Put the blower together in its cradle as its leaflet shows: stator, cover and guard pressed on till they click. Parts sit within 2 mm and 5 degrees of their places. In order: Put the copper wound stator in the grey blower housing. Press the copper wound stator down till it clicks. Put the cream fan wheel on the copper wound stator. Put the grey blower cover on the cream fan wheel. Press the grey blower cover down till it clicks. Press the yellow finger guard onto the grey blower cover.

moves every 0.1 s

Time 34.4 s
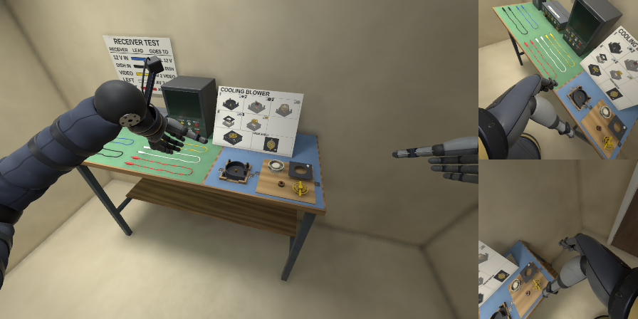C539 R593559324467563571594522524096t515488623i521606624m504606625r487607622l472604602e639558237 L467571356565567534571461441096t515512623i521394624m504394625r487393622l472396602e389568296

hold
B505500500
B518500500
B533500500
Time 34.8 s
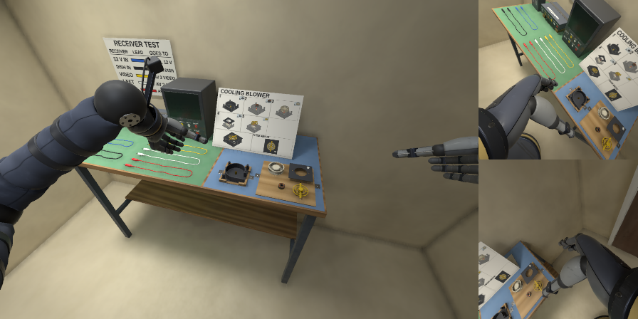C539 R593558325467562571594522525096t515488623i521606624m504606625r487607622l472604602e639559237 L467571357565567535571461441096t515512623i521394624m504394625r487393622l472396602e389569296

B545500500
B549500501
B546500501
B535500501
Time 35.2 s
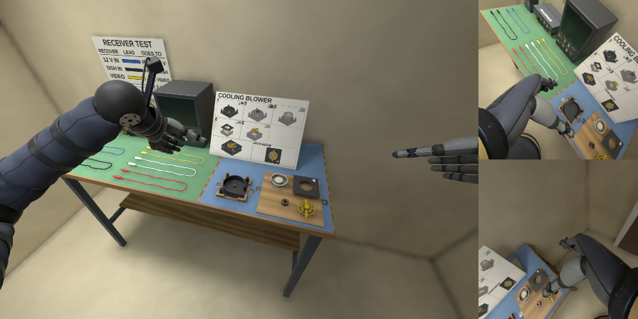C539 R593559324467563570594522524096t515488623i521606624m504606625r487607622l472604602e639558235 L467572356565568534571461442096t515512623i521394624m504394625r487393622l472396602e389568294

B519500500
hold
hold
hold
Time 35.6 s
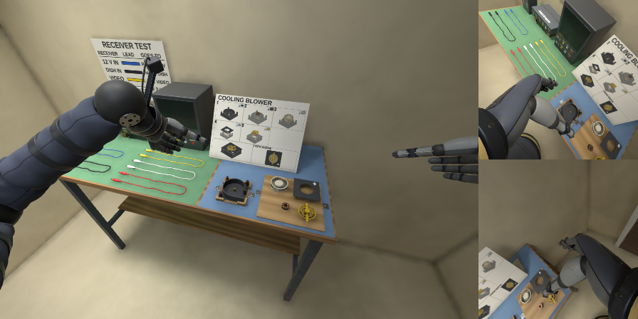C539 R593559324467562571594522525096t515488623i521606624m504606625r487607622l472604602e639559238 L467571356566567535571461441096t515512623i521394624m504394625r487393622l472396602e389568297

hold
hold
hold
hold
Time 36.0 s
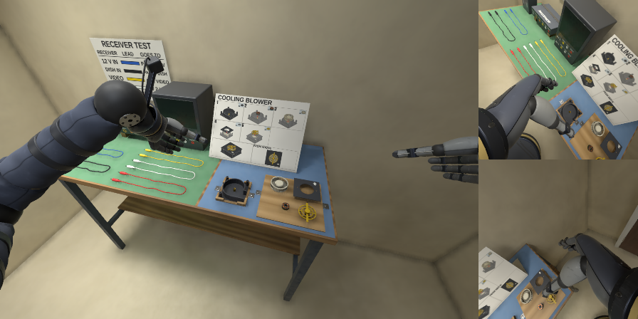C539 R593559324467563571594522524096t515488623i521606624m504606625r487607622l472604602e639558236 L467572356565567534571461441096t515512623i521394624m504394625r487393622l472396602e389568295

hold
Rm500498500
Ri498500500m500481499r500489501l500498501
Ri496500500m500456485r500458494l502476507
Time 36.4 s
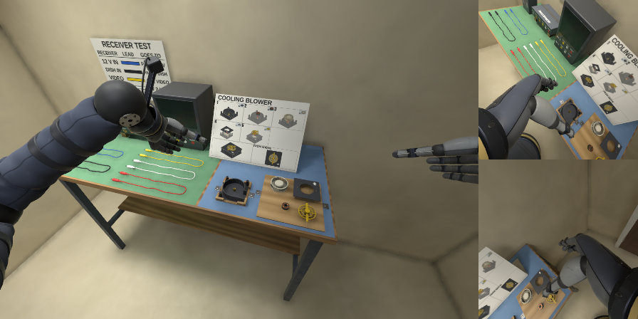C539 R593559324467563571594522525096t515488623i520606624m504593625r487598622l472602604e639558237 L467572356565567534571461441096t515512623i521394624m504394625r487393622l472396602e389568296

Ri495500500m502446462r502437467l506446496
Rm502461457r503451448l507440468
Ri498500500m502484470r502479458l505463455
Rl501490466
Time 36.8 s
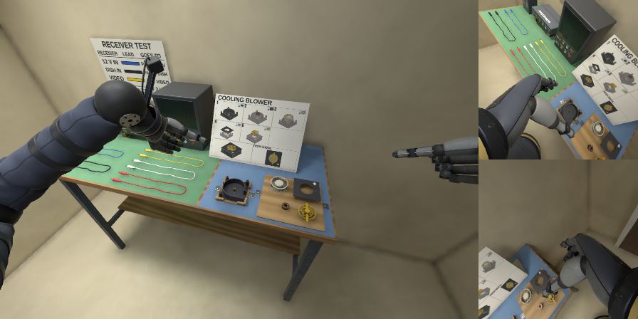C539 R593559324467563571594522524072t515488623i516604624m506544581r490540574l479538576e639558237 L467571356565567534571461441096t515512623i521394624m504394625r487393622l472396602e389568296

Rm500499494
Rm500500496r500500498l500502495
R499500500m500500497r500500498l500501497
R497502501500499502500r500500498l501500498
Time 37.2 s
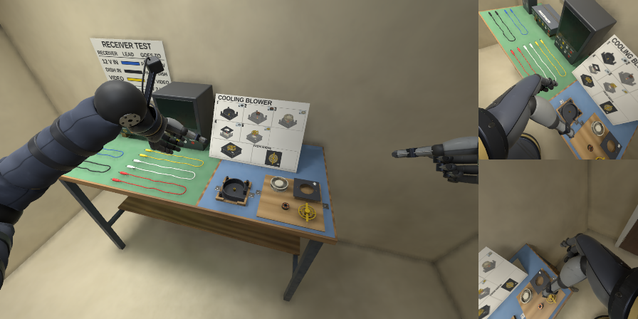C539 R592559324466562571594523525072t515488623i515606624m506544575r490540569l478539561e639559237 L467571356565567534571461441096t515512623i521394624m504394625r487393622l472396602e389568296

R492505502499497504500r500500498
R487508503498496507500r500500498
R482510504497494510500
R477512504496493513500r500501499
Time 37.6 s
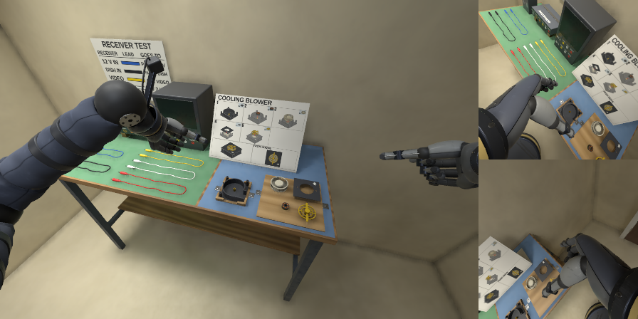C539 R586563326454560566589535530072t515488623i515606624m506544574r490539567l479539560e639560238 L467572356565567534571461441096t515512623i521394624m504394625r487393622l472396602e389568296

R471514504496492516500
R466515503495491519500e499504505
R462514501493491523500e498503506
R458511500492491527500e499505505
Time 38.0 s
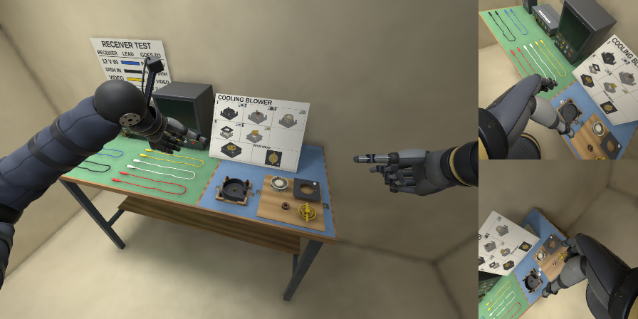C539 R569568326430547553569563536072t515488623i515606624m506544574r490540567l479539560e638562241 L467571356565567534571461441096t515512623i521394624m504394625r487393622l472396602e389568296

R454508498491491530500e499507506
R452503496489492533500e499507507
R452497495487494537500
R453491495485495540500
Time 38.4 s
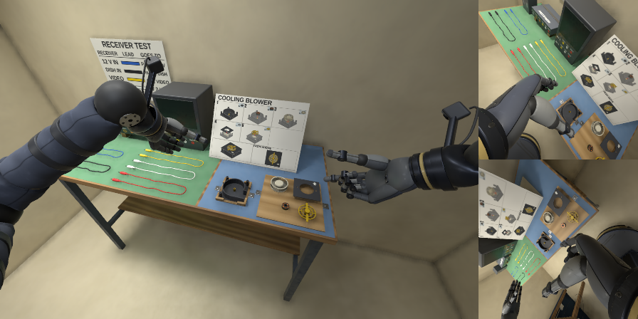C539 R548568324409512540525593527072t515488623i515606624m506544574r490540567l479539560e637566244 L467572356565567534571461441096t515512623i521394624m504394625r487393622l472396602e389568296

R457485496483497543500e496513509
R463479499480500545500e497511507
R471475505476503546500e496513509
R481475512473505547500e495515509
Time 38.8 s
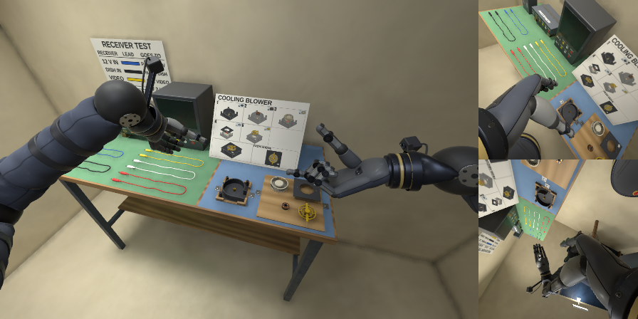C539 R534558324415471543468595501072t515488623i515606624m506544574r490540567l479539560e636572249 L467571356565567534571461441096t515512623i521394624m504394625r487393622l472396602e389568296

R491479521469508548500e494516509
R501486530466511547500e493518509
R510497537463514546500e492520508
R516512542460516545500e492520507
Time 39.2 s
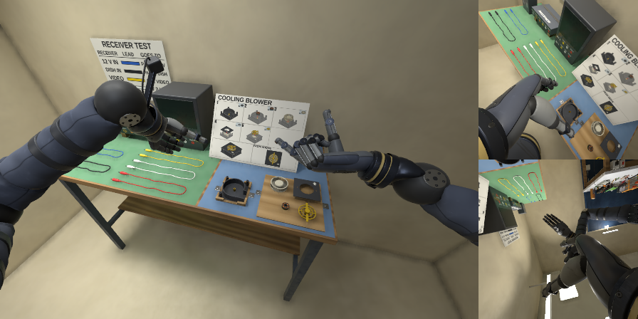C539 R536552340460455580410534474072t515488623i515606624m506544574r490540567l479539560e633579252 L467571356565567534571461441096t515512623i521394624m504394625r487393622l472396602e389568296

R520529544457518542500
R523548542453519539500
R522565536451520536500
R520578526451522532500e489521505
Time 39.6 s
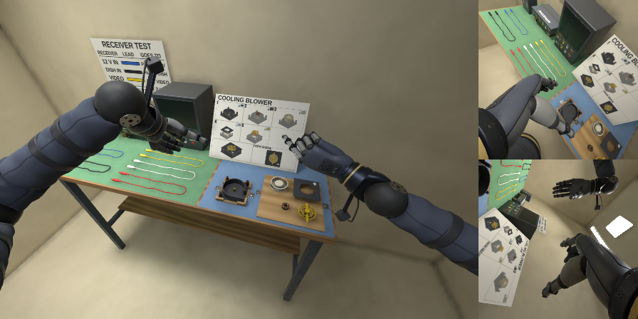C539 R547577358499510599405469503072t515488623i515606624m506544574r490540567l479539560e629586255 L467572356565567534571461441096t515512623i521394624m504394625r487393622l472396602e389568296

R518576517456522524500e488521506
R518559511465519512500e489516508
R518537509473514500500e490511511
R515525506478508494500e489509513
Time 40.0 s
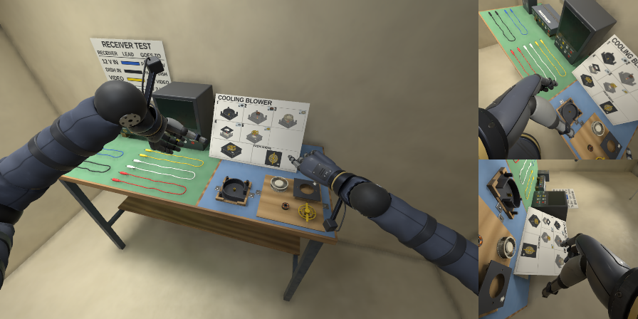C539 R555600362517553583415465540072t515488623i515606624m506544574r490540567l479539560e624594259 L467572356565567534571461441096t515512623i521394624m504394625r487393622l472396602e389568296

R510521501479503493500e489508513
R504520495479499493500e489508513
R499517490479494493500e489507513
R496515487480490494500e490506512
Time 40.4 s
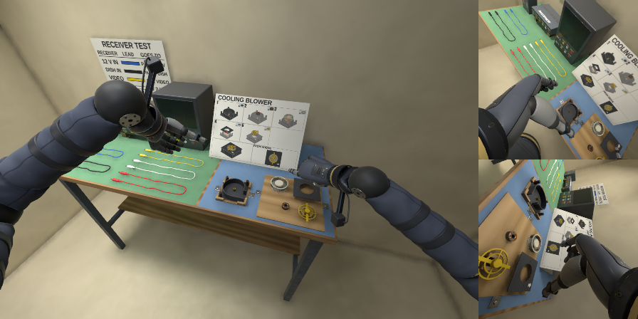C539 R557610360524574563412489546072t515488623i515606624m506544574r490540567l479539560e620597264 L467572356565567534571461441096t515512623i521394624m504394625r487393622l472396602e389568296

R493511485482487495500e490504512
R491508483483484496500e490504512
R489504481485482497500e490503512
R488501480487481499500e491503510
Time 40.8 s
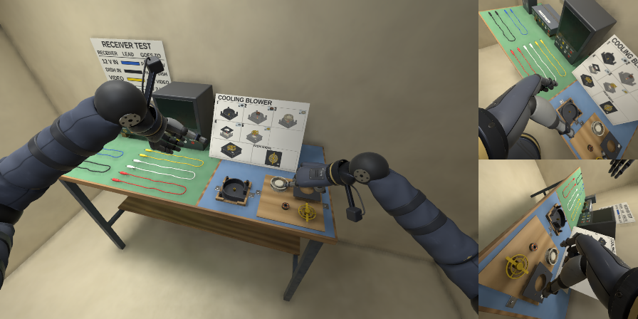C539 R552614350515588546403505522072t515488623i515606624m506544574r490540567l479539560e616599269 L467572356565567534571461441096t515512623i521394624m504394625r487393622l472396602e389568296

R488497480489480500500e492502509
R488495481491480501500e492502509
R490495483493482502500e493502508
R492494484494484503500e494502507
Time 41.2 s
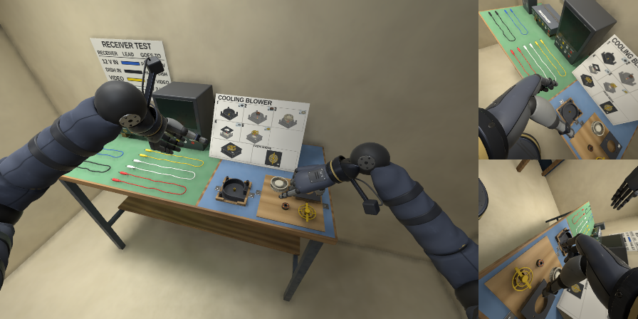C539 R548613343502592538400504496072t515488623i515606624m506544574r490540567l479539560e612600272 L467572356565567534571461441096t515512623i521394624m504394625r487393622l472396602e389568296

R493493486495485503500e494501506
R494493488497487503500e495501505
R495494491498490502500e496501504
R497496493498492501500
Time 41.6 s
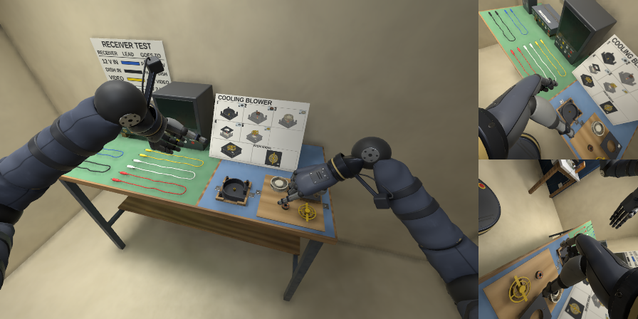C539 R544610337491594532403499475072t515488623i515606624m506544574r490540567l479539560e610601274 L467571356565567534571461441096t515512623i521394624m504394625r487393622l472396602e389568296

R498497496498495501500
R499499498499498501500
R500500499
hold
hold
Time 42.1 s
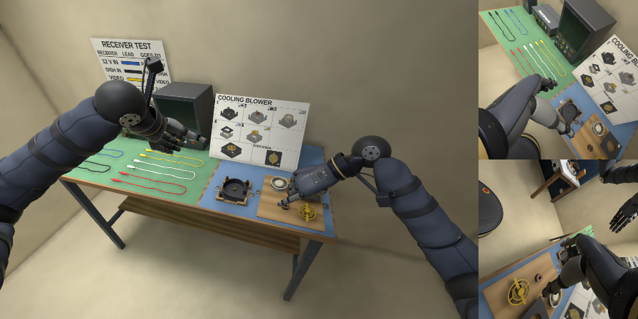C539 R544609336489594531404498471072t515488623i515606624m506544574r490540567l479539560e610600275 L467571356565567534571461441096t515512623i521394624m504394625r487393622l472396602e389568296

R500503505t500503501i500497501 L498500499
R499506509t500511502i500489502 L495500499
R499507511t500511501i500489501 L491500498
R499507511t500512500i500487500 L487500497
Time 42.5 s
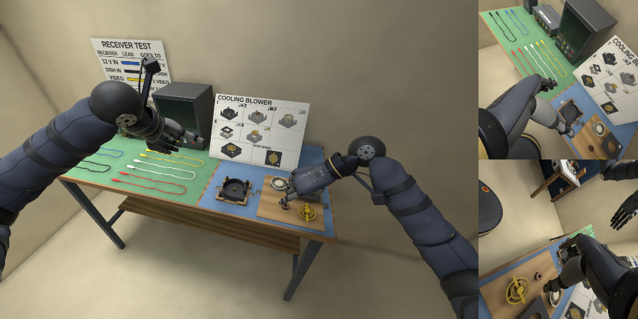C539 R544611339489594531404498471057t515497625i515595626m506544574r490540567l479539560e609601276 L465572356565567534571461441096t515512623i521394624m504394625r487393622l472396602e388568294

R499507510t500509500i500489500 L484499496
R499507510t500511500i500488500 L482500495
R499507510t500512500i500488500 L481500494
R499508509t500510500i500489500 L479500495
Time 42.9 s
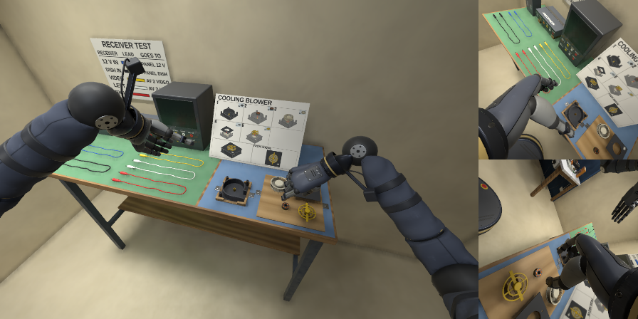C539 R543614343489594531404498471040t515508625i515582625m506544574r490540567l479539560e606601278 L458572354565567534571461441096t515512623i521394624m504394625r487393622l472396602e382568288

R499509509t500510500i500495500 L479500495
R500509509t500498500i500499500 L479500495
R500509508t501509499i501487498m500500499r500500498l500501499 L480499495
R499510507t500502500i500498500m500499500r500500499 L481499495
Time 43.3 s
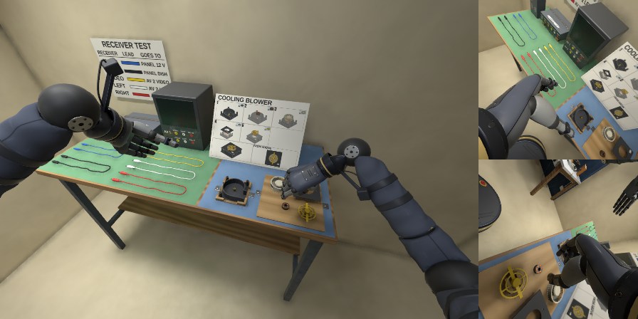C539 R543619348489594531404498471026t515517625i516572625m506544574r490540566l479539560e604602279 L448571352566567534571461441096t515512623i521394624m504394625r487393622l472396602e376568280

R499511507t500512498i500490498m500500499l500500499 L484500496
R500511506t499500500i499505501m500500501r500500501l500500501 L486500496
R500511506 L490500497
R499512505m500500501 L494500498
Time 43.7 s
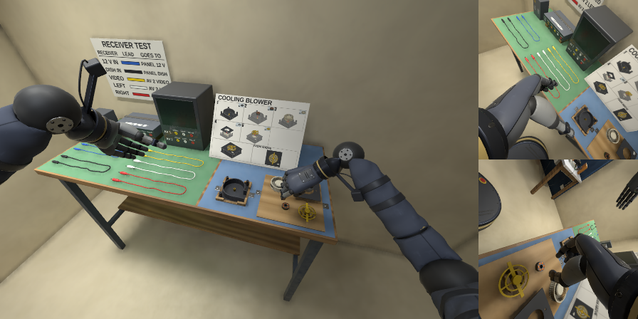C539 R543623350489594531404498471020t515522624i515571625m506543574r490540566l479539560e603603280 L442571350566567534571461441096t515512623i521394624m504394625r487393622l472396602e372567274

R500512504
R500512503
R500512503
R500512502 L500500500
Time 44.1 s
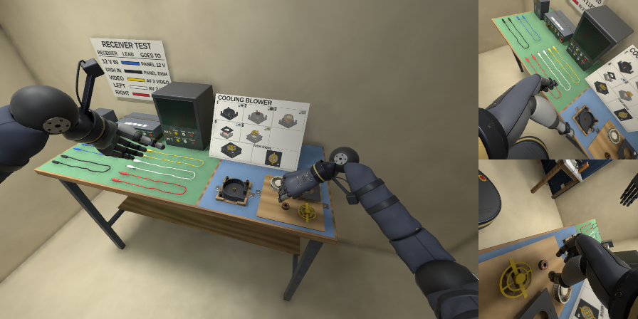C539 R543629352489594531404498472022t515521624i515573626m506543575r490540566l479539560e601605280 L441571350565567534571461441096t515512623i521394624m504394625r487393622l472396602e372567274

R500509501
R500506500
R500503499
hold
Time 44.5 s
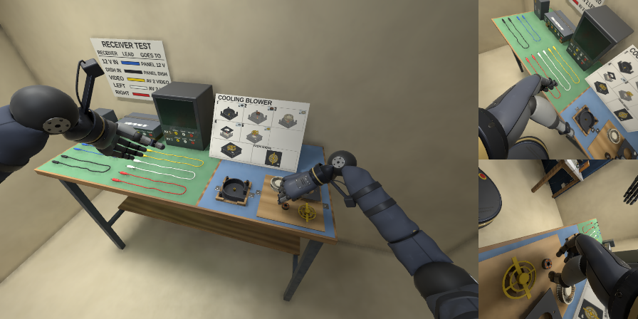C539 R543632352489594531404498471022t515521624i515573626m506543575r490540566l479539560e601606279 L441571350565567534571461441096t515512623i521394624m504394625r487393622l472396602e372567274

R500500500
hold
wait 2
R500505500
R500511500
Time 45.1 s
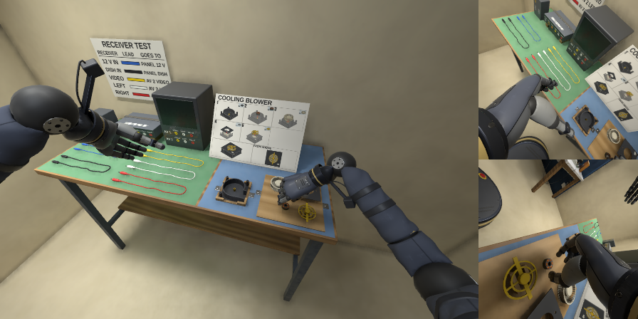C539 R543633352489594531404498472022t515521624i515573626m506543575r490540566l479539560e601606279 L441572350565567534571461441096t515512623i521394624m504394625r487393622l472396602e372567274

R500513500
R500512500
R500509500
R500506500
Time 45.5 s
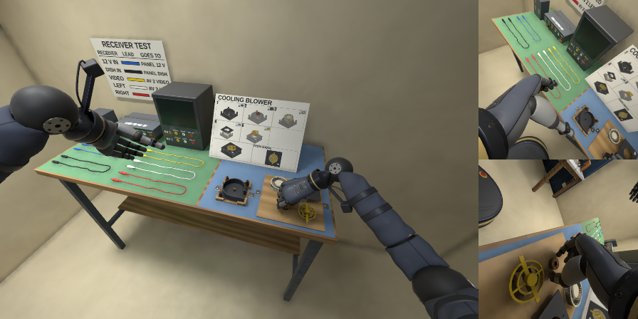C539 R543638352489594531404498472022t515521624i515573626m506543575r490540566l479539560e600608278 L441571350565567534571461441096t515512623i521394624m504394625r487393622l472396602e372567274

hold
hold
hold
Rt501505500i500494500
hold
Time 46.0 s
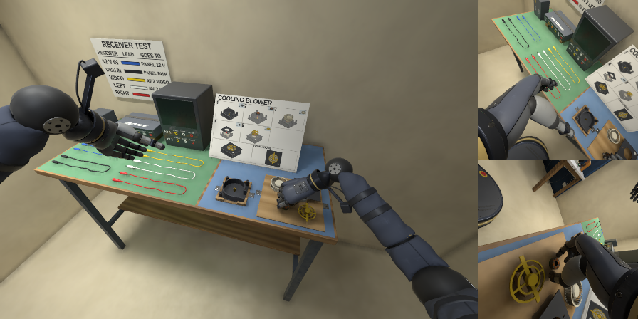C539 R543638352489594531404498472020t514522624i515570626m506543574r490540566l479539560e600608278 L441571350565567534571461441096t515512623i521394624m504394625r487393622l472396602e372567274

Rt501505500i500493500
Rt500505500i500493500
Rt500505500i500493500
Rt501505500i501493500
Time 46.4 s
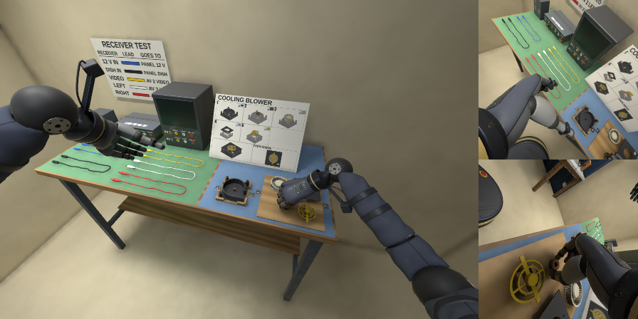C539 R543638352489594531404498472012t514526625i515563626m506543574r490540566l479539560e600608278 L441571350565567534571461441096t515512623i521394624m504394625r487393622l472396602e372567274

Rt501505499i501493498
Rt502516496i503483494m500500497r500500497l500500498
Rt503526491i504475489
Rt504530489i505473488m500500497r500500497l501500497
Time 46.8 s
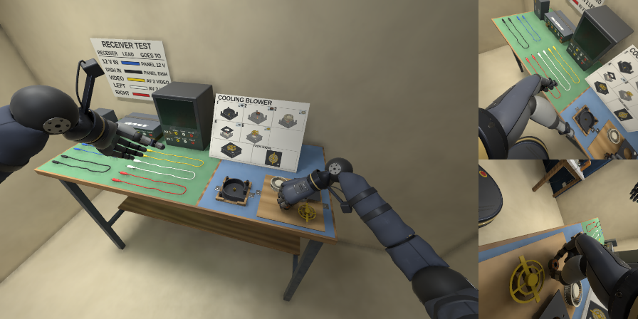C539 R543638353489594531404498472010t514527624i518561626m506543572r490540564l478540558e600608278 L441571350565567534571461441096t515512623i521394624m504394625r487393622l472396602e372567274

Rt504531488i504472487m500500497r500500497
Rt504530489m500500497r500500497l501501498
Rt504527491i505475489m500500497r500500497l501500498
Rt503519494i503482493m500500497r500500497l500500498
Rt502514496i502487496m500500497l500500498
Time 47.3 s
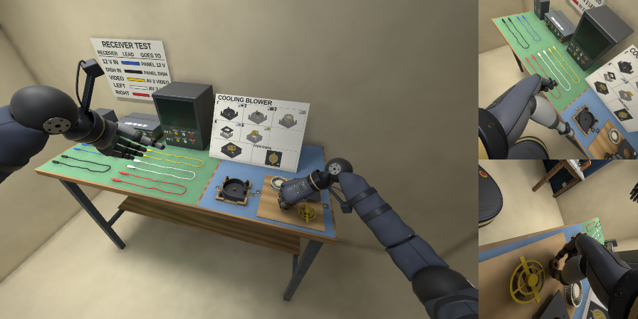C539 R543638352489594531404498472010t514527624i515561626m506544568r490540560l479540555e600608278 L441571350565567534571461441096t515512623i521394624m504394625r487393622l472396602e372567274

R500497500i502486496m500500497r500501497l500500498
R500490500500499500500m500500497l500501498
R497481502500498500500m500500497l500501498
R491473504500496500500
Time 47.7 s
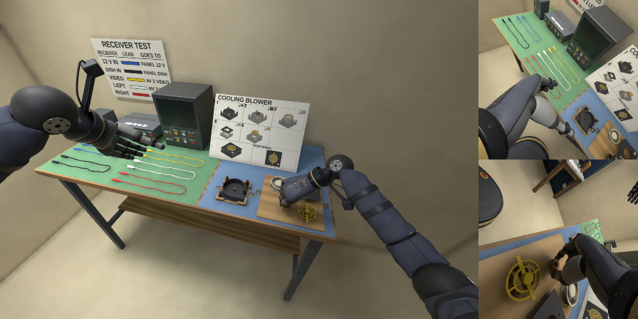C539 R543635352489594531404498471011t515528624i515562626m506544564r490541557l478541552e600606279 L441571350565567534571461441096t515512623i521394624m504394625r487393622l472396602e372567274

R480472508500494500500m500501499r500501499l500501499
R468478513500493500500
R459486516500492500500
R456492518500491500500r499501499
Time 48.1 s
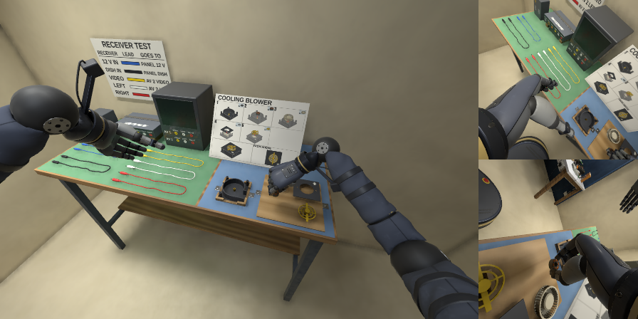C539 R532625357486594530408498462011t515528624i515562626m506545563r490542556l478542551e591601290 L441571350565567534571461441096t515512623i521394624m504394625r487393622l472396602e372567274

R456496518500491500500
R456499517500491500500t502515496i503483494
R456502517500492500500t502518495i503480493r500501500
R456505518501492500500t502521494i504478492
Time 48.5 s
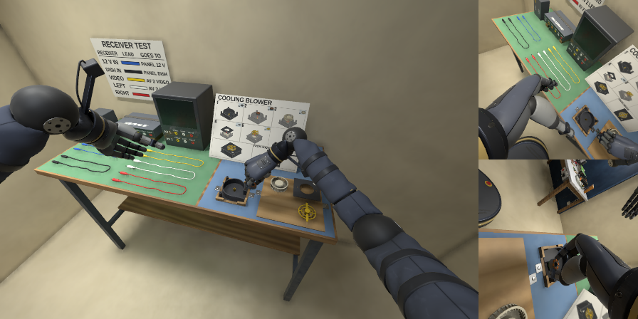C539 R513624364482595527414498450011t515528624i515562626m506545563r490542556l478542551e573595301 L441571350565567534571461441096t515512623i521394624m504394625r487393622l472396602e372567274

R460508516501493500500t502524492i504476490
R467511513501495500500t503527491i505473489
R479513508501497500500t504529490i506471487
R491514503
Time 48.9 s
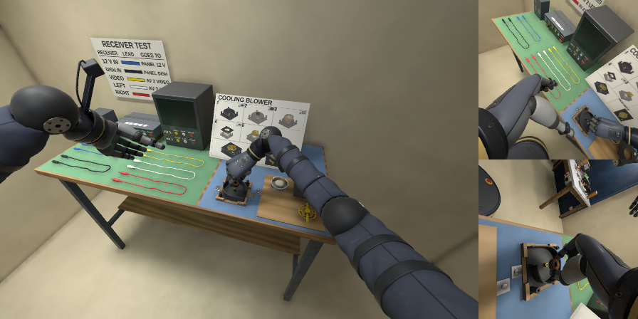C539 R496629371480595525419498441010t515528624i515561626m506545563r490543556l478542551e557588306 L441572350565567534571461441096t515512623i521394624m504394625r487393622l472396602e372567274

R499512501t503526491i505474489
R501508500t502518495i503482494m500501499r500500499l500500499
R501504500t501514496i502486495
R500502500
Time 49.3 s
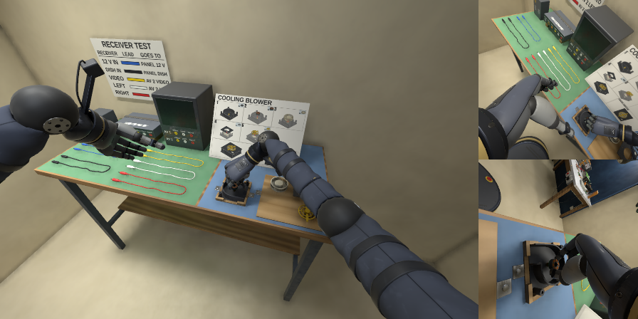C539 R495633371480594526419499441011t515527624i515562626m506546562r490543555l478542550e555589306 L441571350565567534571461441096t515512623i521394624m504394625r487393622l472396602e372567274

hold
hold
hold
R500501500499498500500
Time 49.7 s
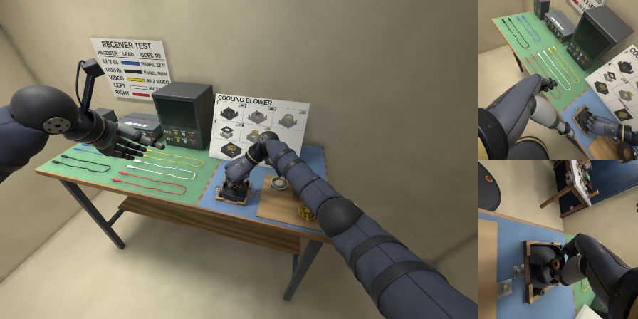C539 R495633371480594526419499441012t515527624i515562626m506546562r490543555l478542550e555589306 L441572350565567534571461441096t515512623i521394624m504394625r487393622l472396602e372567274

R500503500
R500503500499498500500e499493502
R500504499e501494502
R501504500e501497501
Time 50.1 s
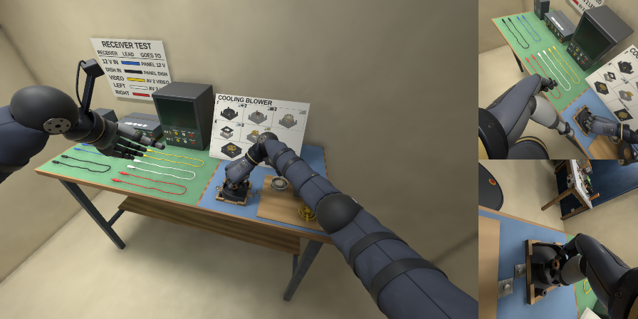C539 R495635371479595524421498439012t515527624i515562626m506546562r490543555l478542550e554587306 L441572350566567534571461441096t515512623i521394624m504394625r487393622l472396602e372567274

R500505500e501498501
R500504500
R500503500
R500503500
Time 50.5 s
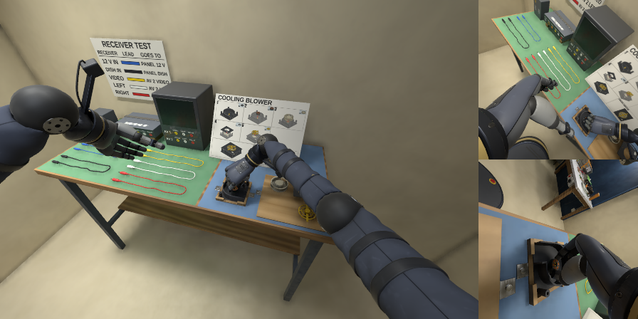C539 R495636371479595524421498439012t515527624i515562626m506546562r490543555l478542550e554586307 L441571350565567534571461441096t515512623i521394624m504394625r487393622l472396602e372567274

R500502500
hold
hold
Rt500507499i501492498
Rt499500500i500499500
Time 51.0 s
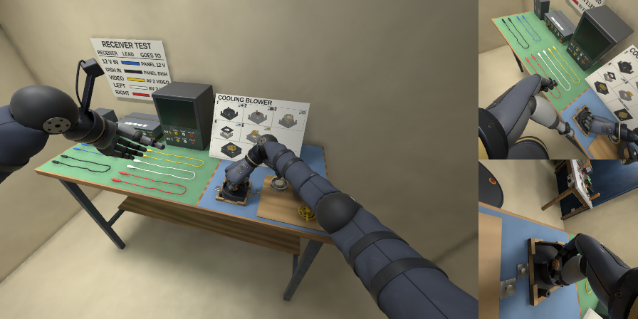C539 R495637371479595524421498439013t514526625i515562626m506546562r490543555l478542550e554586307 L441571350565567534571461441096t515512623i521394624m504394625r487393622l472396602e372567274

Rt500499500i500502500
Rt501498500i500503500
Rt501497500i500504500
Rt501496500i500506500m500499503r500499502l500499501
Rt500499500r500499503l500499503
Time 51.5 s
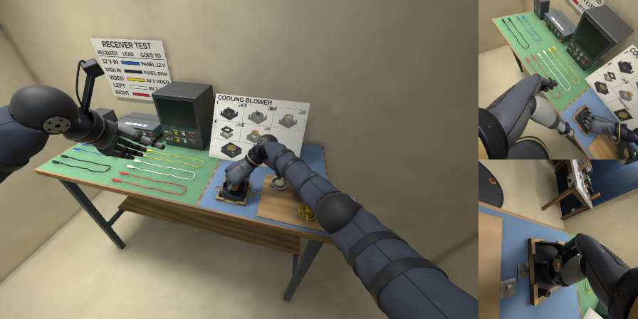C539 R495637371479595524421498439018t515523625i515567626m506545563r490543556l478542550e554586307 L441571350565567534571461441096t515512623i521394624m504394625r487393622l472396602e372567274

Rt500501500m500499506r500498507l501498506
Rm500500506r500498506l501499504
Rm500500506r500500502l501498503
Ri500499500m500500502r500500502l501499503
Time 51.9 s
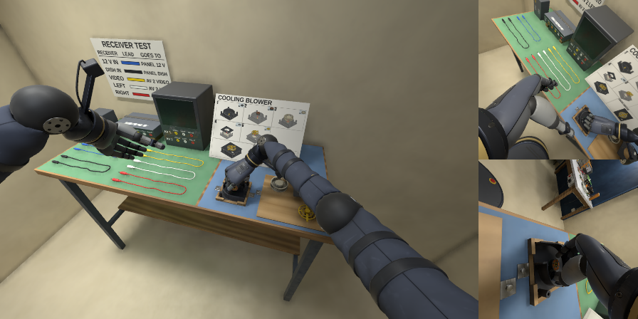C539 R495637371479595524421498439019t515524625i515570626m507544570r490540562l478539556e554586307 L441571350565567534571461441096t515512623i521394624m504394625r487393622l472396602e372567274

Rm500500502r500500502
R500497499m500500502
R500494499r500500502l500500501
R500492500m500500502r500500502l500500501
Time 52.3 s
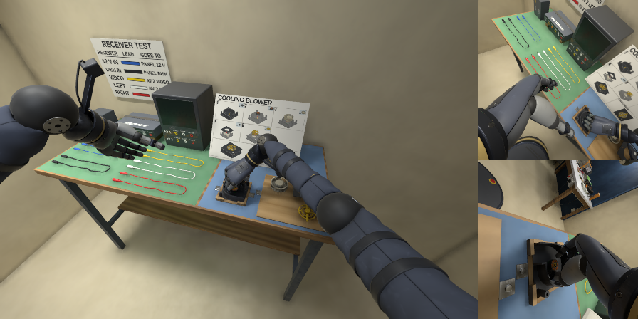C539 R495636371479595524421498439018t515524625i515569626m507544572r490540564l479539558e554586307 L441571350565567534571461441096t515512623i521394624m504394625r487393622l472396602e372567274

R500491500502500498500
R500494500503500497500
R500498499
hold
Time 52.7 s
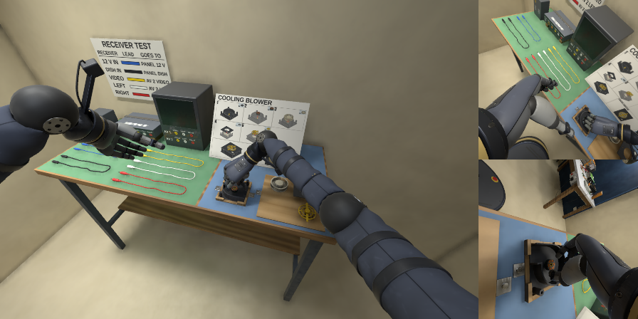C539 R495633371482595527421502439018t515524625i515569626m507544574r490540566l479539559e556586307 L441571350566567534571461441096t515512623i521394624m504394625r487393622l472396602e372567274

Rm500499501
hold
Rt500506500i500493500
R500499500
Rt500506500i500492500
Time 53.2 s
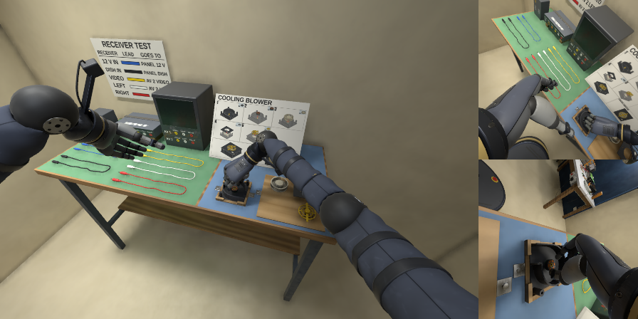C539 R495633371482595526421502439011t515528625i515564626m507543574r490540566l479539559e556586307 L441571350565567534571461441096t515512623i521394624m504394625r487393622l472396602e372567274

Rt500505500
Rt499505500i500497499
Rt500505499i501494498m500500499
Rt500502500i500499500m499500500
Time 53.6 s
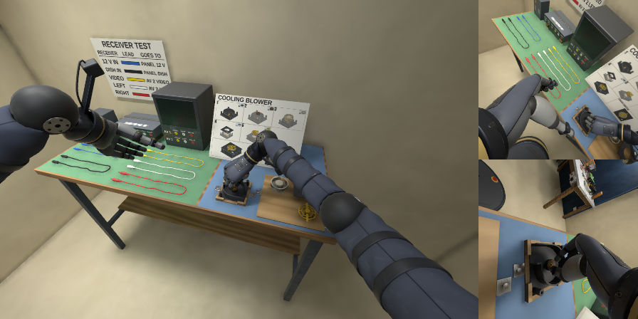C539 R495633371481595526421501439002t515534624i516558625m507543574r490540566l479539559e556586307 L441571350565567534571461441096t515512623i521394624m504394625r487393622l472396602e372567274

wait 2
Ri500501500
R500501500
R500502500
R500504500
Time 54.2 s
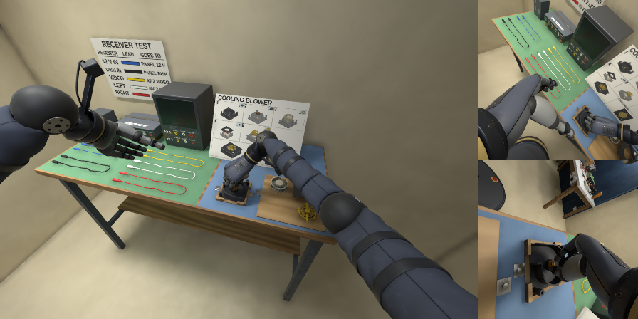C539 R495634371481595526421501439002t515534625i516559626m506543575r490540566l479539559e556586307 L441571350565567534571461441096t515512623i521394624m504394625r487393622l472396602e372567274

R501505500
R501506500
R500507500
R500510500
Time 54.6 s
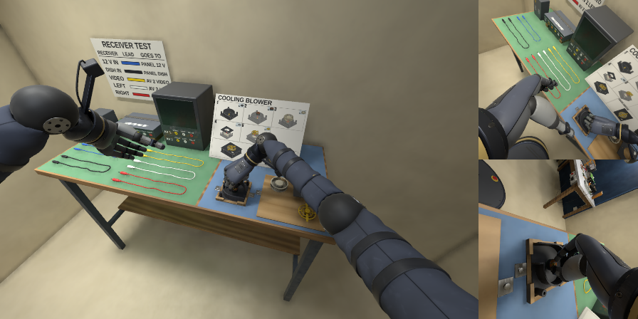C539 R495635372481595527421501439002t515534625i516559626m506543575r490540566l479539559e555587307 L441571350565567534571461441096t515512623i521394624m504394625r487393622l472396602e372567274

R501513500499500499500
R501516500
R501517501
R501516501t503501500
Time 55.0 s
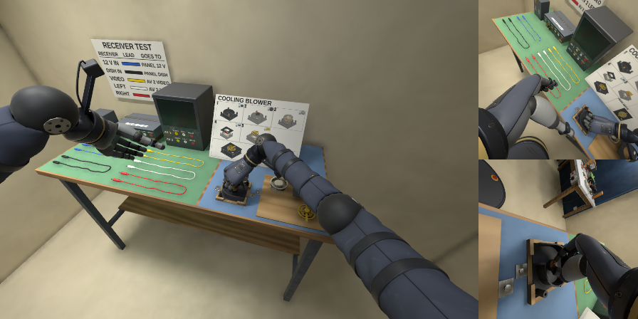C539 R495636372481594527421502439003t513534624i516559626m506543575r490540566l479539559e554587308 L441571350565567535571461441096t515512623i521394624m504394625r487393622l472396602e372567275

R501512501
R501509501
R501505501t504501500
R501500501
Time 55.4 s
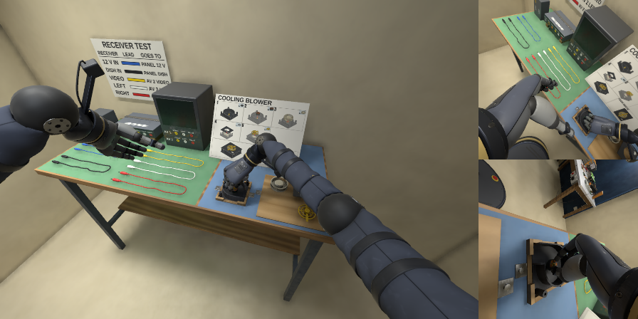C539 R495636372482595527421502439003t514534624i516560626m506543575r490540566l479539559e555587307 L441571350565567534571461441096t515512623i521394624m504394625r487393622l472396602e372567274

R501495500
R501489500i500500499
R501483500
R500484500t499500500i500501500e506491502
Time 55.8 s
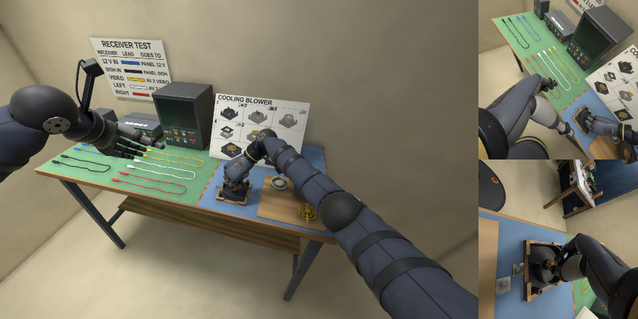C539 R495631371482595526421502439002t517535624i516558625m506543575r490540566l479539559e556585307 L441571350566567534571461441096t515512623i521394624m504394625r487393622l472396602e372566274

R500489500t498500500e505493501
R500493500
hold
hold
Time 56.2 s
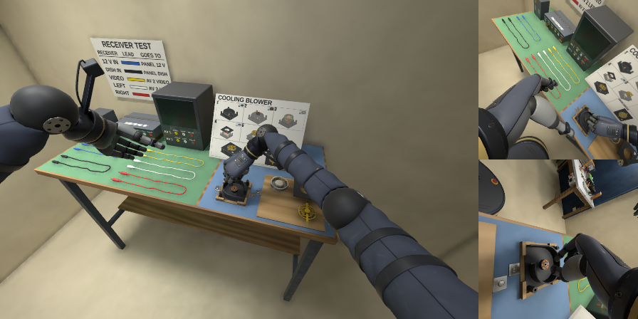C539 R495628371482595526421502439002t515534624i516559625m506543575r490540566l479539559e557583308 L441571350565567534571461441096t515512623i521394624m504394625r487393622l472396602e372567274

hold
Rt500498500i500502501
Rt500489502i500514503m500501511
Rt500473502i500529502m499513533
Rt500462499i503535499m499544546
Rt500465497i507529497m499557536
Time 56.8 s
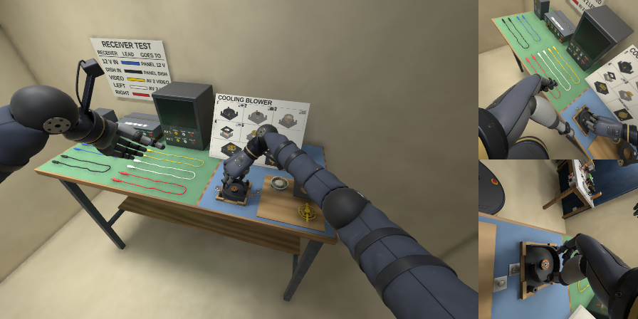C539 R495628371482595526421502439049t515509627i517588628m505558610r490540566l479539559e557583308 L441571350565567534571461441096t515512623i521394624m504394625r487393622l472396602e372567274

Ri506518496m502541516
Ri505508498m502524502
Ri502503499
Ri501501500
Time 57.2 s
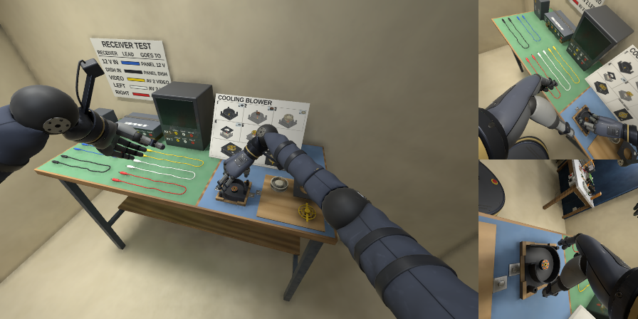C539 R495628371482595526421502439096t515488623i524606624m506605626r490540566l479539559e557583308 L441571350565567534571461441096t515512623i521394624m504394625r487393622l472396602e372567274

R501500500500501500500t500510501i500493501m500497499
R503499500500503500500t500518501i500485501m500488499
R506497499499505500500t500516501i500486501m500489500
R510496499498508500500t500514500i500489500m500488500
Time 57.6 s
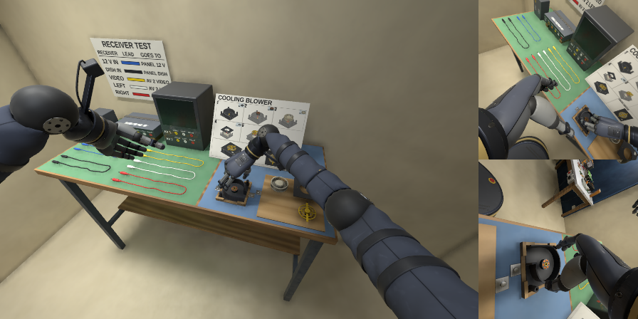C539 R496628371483595526419502442079t515501624i524594626m506598625r490540566l479539559e559584307 L441572350566567534571461441096t515512623i521394624m504394625r487393622l472396602e372567274

R514497500498511501500t500514500i500489500m500488500
R517497501497515501500t500513500i500490500m500488500
R519497500496517501500t500512500i500489500m500488500
R518497500496518502500t500509500i500488500m500488500
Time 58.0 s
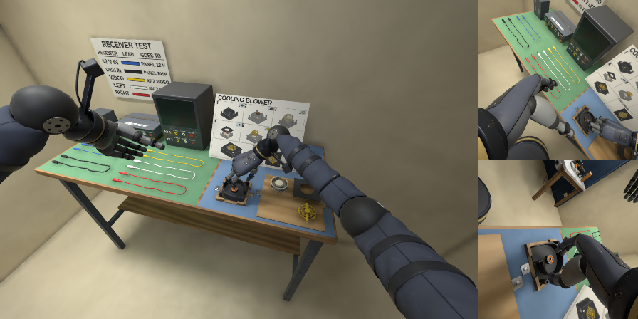C539 R504626371488596525408498461046t515519624i524579626m506581625r490540566l479539559e569588305 L441571350566567534571461441096t515512623i521394624m504394625r487393622l472396602e372567274

R518498500497518502500t500508500i500487500m500488500
R517498500497518502500t500508500i500487500m500488500
R516498499497518502500t500509500i500493500m500488500
R516498500497518502500t500503500i500495499m500495500
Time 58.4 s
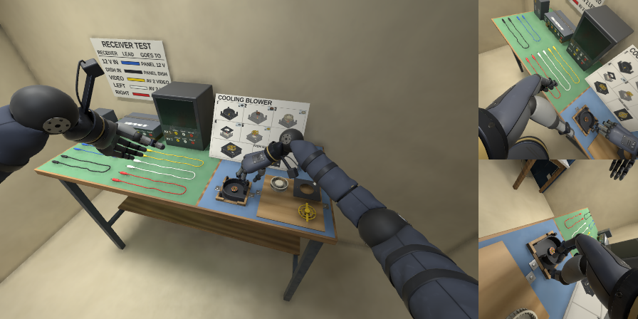C539 R511625371491597523401494488020t515529624i524563626m506565625r490540566l479539559e579593300 L441571350566567534571461441096t515512623i521394624m504394625r487393622l472396602e372567274

R516499500497518503500t500503500m500496500
R516499500497518503500t500502499i500496499m500498499
R516500500497518503500t501511496i499493498m500494497r500500498l500501499
R516500500498518503500t500503499i499500500m500498499r500500501l500501500
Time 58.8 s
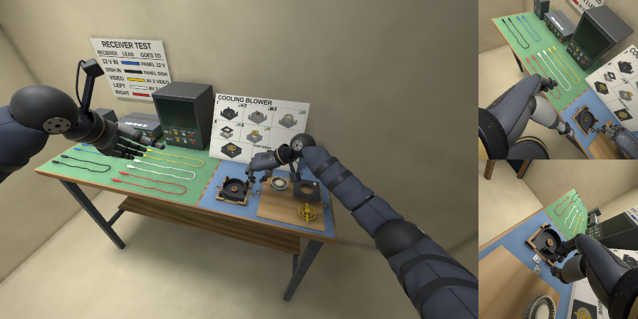C539 R518625371493598521402490515010t515535623i523558624m506560624r490540565l479539559e586596296 L441571350566567534571461441096t515512623i521394624m504394625r487393622l472396602e372567274

R516500500498518503500t501509498i499498499m500496499r500500499l500501499
R516500500498518504500t502514495i499495498m499493498r500500497l501500497
R516500500498518504500t499495502i501502501m500502501r500500501l501499501e517504488
R516501499498518503500m500505502r500500502l500500502
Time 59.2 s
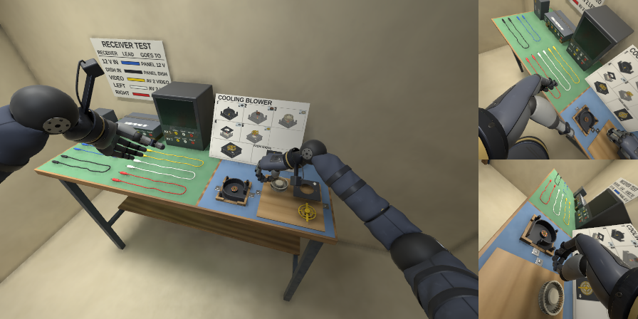C539 R525625371493598519410486542000t516544621i523556624m506555623r490540564l479539557e594599290 L441571350566567534571461441096t515512623i521394624m504394625r487393622l472396602e372566274

R516501499499518503500t499489504l500500502
R516502500499518504500
R516502500499518504500
R517502500500518504500
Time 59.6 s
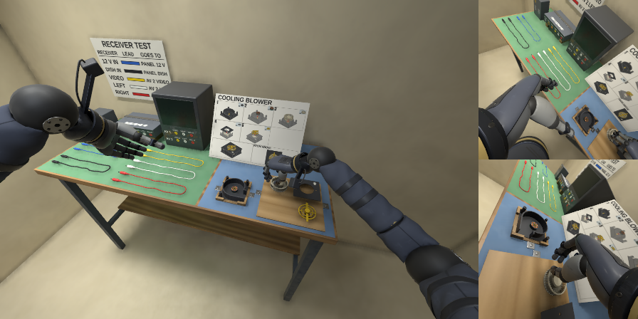C539 R532625371493598519426482565013t515533625i524560625m506561625r490540566l479539559e599601285 L441571350566567534571461441096t515512623i521394624m504394625r487393622l472396602e372566274

R518503499500518504500
R519505499500518504500 L500500500
R518505499501517503500
R515506500501515503500
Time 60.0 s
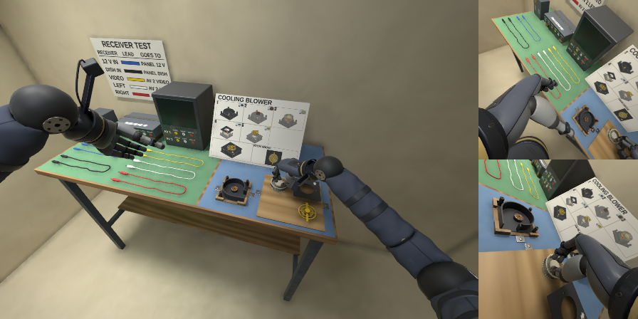C539 R540627371493597522447478582013t515533625i524560625m506561625r490540566l479539559e602605279 L441571350565567534571461441096t515512623i521394624m504394625r487393622l472396602e372566274

R512507500501512502500
R508507500500509501500
R504506500500506501500
R501504500500504501500
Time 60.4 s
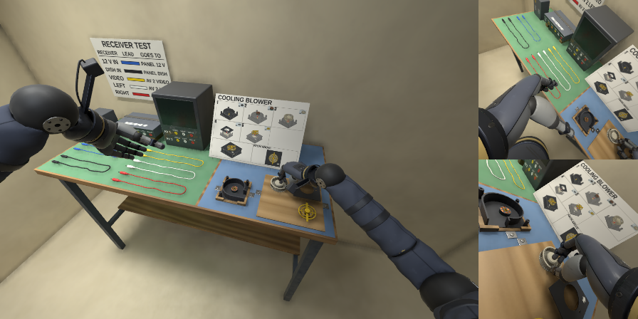C539 R544630371494597523460476588013t515533625i524560625m506561625r490540566l479539559e602608275 L441571350565567534571461441096t515512623i521394624m504394625r487393622l472396602e372566274

R500503499
R500502499
hold
hold
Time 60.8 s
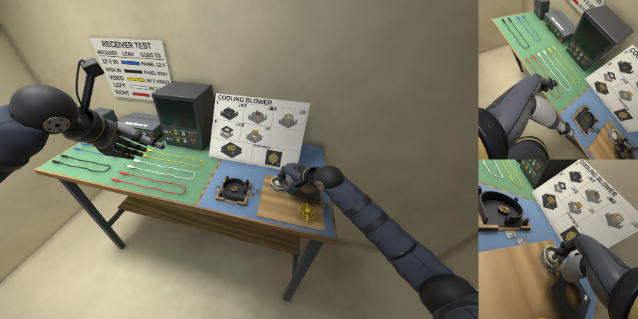C539 R544631371494597523462476589013t515533625i524560625m506561625r490540566l479539559e602609275 L441571350565567534571461441096t515512623i521394624m504394625r487393622l472396602e372567274

hold
R501504500
R501509500
R501511499
R500509499
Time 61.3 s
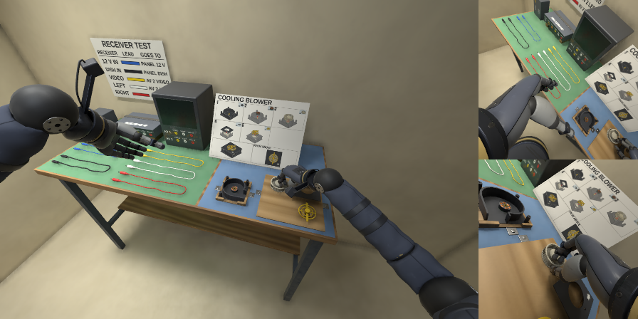C539 R544634371494597523461476589013t515533625i524560625m506561625r490540566l479539559e602610274 L441571350565567534571461441096t515512623i521394624m504394625r487393622l472396602e372566274

R500507500
R500505500
hold
hold
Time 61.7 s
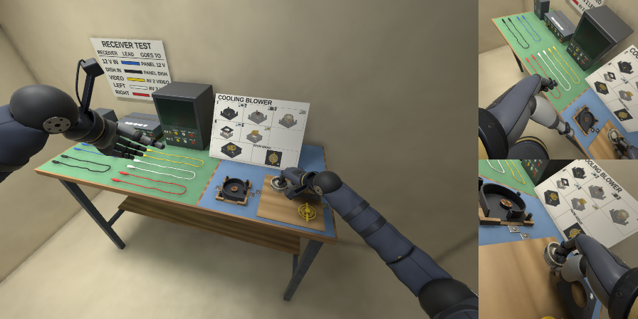C539 R544636371494597524461476589013t515533625i524560625m506561625r490540566l479539559e602610274 L441571350565567534571461441096t515512623i521394624m504394625r487393622l472396602e372567274

Rt500506500i500501501m500501501
hold
Rt500506499i500501500m500501500
Rt500506500
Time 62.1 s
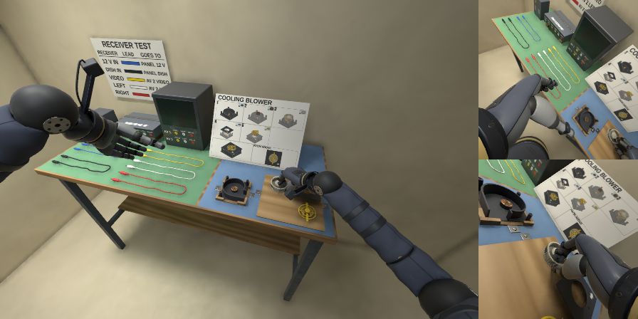C539 R544636371494597524461476589007t515538625i524560626m506561625r490540566l479539559e602610273 L441571350565567534571461441096t515512623i521394624m504394625r487393622l472396602e372567274

Rt500502499i500498499m500499499
Rt501509497i499494499m500495499r500500498l500500499
Rt502517492i498489497m500490497r500500497l500500497
Rt503523489i498487495m500488495r500500497l501500497
Rr500500497
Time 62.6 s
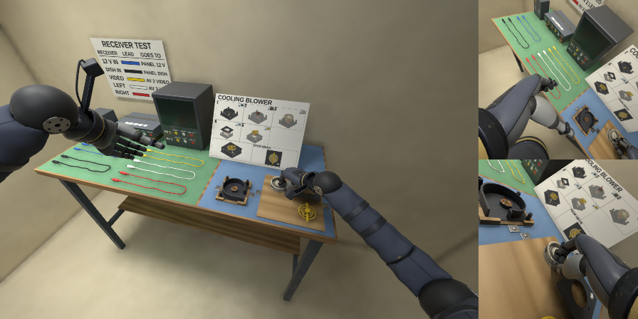C539 R544636371494597523461476589002t516542623i523558625m507559625r490540563l479539557e602610273 L441571350565567534571461441096t515512623i521394624m504394625r487393622l472396602e372566274

Rm499489495r500500497l501501498
Rt502521490r500500497l500500498
Rr500500497l500500498
Ri498489496r500500497l500500498
R500499500
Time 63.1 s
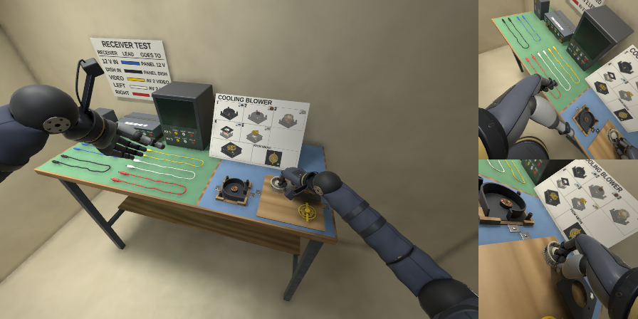C539 R544636371494597523461476589002t516542623i523558625m507559625r490540559l479540553e602610273 L441571350565567534571461441096t515512623i521394624m504394625r487393622l472396602e372567274

R500493500r500501498l500501498
R499486500
R494477499500498500500
R485472498500496500500r499501499l500501499
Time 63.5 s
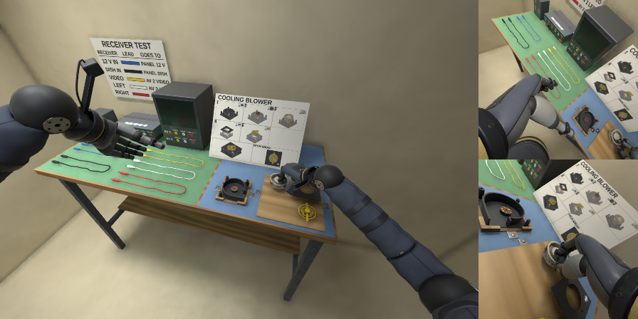C539 R542629371493597523460476588002t516542623i523558625m507559625r490541557l478541552e602609275 L441571350565567534571461441096t515512623i521394624m504394625r487393622l472396602e372566274

R472474497500494500500
R460483495500493500500
R454490494500493500500r500502499
R452496494500493500500
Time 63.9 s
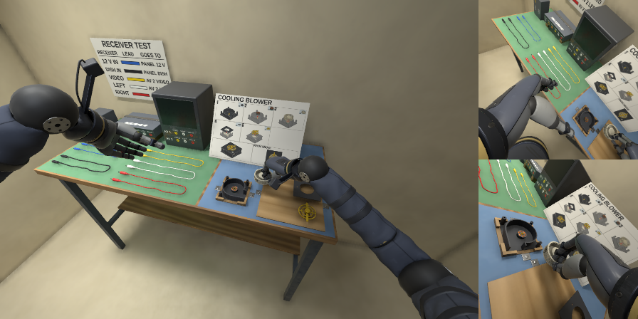C539 R525622368491597522451476584002t516542623i523558625m507559625r490543556l478542551e595608282 L441571350565567534571461441096t515512623i521394624m504394625r487393622l472396602e372566274

R452500494500493500500
R454503493500493500500
R460505494500494500500
R468507496500496500500
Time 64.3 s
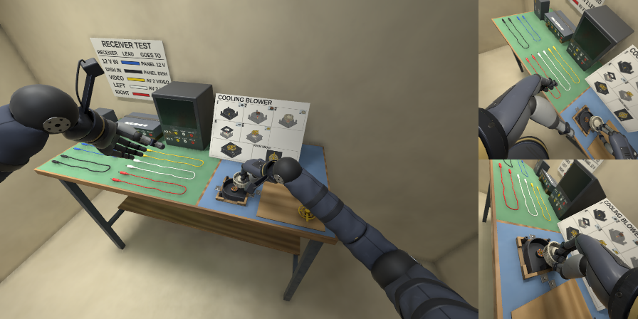C539 R508623366490597521444477579002t516542623i523558625m507559625r490543556l478542551e584609287 L441571350565567534571461441096t515512623i521394624m504394625r487393622l472396602e372566274

R477507497500497500500
R486508498500498500500
R493507499
R498505499
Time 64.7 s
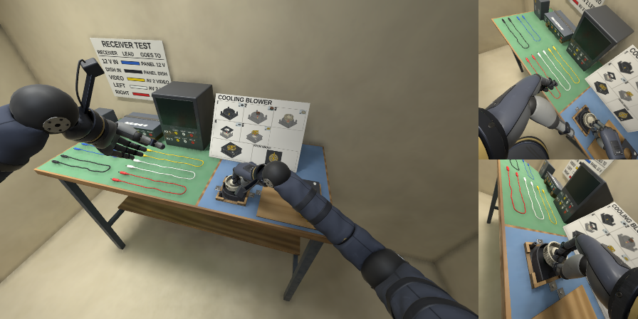C539 R501627365489597521441477578002t516542623i523558625m507559625r490543556l478542551e579610288 L441571350565567534571461441096t515512623i521394624m504394625r487393622l472396602e372566274

hold
R500501500
hold
hold
Rt502520491m499488494
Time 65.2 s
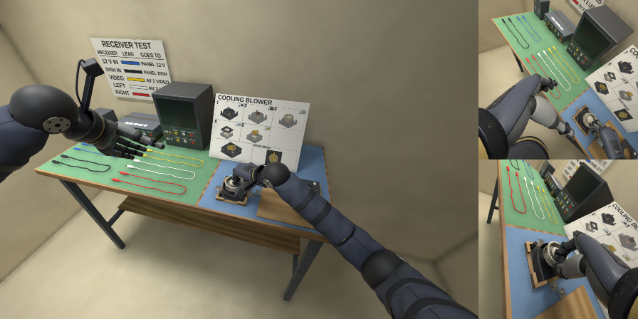C539 R501627365489597521441477578002t516542623i523558625m507559625r490543556l478542551e579611288 L441571350565567534571461441096t515512623i521394624m504394625r487393622l472396602e372566274

hold
hold
R501502499500499499500
R501504499
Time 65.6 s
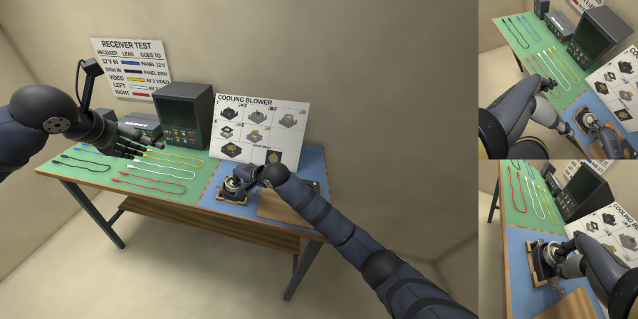C539 R501628365490597521441477577002t516542623i523558625m507559624r490543556l478542551e579611288 L441571350565567534571461441096t515512623i521394624m504394625r487393622l472396602e372566274

R501506500500500499500
R500507500
R500506499
R500506499
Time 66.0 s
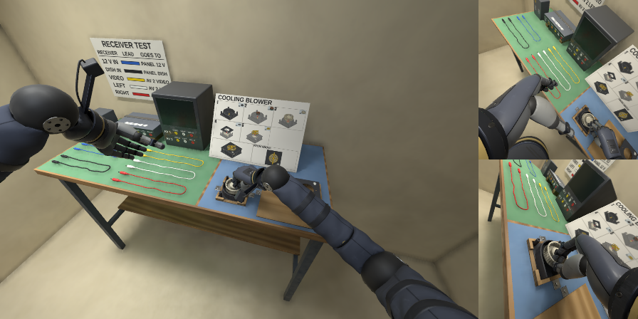C539 R501631365490597521441478577002t516542623i523558625m507559624r490543556l478542551e579612287 L441571350565567534571461441096t515512623i521394624m504394625r487393622l472396602e372566274

R500505500
R500505500
R500505500
R500505500
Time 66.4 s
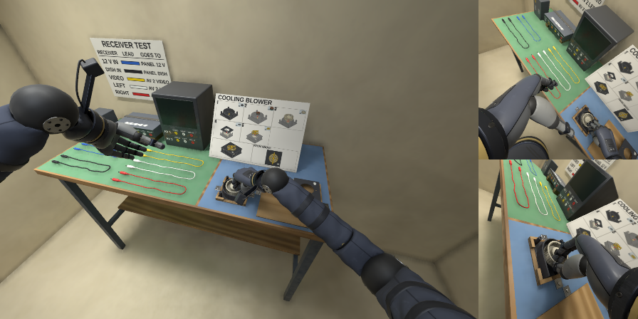C539 R501633365490597521441478577001t516542623i523558625m507559624r490543556l478542551e579612286 L441571350565567534571461441096t515512623i521394624m504394625r487393622l472396602e372566274

R500504500
R500503500
R500502500
hold
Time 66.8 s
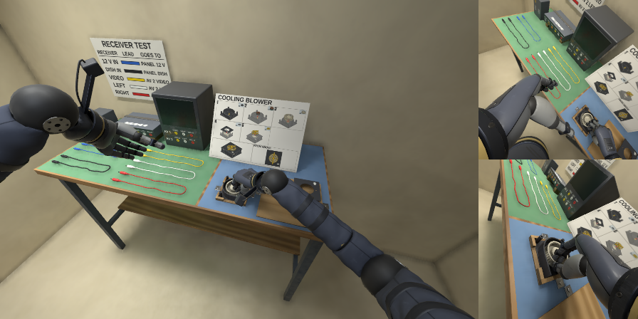C539 R501634365490597521441478577001t516542623i523558625m507559624r490543556l478542551e579613286 L441571350565567534571461441096t515512623i521394624m504394625r487393622l472396602e372566274

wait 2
Rt501510496i499494498m499494497
R500500499t500501500i500499500m500499500
R501499498t500499500i500502500m500502500
Rt500498500i500503500m500503500
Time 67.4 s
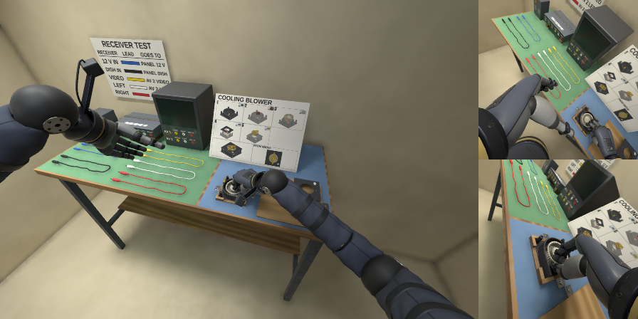C539 R501635365490597521441478577004t515540624i523559625m506559625r490543556l478542551e579613286 L441571350565567534571461441096t515512623i521394624m504394625r487393622l472396602e372566274

R501497499t500497500i500504500m500504500
R501495500t500497500
R500493500
R500491500
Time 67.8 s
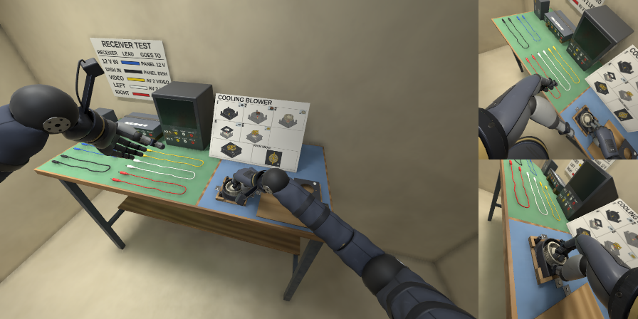C539 R501633365490597521441478577011t515537624i523563625m507564625r490543556l478542551e579612286 L441571350565567534571461441096t515512623i521394624m504394625r487393622l472396602e372566274

R500489500
R500488500
R500490500t500496500i500499500m500498500r500499502l501498502
R500494500t500495500r500498506l501498505
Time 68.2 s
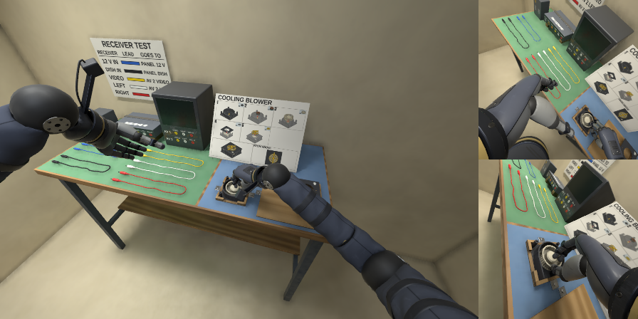C539 R501628365490597521441477577012t515537624i523563625m507564625r490543556l478541551e579611288 L441571350565567534571461441096t515512623i521394624m504394625r487393622l472396602e372566274

Rr500498504l500499504
R500499500r500497504l500499503
Rr500498504l500500502
hold
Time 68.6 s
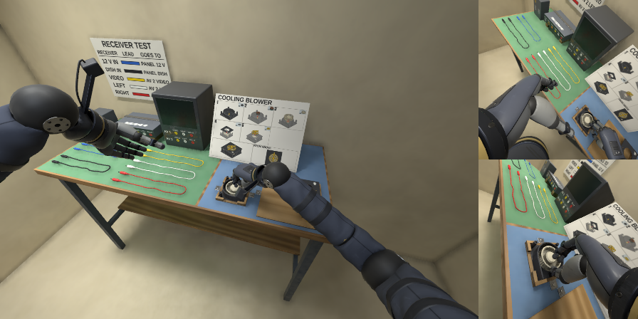C539 R501627365490597521441478577015t515532624i523562625m507562625r490540562l478539556e579611288 L441571350565567534571461441096t515512623i521394624m504394625r487393622l472396602e372566274

Rl500500502
Rt500495502i500507502m499497498r500501501
Rt499482503i498521503m499486486r500501501l500500502
Rt500468501i496533501m499480467r500501501l501500502
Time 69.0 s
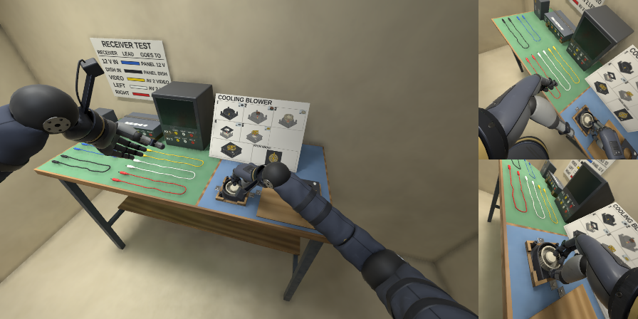C539 R501627365490597521441478577029t515520627i522577628m506551615r490540565l478539559e579611288 L441571350565567534571461441096t515512623i521394624m504394625r487393622l472396602e372566274

Rt500464498i493534497m500489460
Rt501473496i494522495m500498469r500500501
Rm501501484
Rm501499493
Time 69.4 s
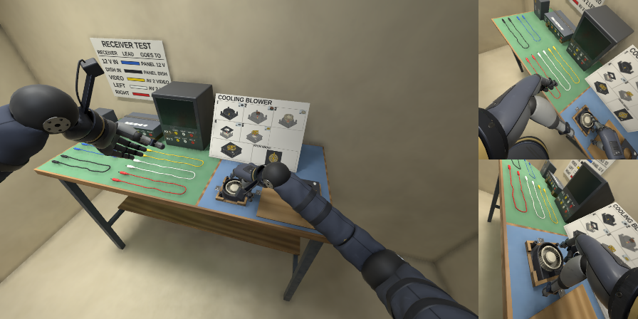C539 R501627365490597521441478577070t515488623i516603625m506544576r490540566l479539560e579611288 L441571350565567534571461441096t515512623i521394624m504394625r487393622l472396602e372566274

Ri499503499
Rm500500499
R503499500t499513502i499492501
R509497501500498499500t500517500i500488501
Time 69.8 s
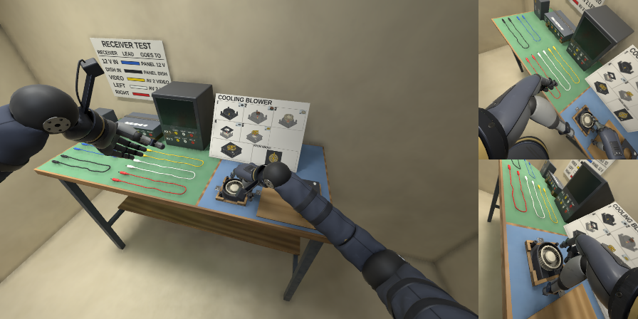C539 R502627365490597521440478577061t515495624i515598625m506544574r490540566l479539560e580611288 L441571350566567534571461441096t515512623i521394624m504394625r487393622l472396602e372566274

R516495503499496499500t500515498i500488500
R523495505498494499500t500510492i500489491e519487502
R527496505498492499500t500512484i500487484
R528496505498492499500i501489484
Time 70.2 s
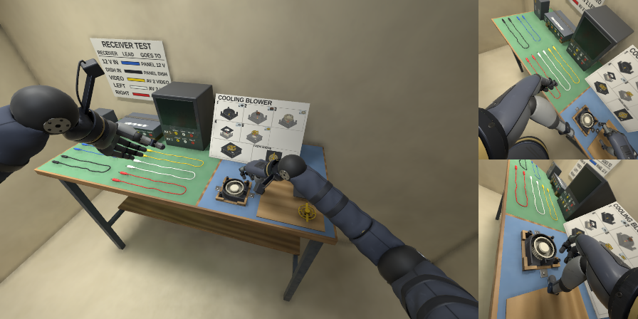C539 R512626366490598517433481571034t516513612i515580613m506544574r490540566l479539560e587606288 L441572350565567534571461441096t515512623i521394624m504394625r487393622l472396602e372567274

R527496505497492499500t501511490i502490491
R527496505497491499500t500501499i500501501
R527498505498491499500t501507498i501494498m500500498r500500498l500500498
R527498505498491498500t500503499i500498498m500500499r499500500l500500499
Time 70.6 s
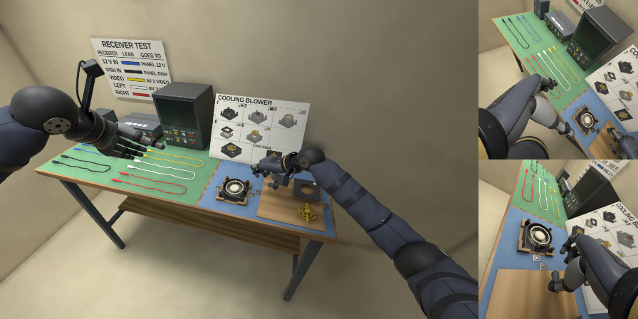C539 R524624369490599513424484562023t516520607i517573608m506544573r490540565l479539559e594602288 L441572350566567534571461441096t515512623i521394624m504394625r487393622l472396602e372567274

R527499505497490498500t500505498i501492497m500500499r500500499l500500499
R526500505497490498500t500499500i500499501m500500501r500500501l500500501
R526500505498491498500t500500499i500498500
R526501505498491498500t501506499i501493498m500500498r500501498l500500499
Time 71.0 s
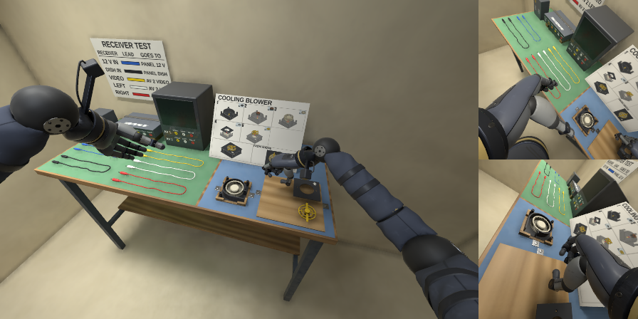C539 R534624370492599508416488553020t516522606i517570607m506544574r490540566l479539559e597597289 L441572350565567534571461441096t515512623i521394624m504394625r487393622l472396602e372567274

R526501505498491498500t501500500i500499500m500500501r500500501l501500500
R527502505498491498500t500499501i499503501m500500501r500500501l500500501
R527504505498491498500l500500501
R526506505498491498500
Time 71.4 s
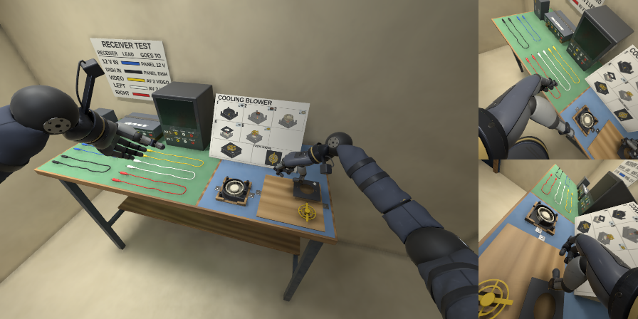C539 R547626373494600504408492539020t517523606i517571608m506544574r490540566l478539560e598594291 L441572350565567534571461441096t515512623i521394624m504394625r487393622l472396602e372567274

R524509504498491498500
R523512504498492497500
R519515504499493497500
R511515503499495498500
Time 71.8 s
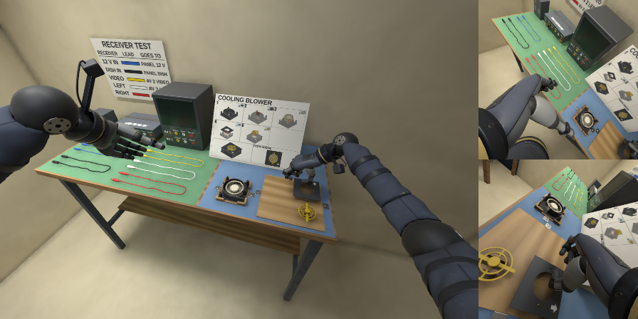C539 R556631374497600501404496528020t517523606i517571608m506544574r490540566l478539560e596591293 L441572350565567534571461441096t515512623i521394624m504394625r487393622l472396602e372567274

R505513501499497499500
R502509500500498499500
R501505500
hold
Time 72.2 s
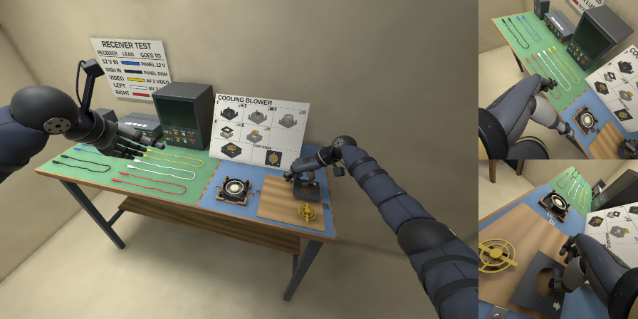C539 R557635374497600501403497526020t517523606i517571608m506544574r490540566l478539560e595591294 L441572350565567534571461441096t515512623i521394624m504394625r487393622l472396602e372567274

hold
hold
R500505500
R501509500
R500510500
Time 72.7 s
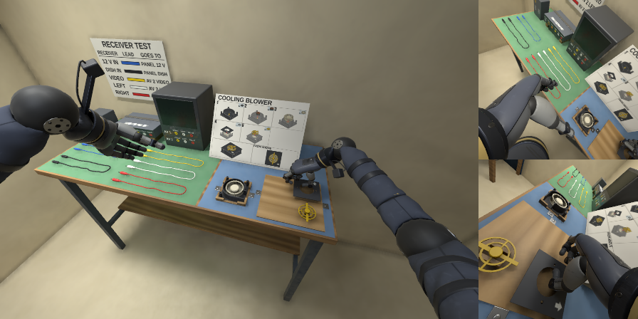C539 R557637375498600501403498526020t517523606i517571608m506544574r490540566l478539560e594592294 L441572350565567534571461441096t515512623i521394624m504394625r487393622l472396602e372567274

R500508500
R500506500
R500504500
R500502500
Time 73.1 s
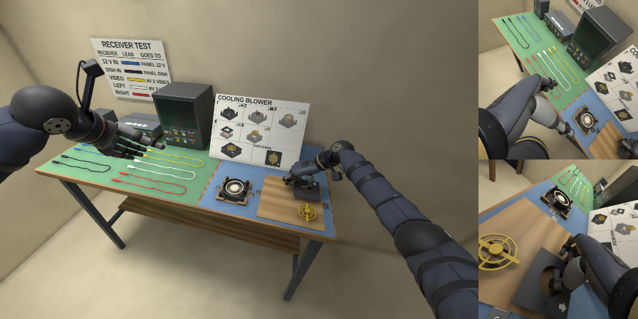C539 R557640375498600501403497526020t517523606i517571608m506544574r490540566l478539560e593593294 L441572350565567534571461441096t515512623i521394624m504394625r487393622l472396602e372567274

hold
hold
Rt501504500i501496500
Rt501505500i501495500
Ri501495500
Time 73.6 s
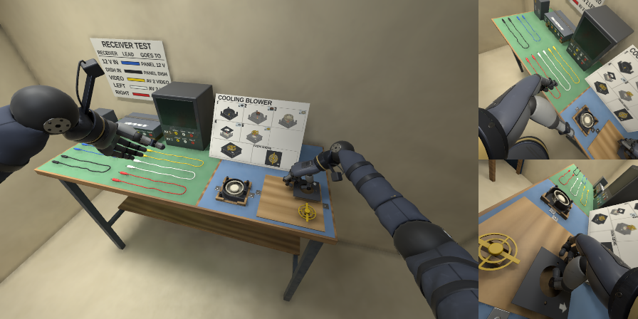C539 R557640375498600501403497526015t517525607i517568608m506544574r490540566l478539560e593593294 L441572350565567534571461441096t515512623i521394624m504394625r487393622l472396602e372567274

Ri500495500
Rt500502500i500495500
Rt500502500i500495500
Rt500503500i501495500
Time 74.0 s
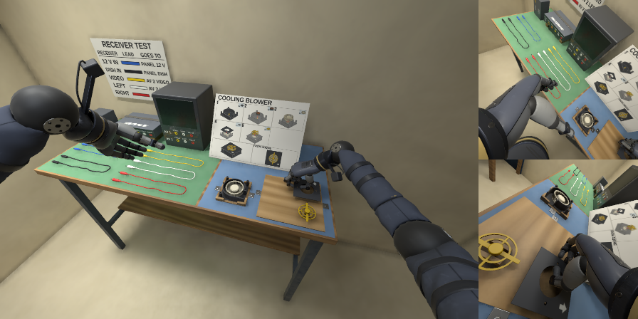C539 R557640375498600501403497526010t517528607i518563608m506544574r490540566l478539560e593593294 L441572350565567534571461441096t515512623i521394624m504394625r487393622l472396602e372567274

Rt500501499i500498499
Rt500502498i501497497m500500498r500500498l501500498
Rt500504498i501495497m500500497r500500497
Rm500500497r500500497l500500498
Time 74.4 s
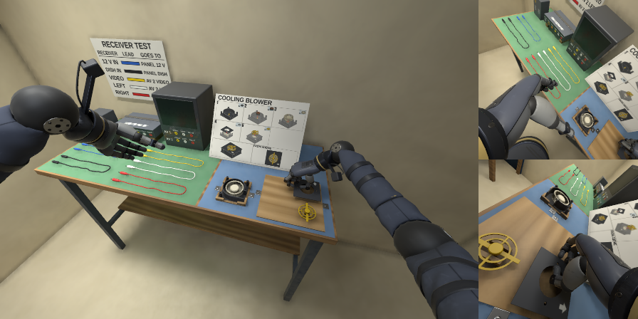C539 R557640375498600501403497526009t518529606i518563608m506544572r490540564l479539558e593593294 L441572350565567534571461441096t515512623i521394624m504394625r487393622l472396602e372567274

Rm500500497r500501498l500501498
Rt500504498i501494498r500501498
R500499500
R500495500500501500500
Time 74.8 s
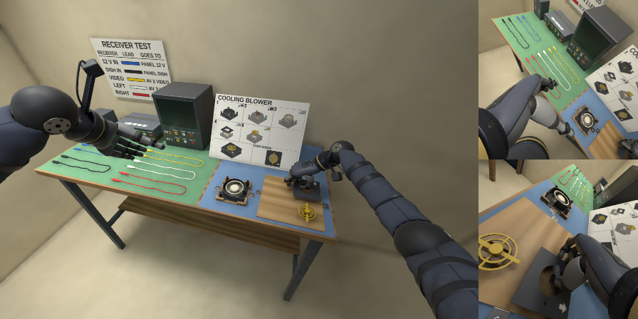C539 R557639375498600501404497526009t518530607i518563608m506544569r490541562l479540556e593593294 L441572350565567534571461441096t515512623i521394624m504394625r487393622l472396602e372567274

R499488500500503500500
R496482500500507500500
R492479501500511500500
R487480501500514500500e509498496
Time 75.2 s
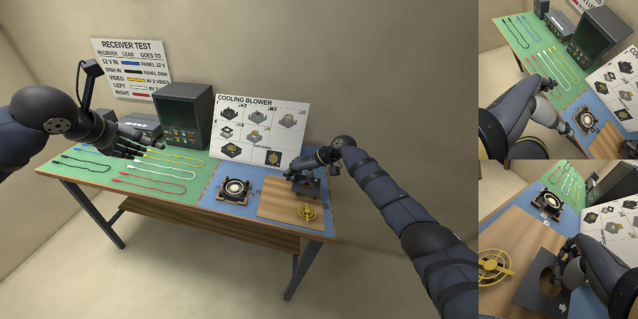C539 R555633375498600501407498536009t518530607i518563609m506544569r490541562l479540556e596593293 L441572350565567534571461441096t515512623i521394624m504394625r487393622l472396602e372567274

R481483502500516500500e506499497
R477488502500517500500e502501498
R476492502500518500500
R476494502500518500500
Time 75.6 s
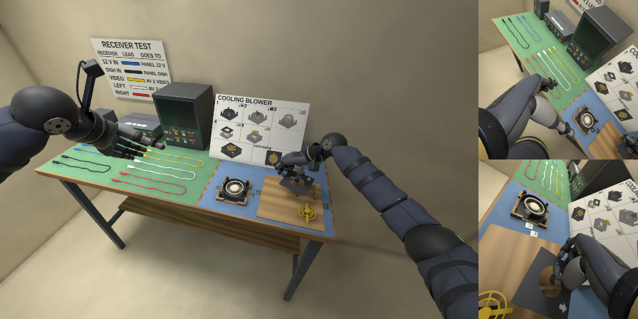C539 R546627376498600501419498558009t518530607i518563609m506544569r490541562l479540556e598593292 L441572350565567534571461441096t515512623i521394624m504394625r487393622l472396602e372567274

R476496502500517500500
R477497503500517501500
R477497503500518501500
R477498502500518500500
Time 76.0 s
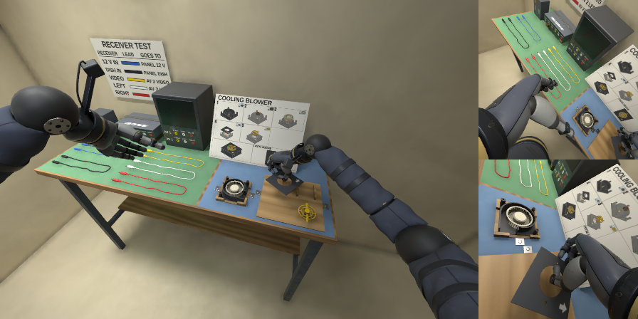C539 R535626377498600502439498579009t518530607i518563609m506544569r490541562l479540556e594595293 L441572350565567534571461441096t515512623i521394624m504394625r487393622l472396602e372567274

R478499502500517500500
R478499502500517500500
R478500502500518500500
R478500502500518500500i501493497m500500499r500500499l500500499
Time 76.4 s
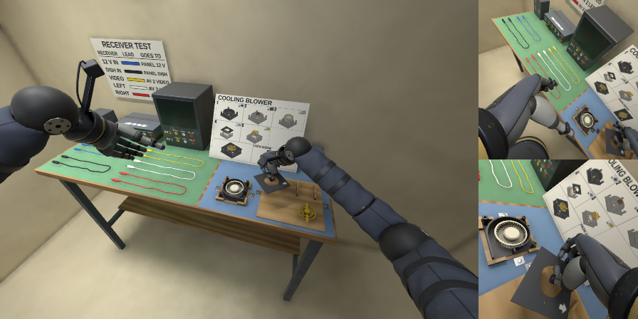C539 R525626378499600502462498593009t518530607i518563609m506544569r490541562l479540556e587596295 L441572350565567534571461441096t515512623i521394624m504394625r487393622l472396602e372567274

R477500503500517500500
R476501503500517499500t500505498i501492496m500500498r500500498l500500498
R476501502501518499500
R476502502501518500500t500506497i502491495m500500498r500501498
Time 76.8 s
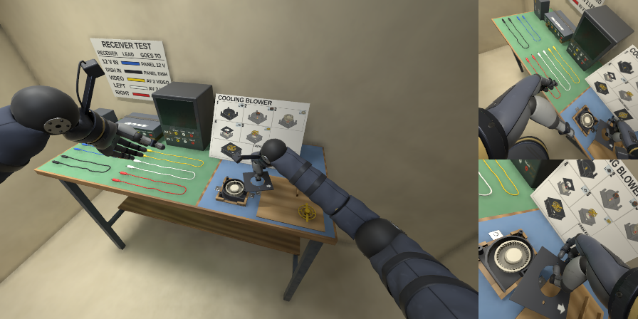C539 R516626379500600503484497599009t518530607i518562609m506544568r490541560l478540554e576598298 L441572350565567534571461441096t515512623i521394624m504394625r487393622l472396602e372567274

R476503502500517500500
R475504503500517500500
R474504503500517500500
R476505502500515499500e468494506
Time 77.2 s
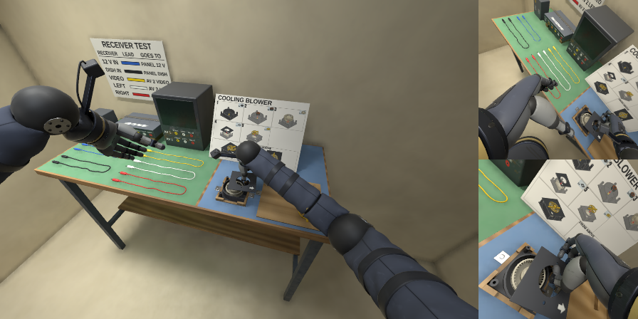C539 R506628381500600503511498599009t518530607i518562608m506544566r490542559l478540554e562597301 L441572350565567534571461441096t515512623i521394624m504394625r487393622l472396602e372567274

R480506502500512499500t499508496i501489494m500501499r499500499l500501499e474493505
R486506502500509500500e481494503
R492506500500506500500e489495502
R496505500500503500500t500509496m500500499r500501499l500500499e496495502
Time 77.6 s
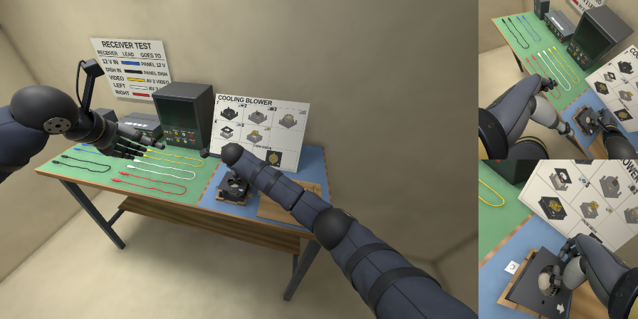C539 R499631381501600502525498597009t518530607i518562608m506545565r490542558l478541553e553595303 L441572350566567534571461441096t515512623i521394624m504394625r487393622l472396602e372567274

R498504500500501500500t500510496i502488494m500500498e500496502
Re502496502
R501501500
Rt500511494i503487493r500501498l501501499
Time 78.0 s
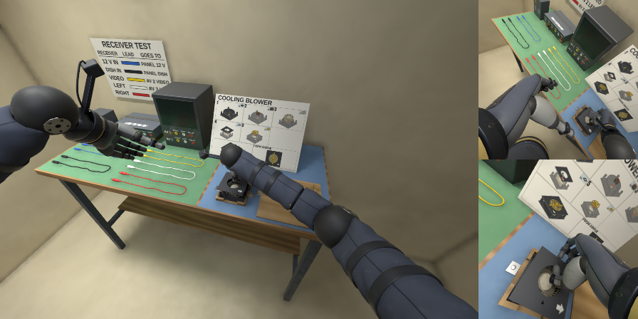C539 R499632381501600502526497597009t518529607i518562608m506545564r490543557l478541552e554593304 L441572350565567534571461441096t515512623i521394624m504394625r487393622l472396602e372567274

hold
hold
R500502500501497499500
R499503500501495499500
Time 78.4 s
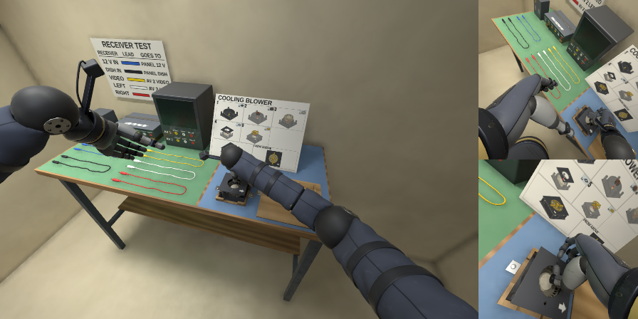C539 R499632381501600503524497597009t518530607i519562609m506545564r490543556l478542551e554593304 L441572350565567534571461441096t515512623i521394624m504394625r487393622l472396602e372567274

R500504500501495499500
R501504500
R500505500500499500500
R500504500
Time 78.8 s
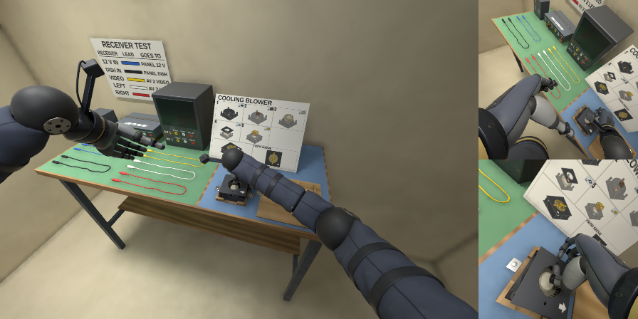C539 R499634382502600504520496598009t518530607i519562609m506545564r490543556l478542551e555594303 L441572350565567534571461441096t515512623i521394624m504394625r487393622l472396602e372567274

R500504499
R500504499
R500505500
R500506500
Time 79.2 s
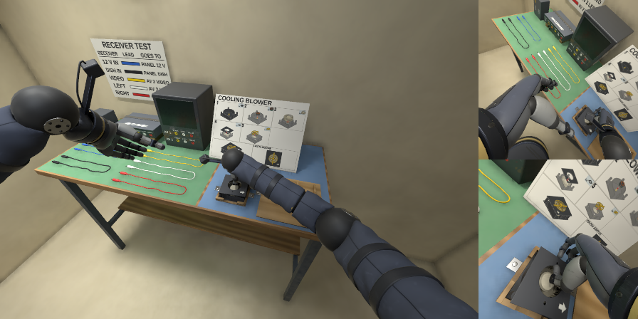C539 R498634382502600504519495598009t518530607i519562608m506545564r490543556l478542551e555595303 L441572350565567534571461441096t515512623i521394624m504394625r487393622l472396602e372567274

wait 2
R501504500
R501502499
R500499500e502496502
R500497500
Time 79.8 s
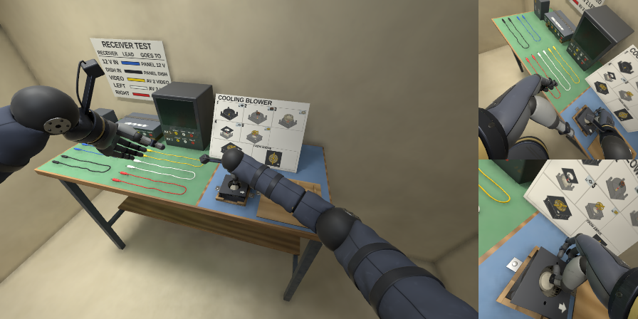C539 R498634381502600504519496598009t518530607i519562608m506545564r490543556l478542551e555594303 L441572350565567534571461441096t515512623i521394624m504394625r487393622l472396602e372567274

R501495500
R500496499
hold
hold
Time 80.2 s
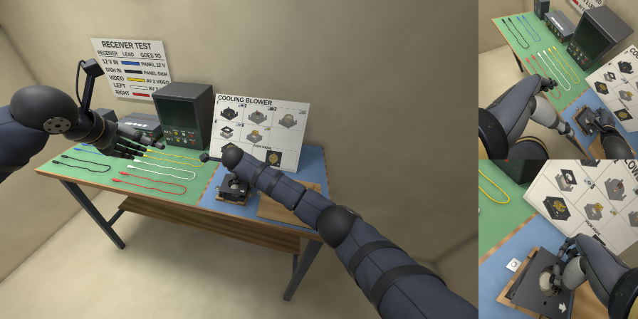C539 R499633381502600504519496598009t518530607i519562609m506545564r490543556l478542551e555593304 L441571350565567534571461441096t515512623i521394624m504394625r487393622l472396602e372567274

R500499500
hold
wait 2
R500500500501503500500
R501500499502505499500
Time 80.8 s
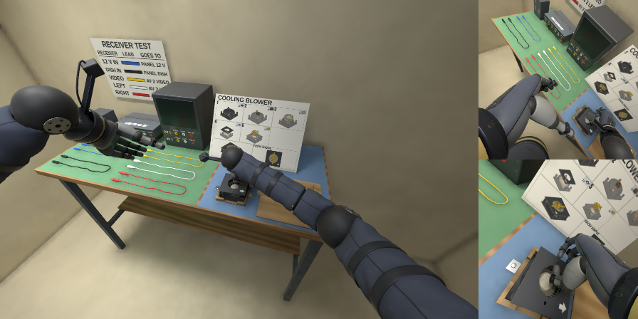C539 R498633381502600505522495597009t518530607i519562609m506545564r490543556l478542551e555593304 L441572350565567534571461441096t515512623i521394624m504394625r487393622l472396602e372567274

R500502499502504499500
R500504500
R501505500
R501504499
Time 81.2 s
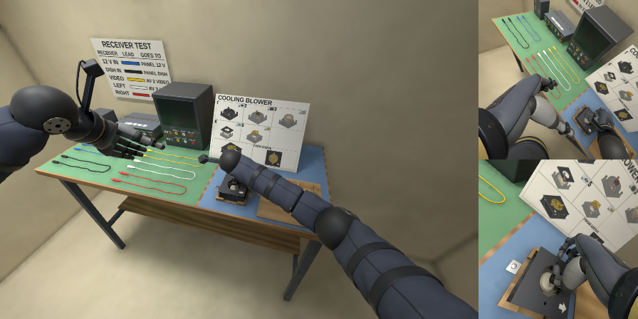C539 R499634381503600506525493597009t518530607i519562609m506545564r490543556l478542551e554594303 L441572350565567534571461441096t515512623i521394624m504394625r487393622l472396602e372567274

R501503499
R500503500
R500503500
R500502500
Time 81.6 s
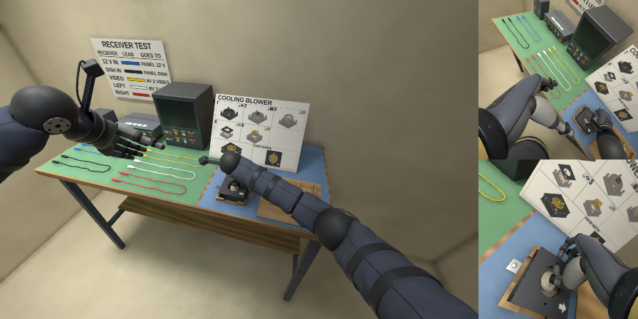C539 R499635381503600506525493597009t518530607i519562609m506545564r490543556l478542551e554595303 L441572350565567534571461441096t515512623i521394624m504394625r487393622l472396602e372567274

R500501500t501510495i501487493m500501499
hold
hold
Rt501505498i501493497
Rt501500500i501500500m500499501
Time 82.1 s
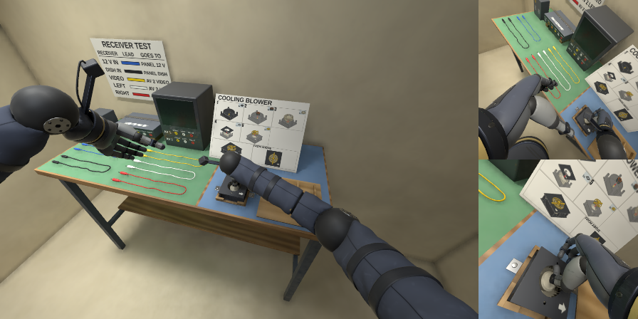C539 R499635381503600506524493597009t518530607i519562609m506546563r490543556l478542551e554595303 L441572350565567534571461441096t515512623i521394624m504394625r487393622l472396602e372567274

Rt500498500i500501500
Rt500497501i500503500
Rt500495501i500504500
Rt499493500i499509500m500500502r500499502l500499501
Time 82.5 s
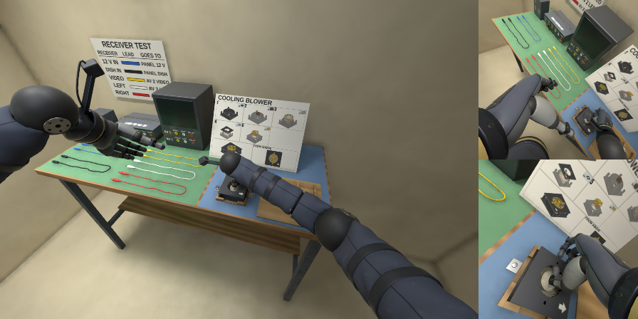C539 R499636381503600506525494597014t519526608i519565609m506545564r490543556l478542551e554595303 L441572350565567534571461441096t515512623i521394624m504394625r487393622l472396602e372567274

Rt497488502i497515501m500499506r500498506l500500503
Rt496487505i497515505m500499507r500499504l500499504
Rm500499507r500497504l501497504
Rt498496503i499503503r500498504l501498504
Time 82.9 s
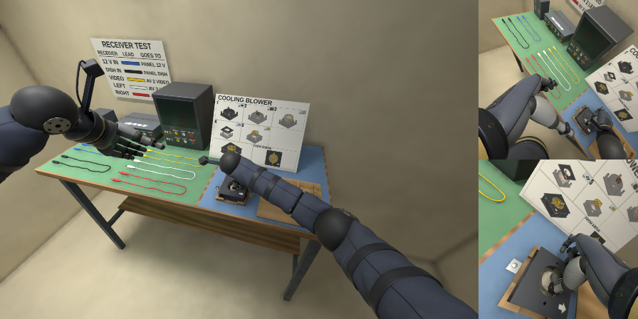C539 R499635381503600506525493597033t515515611i516581612m506543570r490542561l478541555e554595303 L441572350565567534571461441096t515512623i521394624m504394625r487393622l472396602e372567274

Rt498497501m500500503r500499505l500499504
Rt498496501i499500500
hold
R501500499t501496501l501500501
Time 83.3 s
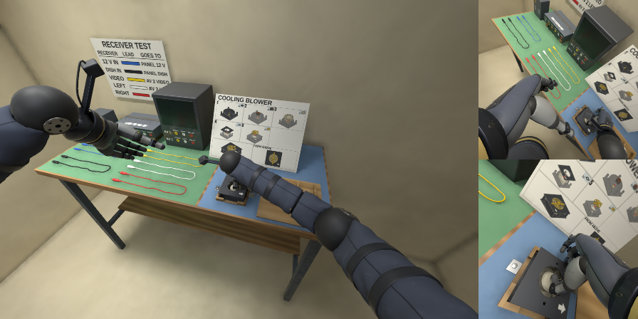C539 R499635381503600506525494597035t514513612i515582614m506543574r490540566l478539559e554594303 L441572350565567534571461441096t515512623i521394624m504394625r487393622l472396602e372567274

R501497499t501496501
R500493500t501496501
R500491499500497500500t501499500
R499491495500490500500t500501500
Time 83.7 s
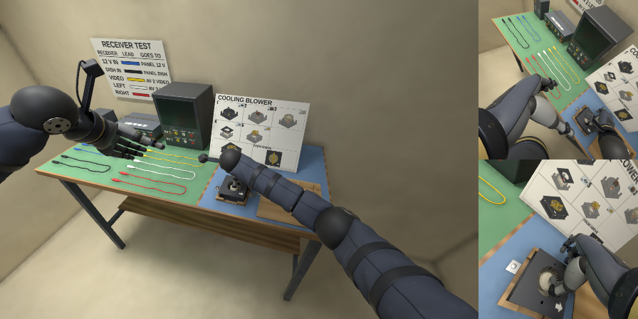C539 R499633381503600506523494597039t515509613i515583614m506543574r490540566l479539560e555594303 L441572350565567534571461441096t515512623i521394624m504394625r487393622l472396602e372567274

R498493493499485500500t500502500
R498496491498483500500
R497498490498483501500
R497499490499483501500
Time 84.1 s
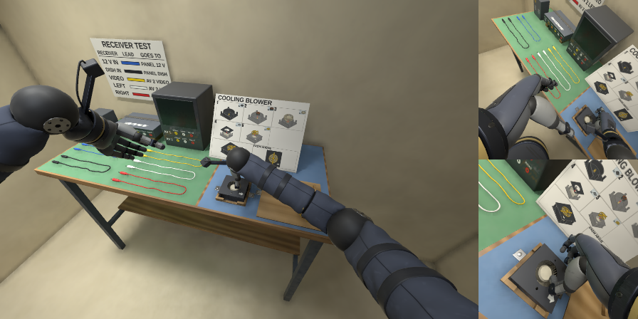C539 R498631377501600504499496600037t515511613i515583614m506543574r490540566l479539560e562595303 L441572350566567534571461441096t515512623i521394624m504394625r487393622l472396602e372567274

R496500490499483501500t500500499
R497501490498484501500e515499499
R498502491498484500500
R498503492499483500500
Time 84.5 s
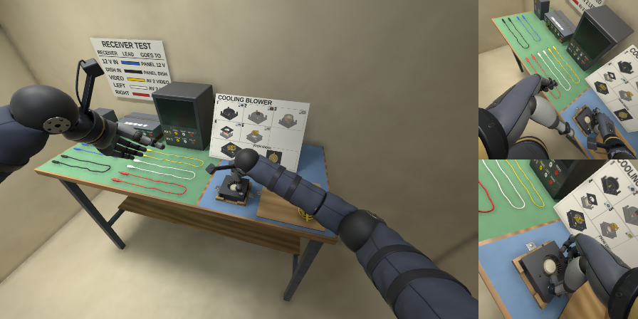C539 R496631373500600503475497597037t515511612i515583614m506543574r490540566l479539560e568595302 L441571350565567534571461441096t515512623i521394624m504394625r487393622l472396602e372567274

R498505494499487501500
R499506497
R500507500
R500508500500500500500
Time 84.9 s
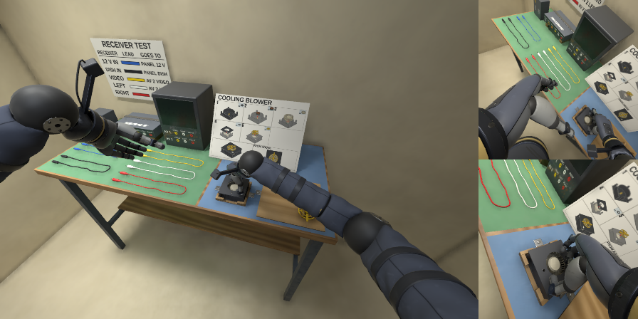C539 R495633372499600502464498593037t515511612i515582614m506543574r490540566l479539560e570596301 L441571350565567534571461441096t515512623i521394624m504394625r487393622l472396602e372567274

R501510500
R501513500
R501516500t501500502
R501517501
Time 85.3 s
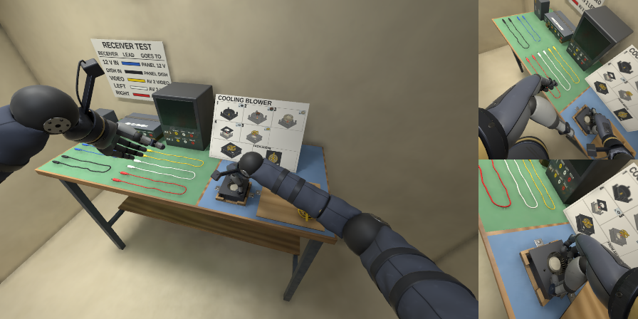C539 R495634372499600503463497593036t514512611i515583613m506543574r490540566l479539560e570596302 L441571350565567535571461441096t515512623i521394624m504394625r487393622l472396602e372567275

R501516501
R501511501t502499503i501499500
R501506501
R501500501t502498503
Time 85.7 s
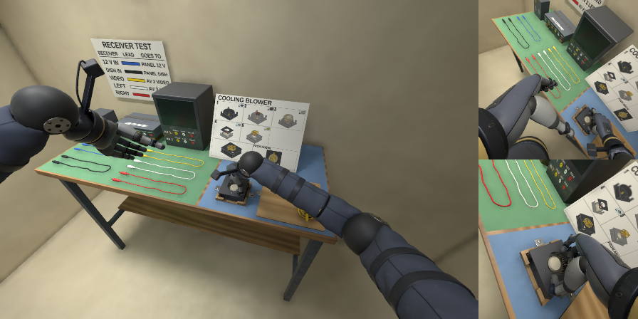C539 R495634372499600501463499593036t514512611i515582613m506543574r490540566l479539560e570596302 L441571350565567534571461441096t515512623i521394624m504394625r487393622l472396602e372567274

R501495500t502498503
R500490500
R500489500t501500500
Rt499501499i499500500
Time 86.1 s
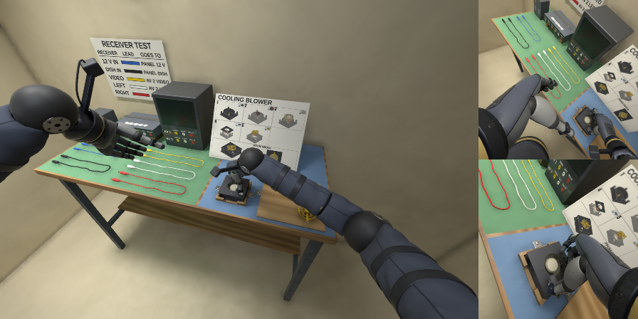C539 R495630372499600502463498593038t516510614i516582613m506543574r490540566l479539560e570595302 L441571350566567534571461441096t515512623i521394624m504394625r487393622l472396602e372566274

R501498500t499501498
hold
hold
hold
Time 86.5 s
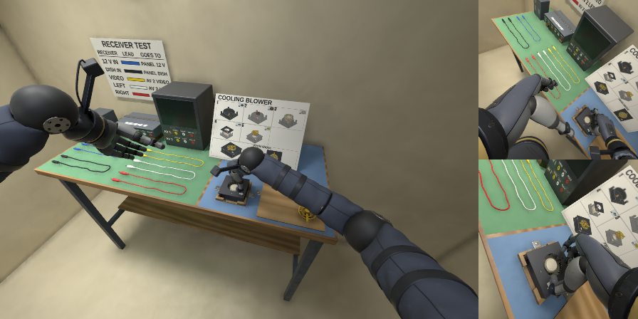C539 R496630372499600502463498593036t515511612i515582613m506543574r490540566l479539560e570595302 L441571350565567534571461441096t515512623i521394624m504394625r487393622l472396602e372567274

R505498497500499499500t500504495i501496494
R513496495t501512494i502488494
R523494491501498499500i502489496
R531494487501497498500t502510498e531498492
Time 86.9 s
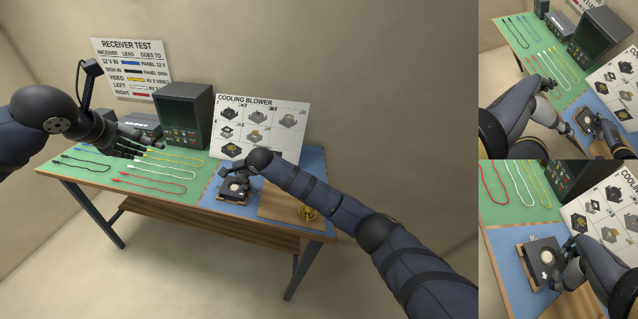C539 R503628369501600503461498592020t516522606i517571608m506543574r490540566l479539560e576595300 L441571350566567534571461441096t515512623i521394624m504394625r487393622l472396602e372567274

R537495485501497497500t501501500i501495500e536497489
R540495484502496496500t500499500e538497486
R541496483502495496500t500499500e538498483
R541497483501495496500t500503500i500499500e538496481
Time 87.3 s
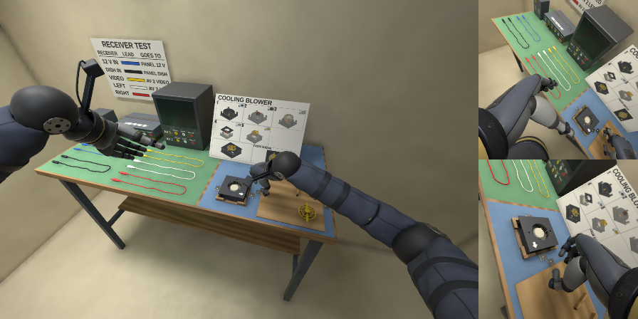C539 R518626363506600506456497590017t517523606i518567608m506543574r490540566l479539560e592594294 L441572350566567534571461441096t515512623i521394624m504394625r487393622l472396602e372567274

R541499483501495496500t501504500e537494480
R541500483502495495500t500502499i500497499r500500499l500500499
R541502482502496495500t500502500i499500500r500501500l500500499
R541503482502496496500t500502499i500497499r500500499
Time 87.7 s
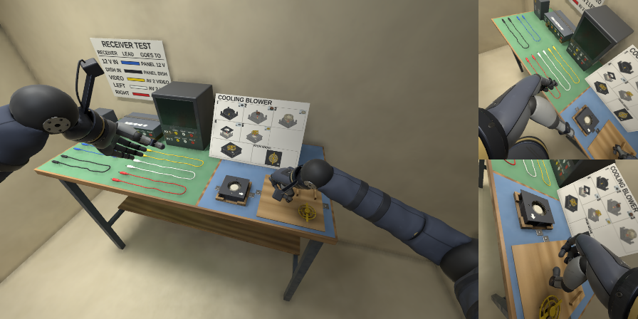C539 R539626354512599510449497586013t517527606i517566607m506543574r490541566l479539559e608592284 L441571350566567534571461441096t515512623i521394624m504394625r487393622l472396602e372566274

R541505483502495497500t500501500i500501500r500500501l500500501
R541507484502496497500
R536508486502497497500
R529509488501497497500
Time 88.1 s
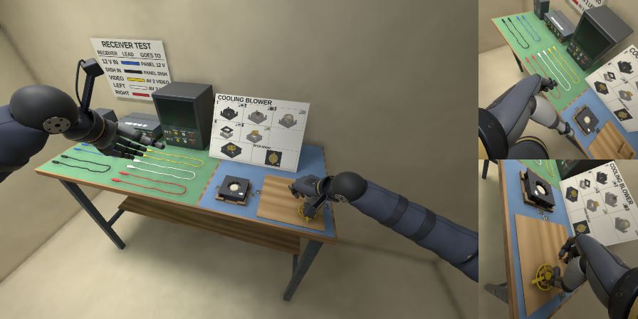C539 R555629348516598514444497583012t517528606i518566607m506543574r490540567l479539560e621588271 L441571350566567534571461441096t515512623i521394624m504394625r487393622l472396602e372567274

R520509491501498498500
R513509495500499499500
R507508498500499499500
R503506499
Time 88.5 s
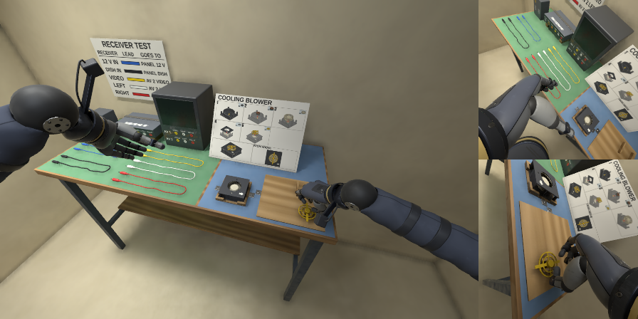C539 R560632346517597515442497582012t517528606i518566607m506543574r490540567l479539560e625587265 L441571350565567534571461441096t515512623i521394624m504394625r487393622l472396602e372567274

hold
R500501500
hold
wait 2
R500504500
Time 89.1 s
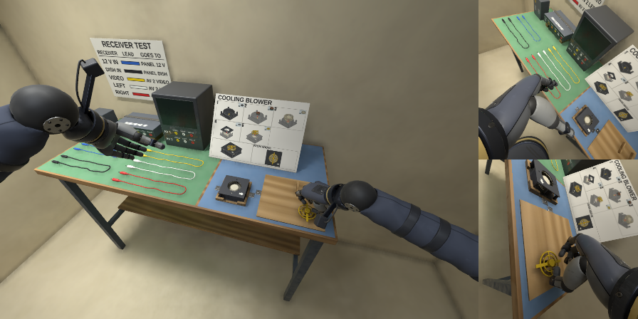C539 R560633346518597515442498582012t517528606i518566607m506543574r490540567l479539560e625587265 L441571350565567534571461441096t515512623i521394624m504394625r487393622l472396602e372567274

R500509500
R500511500
R500509500
R500506499
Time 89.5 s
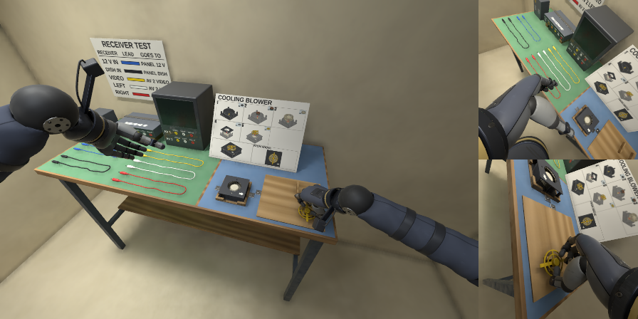C539 R560637346518597515442498582012t517528606i518566607m506543574r490540567l479539560e624589264 L441571350565567534571461441096t515512623i521394624m504394625r487393622l472396602e372567274

R499504499
hold
R500501500
hold
hold
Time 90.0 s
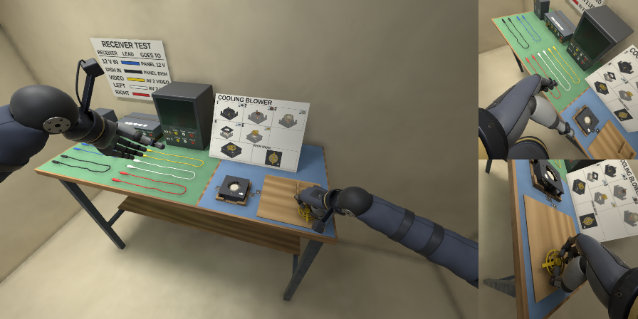C539 R560638346518597515442498582012t517528606i518566607m506543574r490540567l479539560e624589264 L441571350565567534571461441096t515512623i521394624m504394625r487393622l472396602e372567274

Rt500504500i500496500
hold
Rt500504500i500496500
Ri500496500
Rt500502500i500496500
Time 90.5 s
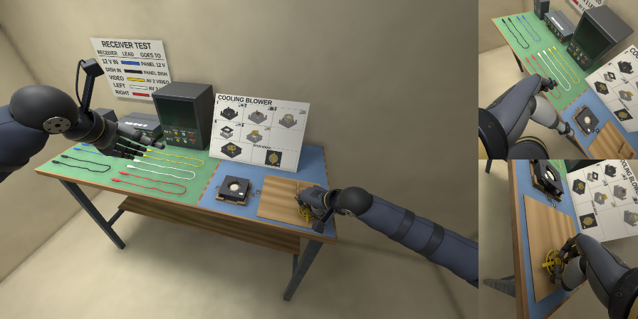C539 R560638346518597515442498582006t517532606i518563607m506543574r490540567l479539560e624589264 L441571350565567534571461441096t515512623i521394624m504394625r487393622l472396602e372567274

Rt500498500i500500501
Rt501501498i501497498m500500499r500500499l500500499
R500500500t501506497i501493496m500500497r500500497l501500497
Rt501510496i502490495
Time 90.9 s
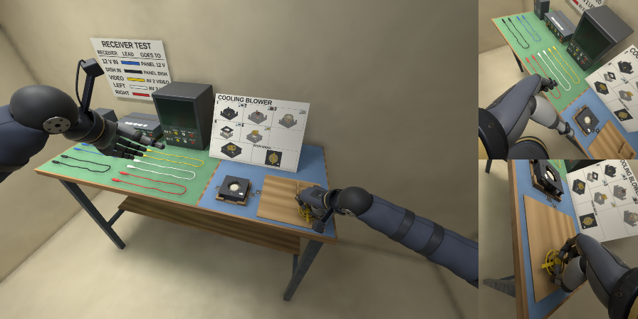C539 R560638346518597515442498582005t518532605i518560607m506543573r490540565l479539559e624589264 L441571350565567534571461441096t515512623i521394624m504394625r487393622l472396602e372567274

Ri502492496m500500497r500500497l501500497
Rt501510496i502490496m500500497r500500497l501500497
Rt501511495m500500497r500500497
Ri501489495m500500497r500500497l500500498
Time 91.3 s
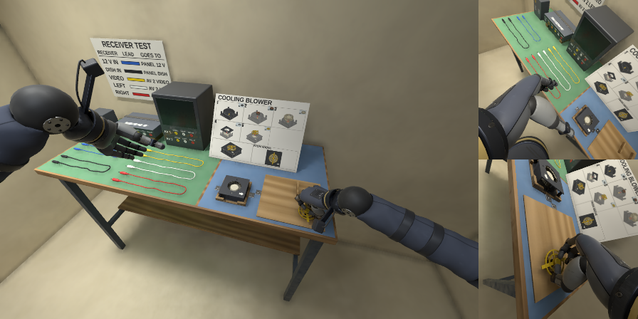C539 R560638346518597515442497582004t517533606i519560608m506543569r490540562l479539555e624589264 L441571350565567534571461441096t515512623i521394624m504394625r487393622l472396602e372567274

R500500500m500500497r500500497l500500498
R500494500
R499486501m500500497r500501497l500501498
R492478504
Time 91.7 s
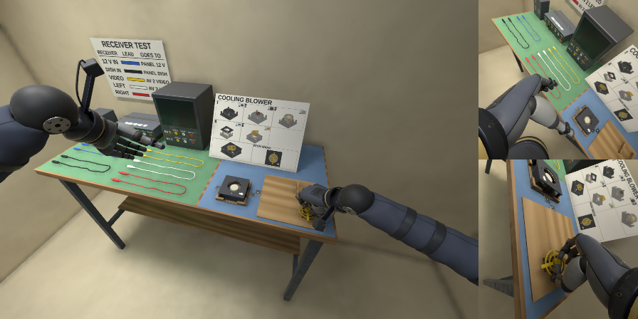C539 R560635346518597515442497582004t517533606i518560608m506543565r490540558l479540553e624588265 L441571350565567534571461441096t515512623i521394624m504394625r487393622l472396602e372566274

R483474507e492495518
R470476512500501500500m500501499r499501499l500501499e482500529
R460483517e472506536
R454490519500501500500e465509538
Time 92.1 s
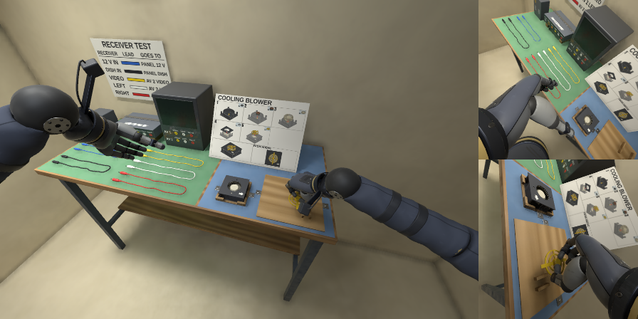C539 R548626351518597515443497582005t517533607i518560608m506544563r490541557l478541551e617589276 L441571350565567534571461441096t515512623i521394624m504394625r487393622l472396602e372567274

R453493520500502499500m500501499r500502499l500501500e462508537
R453495520e460506534
R453498519501501500500e459505530
R453501519501501500500e457504527
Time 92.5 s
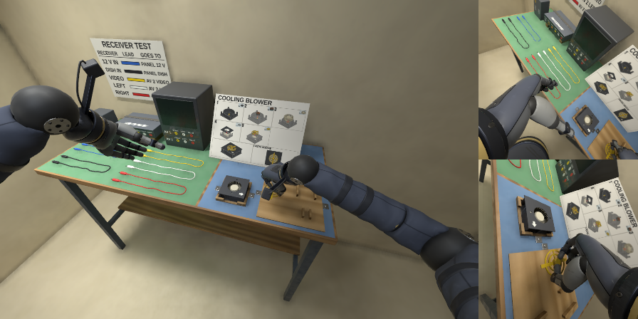C539 R528624360519597515445498583005t517533607i518560608m506545562r490543556l478542551e600591291 L441572350565567534571461441096t515512623i521394624m504394625r487393622l472396602e372567274

R453502520e456503525
R453504520501501500500e455501522
R454506519
R461507516501501500500
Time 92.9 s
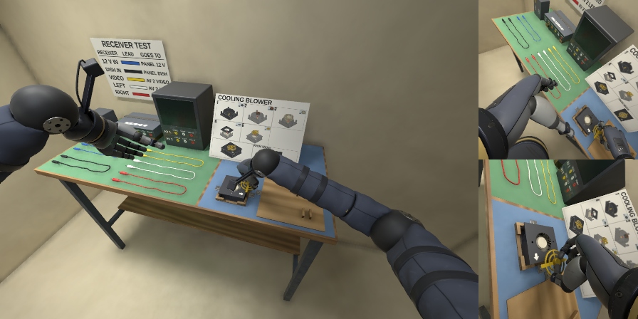C539 R507626368519597515446498584005t517533606i518560608m506545562r490543556l478542551e580592301 L441571350565567534571461441096t515512623i521394624m504394625r487393622l472396602e372567274

R469507512
R479507509
R487507505
R494506503
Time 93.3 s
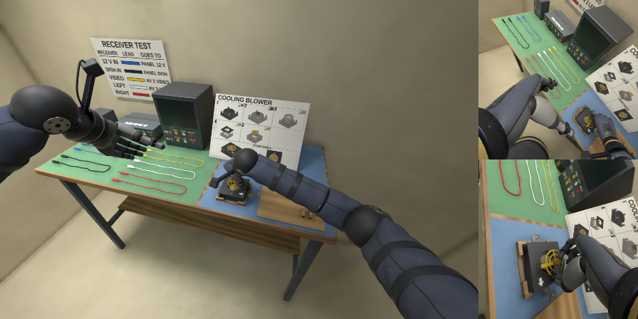C539 R497629372519597515447498585005t517533606i518560608m506545562r490543556l478542551e569592303 L441571350565567534571461441096t515512623i521394624m504394625r487393622l472396602e372567274

R498506501
hold
hold
R500500500
hold
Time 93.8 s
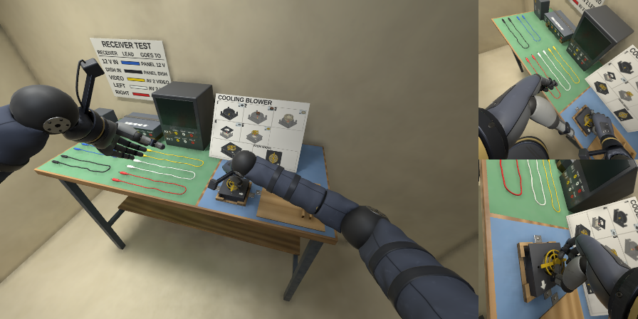C539 R496630373519597515447497585005t517533606i518560608m506545562r490543556l478542551e568593303 L441571350565567534571461441096t515512623i521394624m504394625r487393622l472396602e372567274

hold
hold
R500501500499500501500
R500502500498499501500
R500504500498498501500
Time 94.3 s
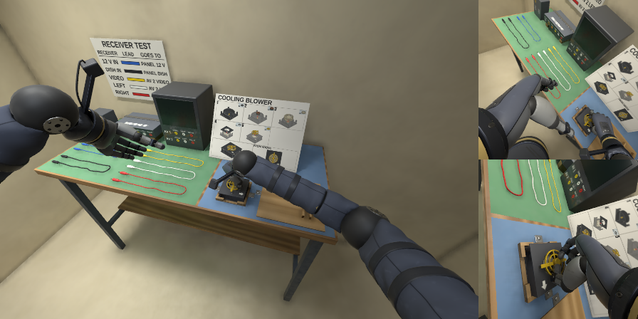C539 R496631373518597514446498584005t517533606i518560608m506545562r490543556l478542551e568593303 L441571350565567534571461441096t515512623i521394624m504394625r487393622l472396602e372567274

R500504500
R501504500
R500504500
R500506499
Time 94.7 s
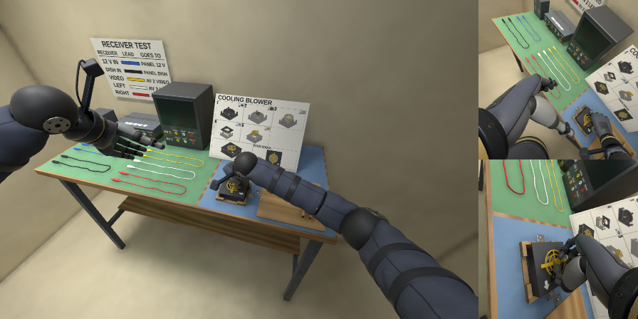C539 R496633373518598513445499584005t517533606i518560608m506545562r490543556l478542551e568594303 L441571350565567534571461441096t515512623i521394624m504394625r487393622l472396602e372567274

R500507499
R500509499
R500512500499500500500
R500515500
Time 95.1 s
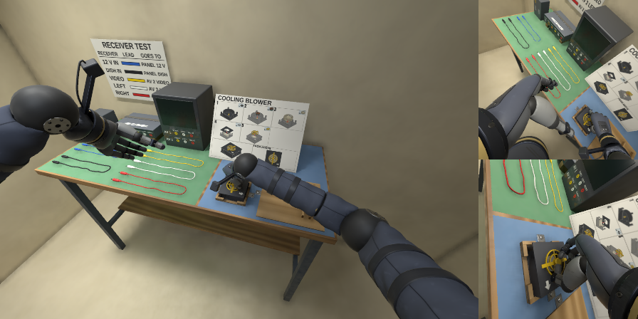C539 R496634374517598514445497584005t517533605i518561608m506545562r490543556l478542551e568594303 L441571350565567535571461441096t515512623i521394624m504394625r487393622l472396602e372567275

R500517500
R500518500
hold
R500514500
R500511500
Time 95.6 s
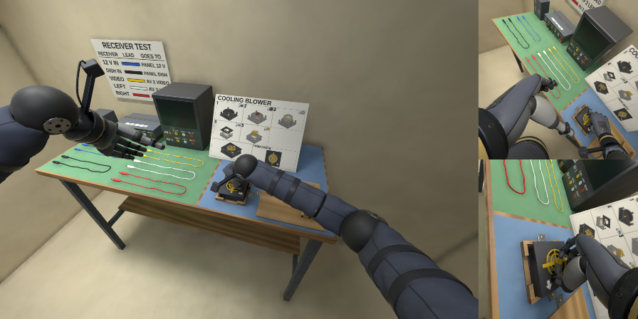C539 R496634374516598514445497584005t516533605i518561607m506545562r490543556l478542551e568595303 L441571350565567535571461441096t515512623i521394624m504394625r487393622l472396602e372567275

R500508500
R500505500
R500502500
R500500500
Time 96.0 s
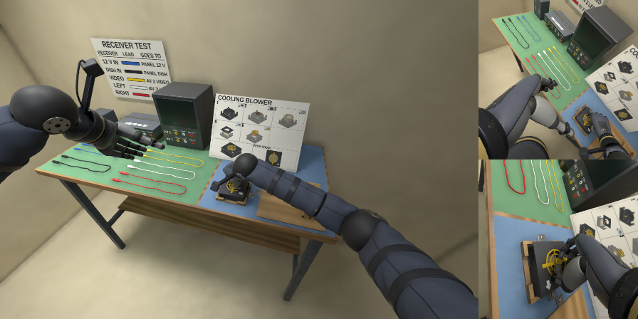C539 R496634373517598513445498584005t517533606i518561608m506545562r490543556l478542551e568594302 L441571350565567534571461441096t515512623i521394624m504394625r487393622l472396602e372567274

R500500500
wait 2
Rt501505497i501494497
Rt500500499i500499500
Rt500498500i500501500
Rt500497501i500503500
Rt500495502i500504500
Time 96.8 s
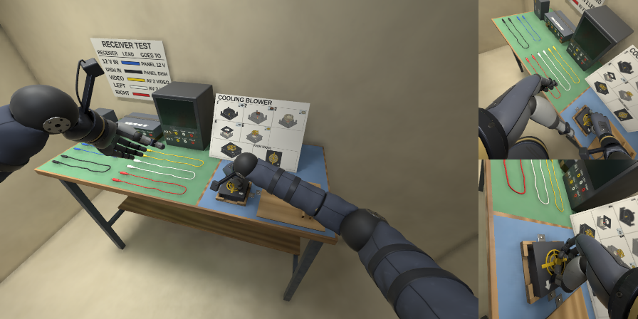C539 R496634373517598513445499584008t517531606i518562608m506545562r490543556l478542551e568594302 L441571350566567534571461441096t515512623i521394624m504394625r487393622l472396602e372567274

Rt500493500i499509500m500499503r500499502l500499501
Rm500499506r500497503l500500503
Ri499507500r500499505l500499504
Ri499504500m500500506r500499503
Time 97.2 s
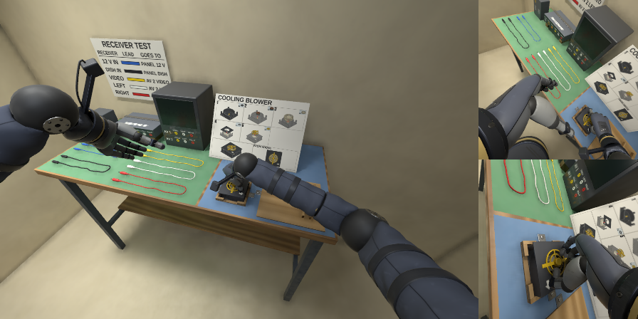C539 R496634373517598513445499584018t517524606i517570608m506544568r490541559l478541554e568594302 L441571350565567534571461441096t515512623i521394624m504394625r487393622l472396602e372567274

Rm500500506r500500502l501497504
Ri500499500r500500502l501498503
Ri500497500m500500503r500500502l501499503
R500497500r500500502
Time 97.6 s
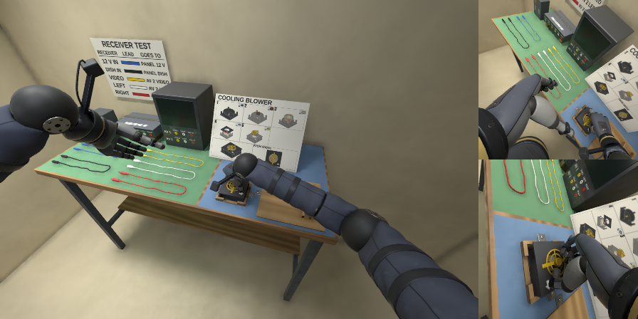C539 R496634373517598513445499584019t517524606i517572608m506544573r490541562l478539558e568594302 L441571350565567534571461441096t515512623i521394624m504394625r487393622l472396602e372567274

R500494500r500500502l500500502
R500489499r500500502
R500483499r500500502e503490504
R501477497
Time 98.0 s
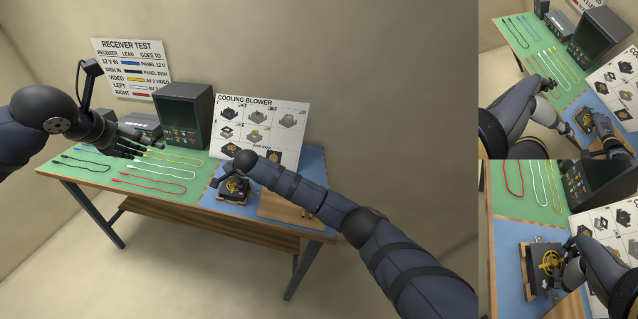C539 R496631373517598513445499584018t517524606i517569608m506544574r490541565l478539560e569592303 L441571350565567534571461441096t515512623i521394624m504394625r487393622l472396602e372566274

R503472495
R505471491
R506471487
R506477486
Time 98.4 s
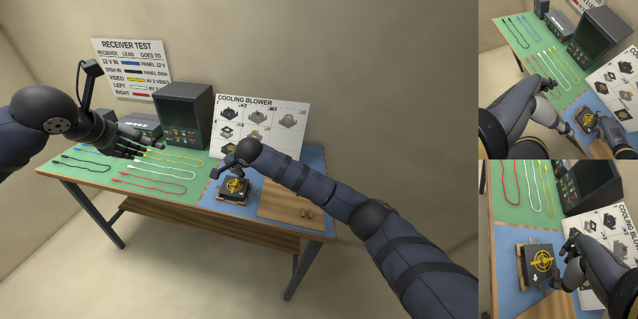C539 R498618369517598513445498584018t517524606i517569608m506544574r490541565l478539560e572588304 L441572350566567534571461441096t515512623i521394624m504394625r487393622l472396602e372567274

R505483489
R504489492
R501494495
R501497497
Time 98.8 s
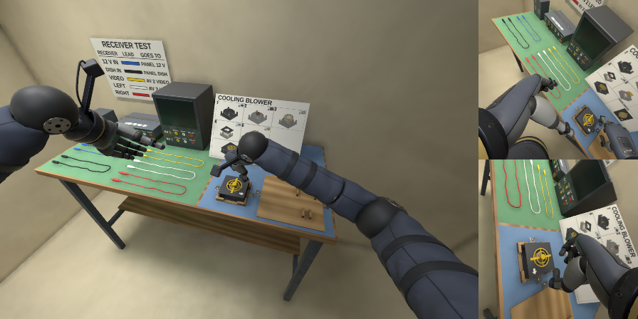C539 R499612365517598513445498584018t517524606i517569608m506544574r490541565l478539560e574587305 L441572350565567534571461441096t515512623i521394624m504394625r487393622l472396602e372567274

hold
hold
R500500500
hold
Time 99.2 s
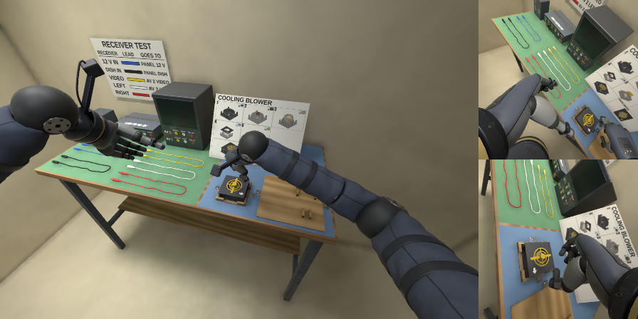C539 R500612365517598513445499584018t517524606i517569608m506544574r490541565l478539560e575586305 L441572350565567534571461441096t515512623i521394624m504394625r487393622l472396602e372567274

hold
hold
hold
hold
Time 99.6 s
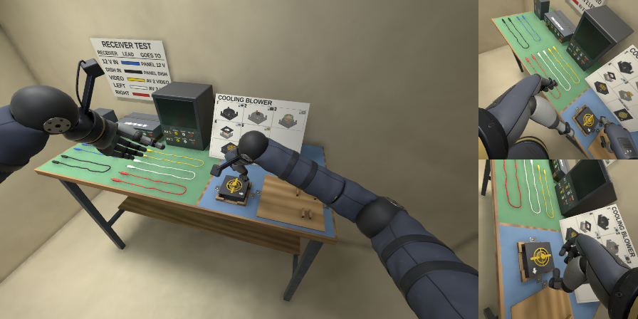C539 R500612365517598513445499584018t517524606i517569608m506544574r490541565l478539560e575586305 L441572350565567534571461441096t515512623i521394624m504394625r487393622l472396602e372567274

done
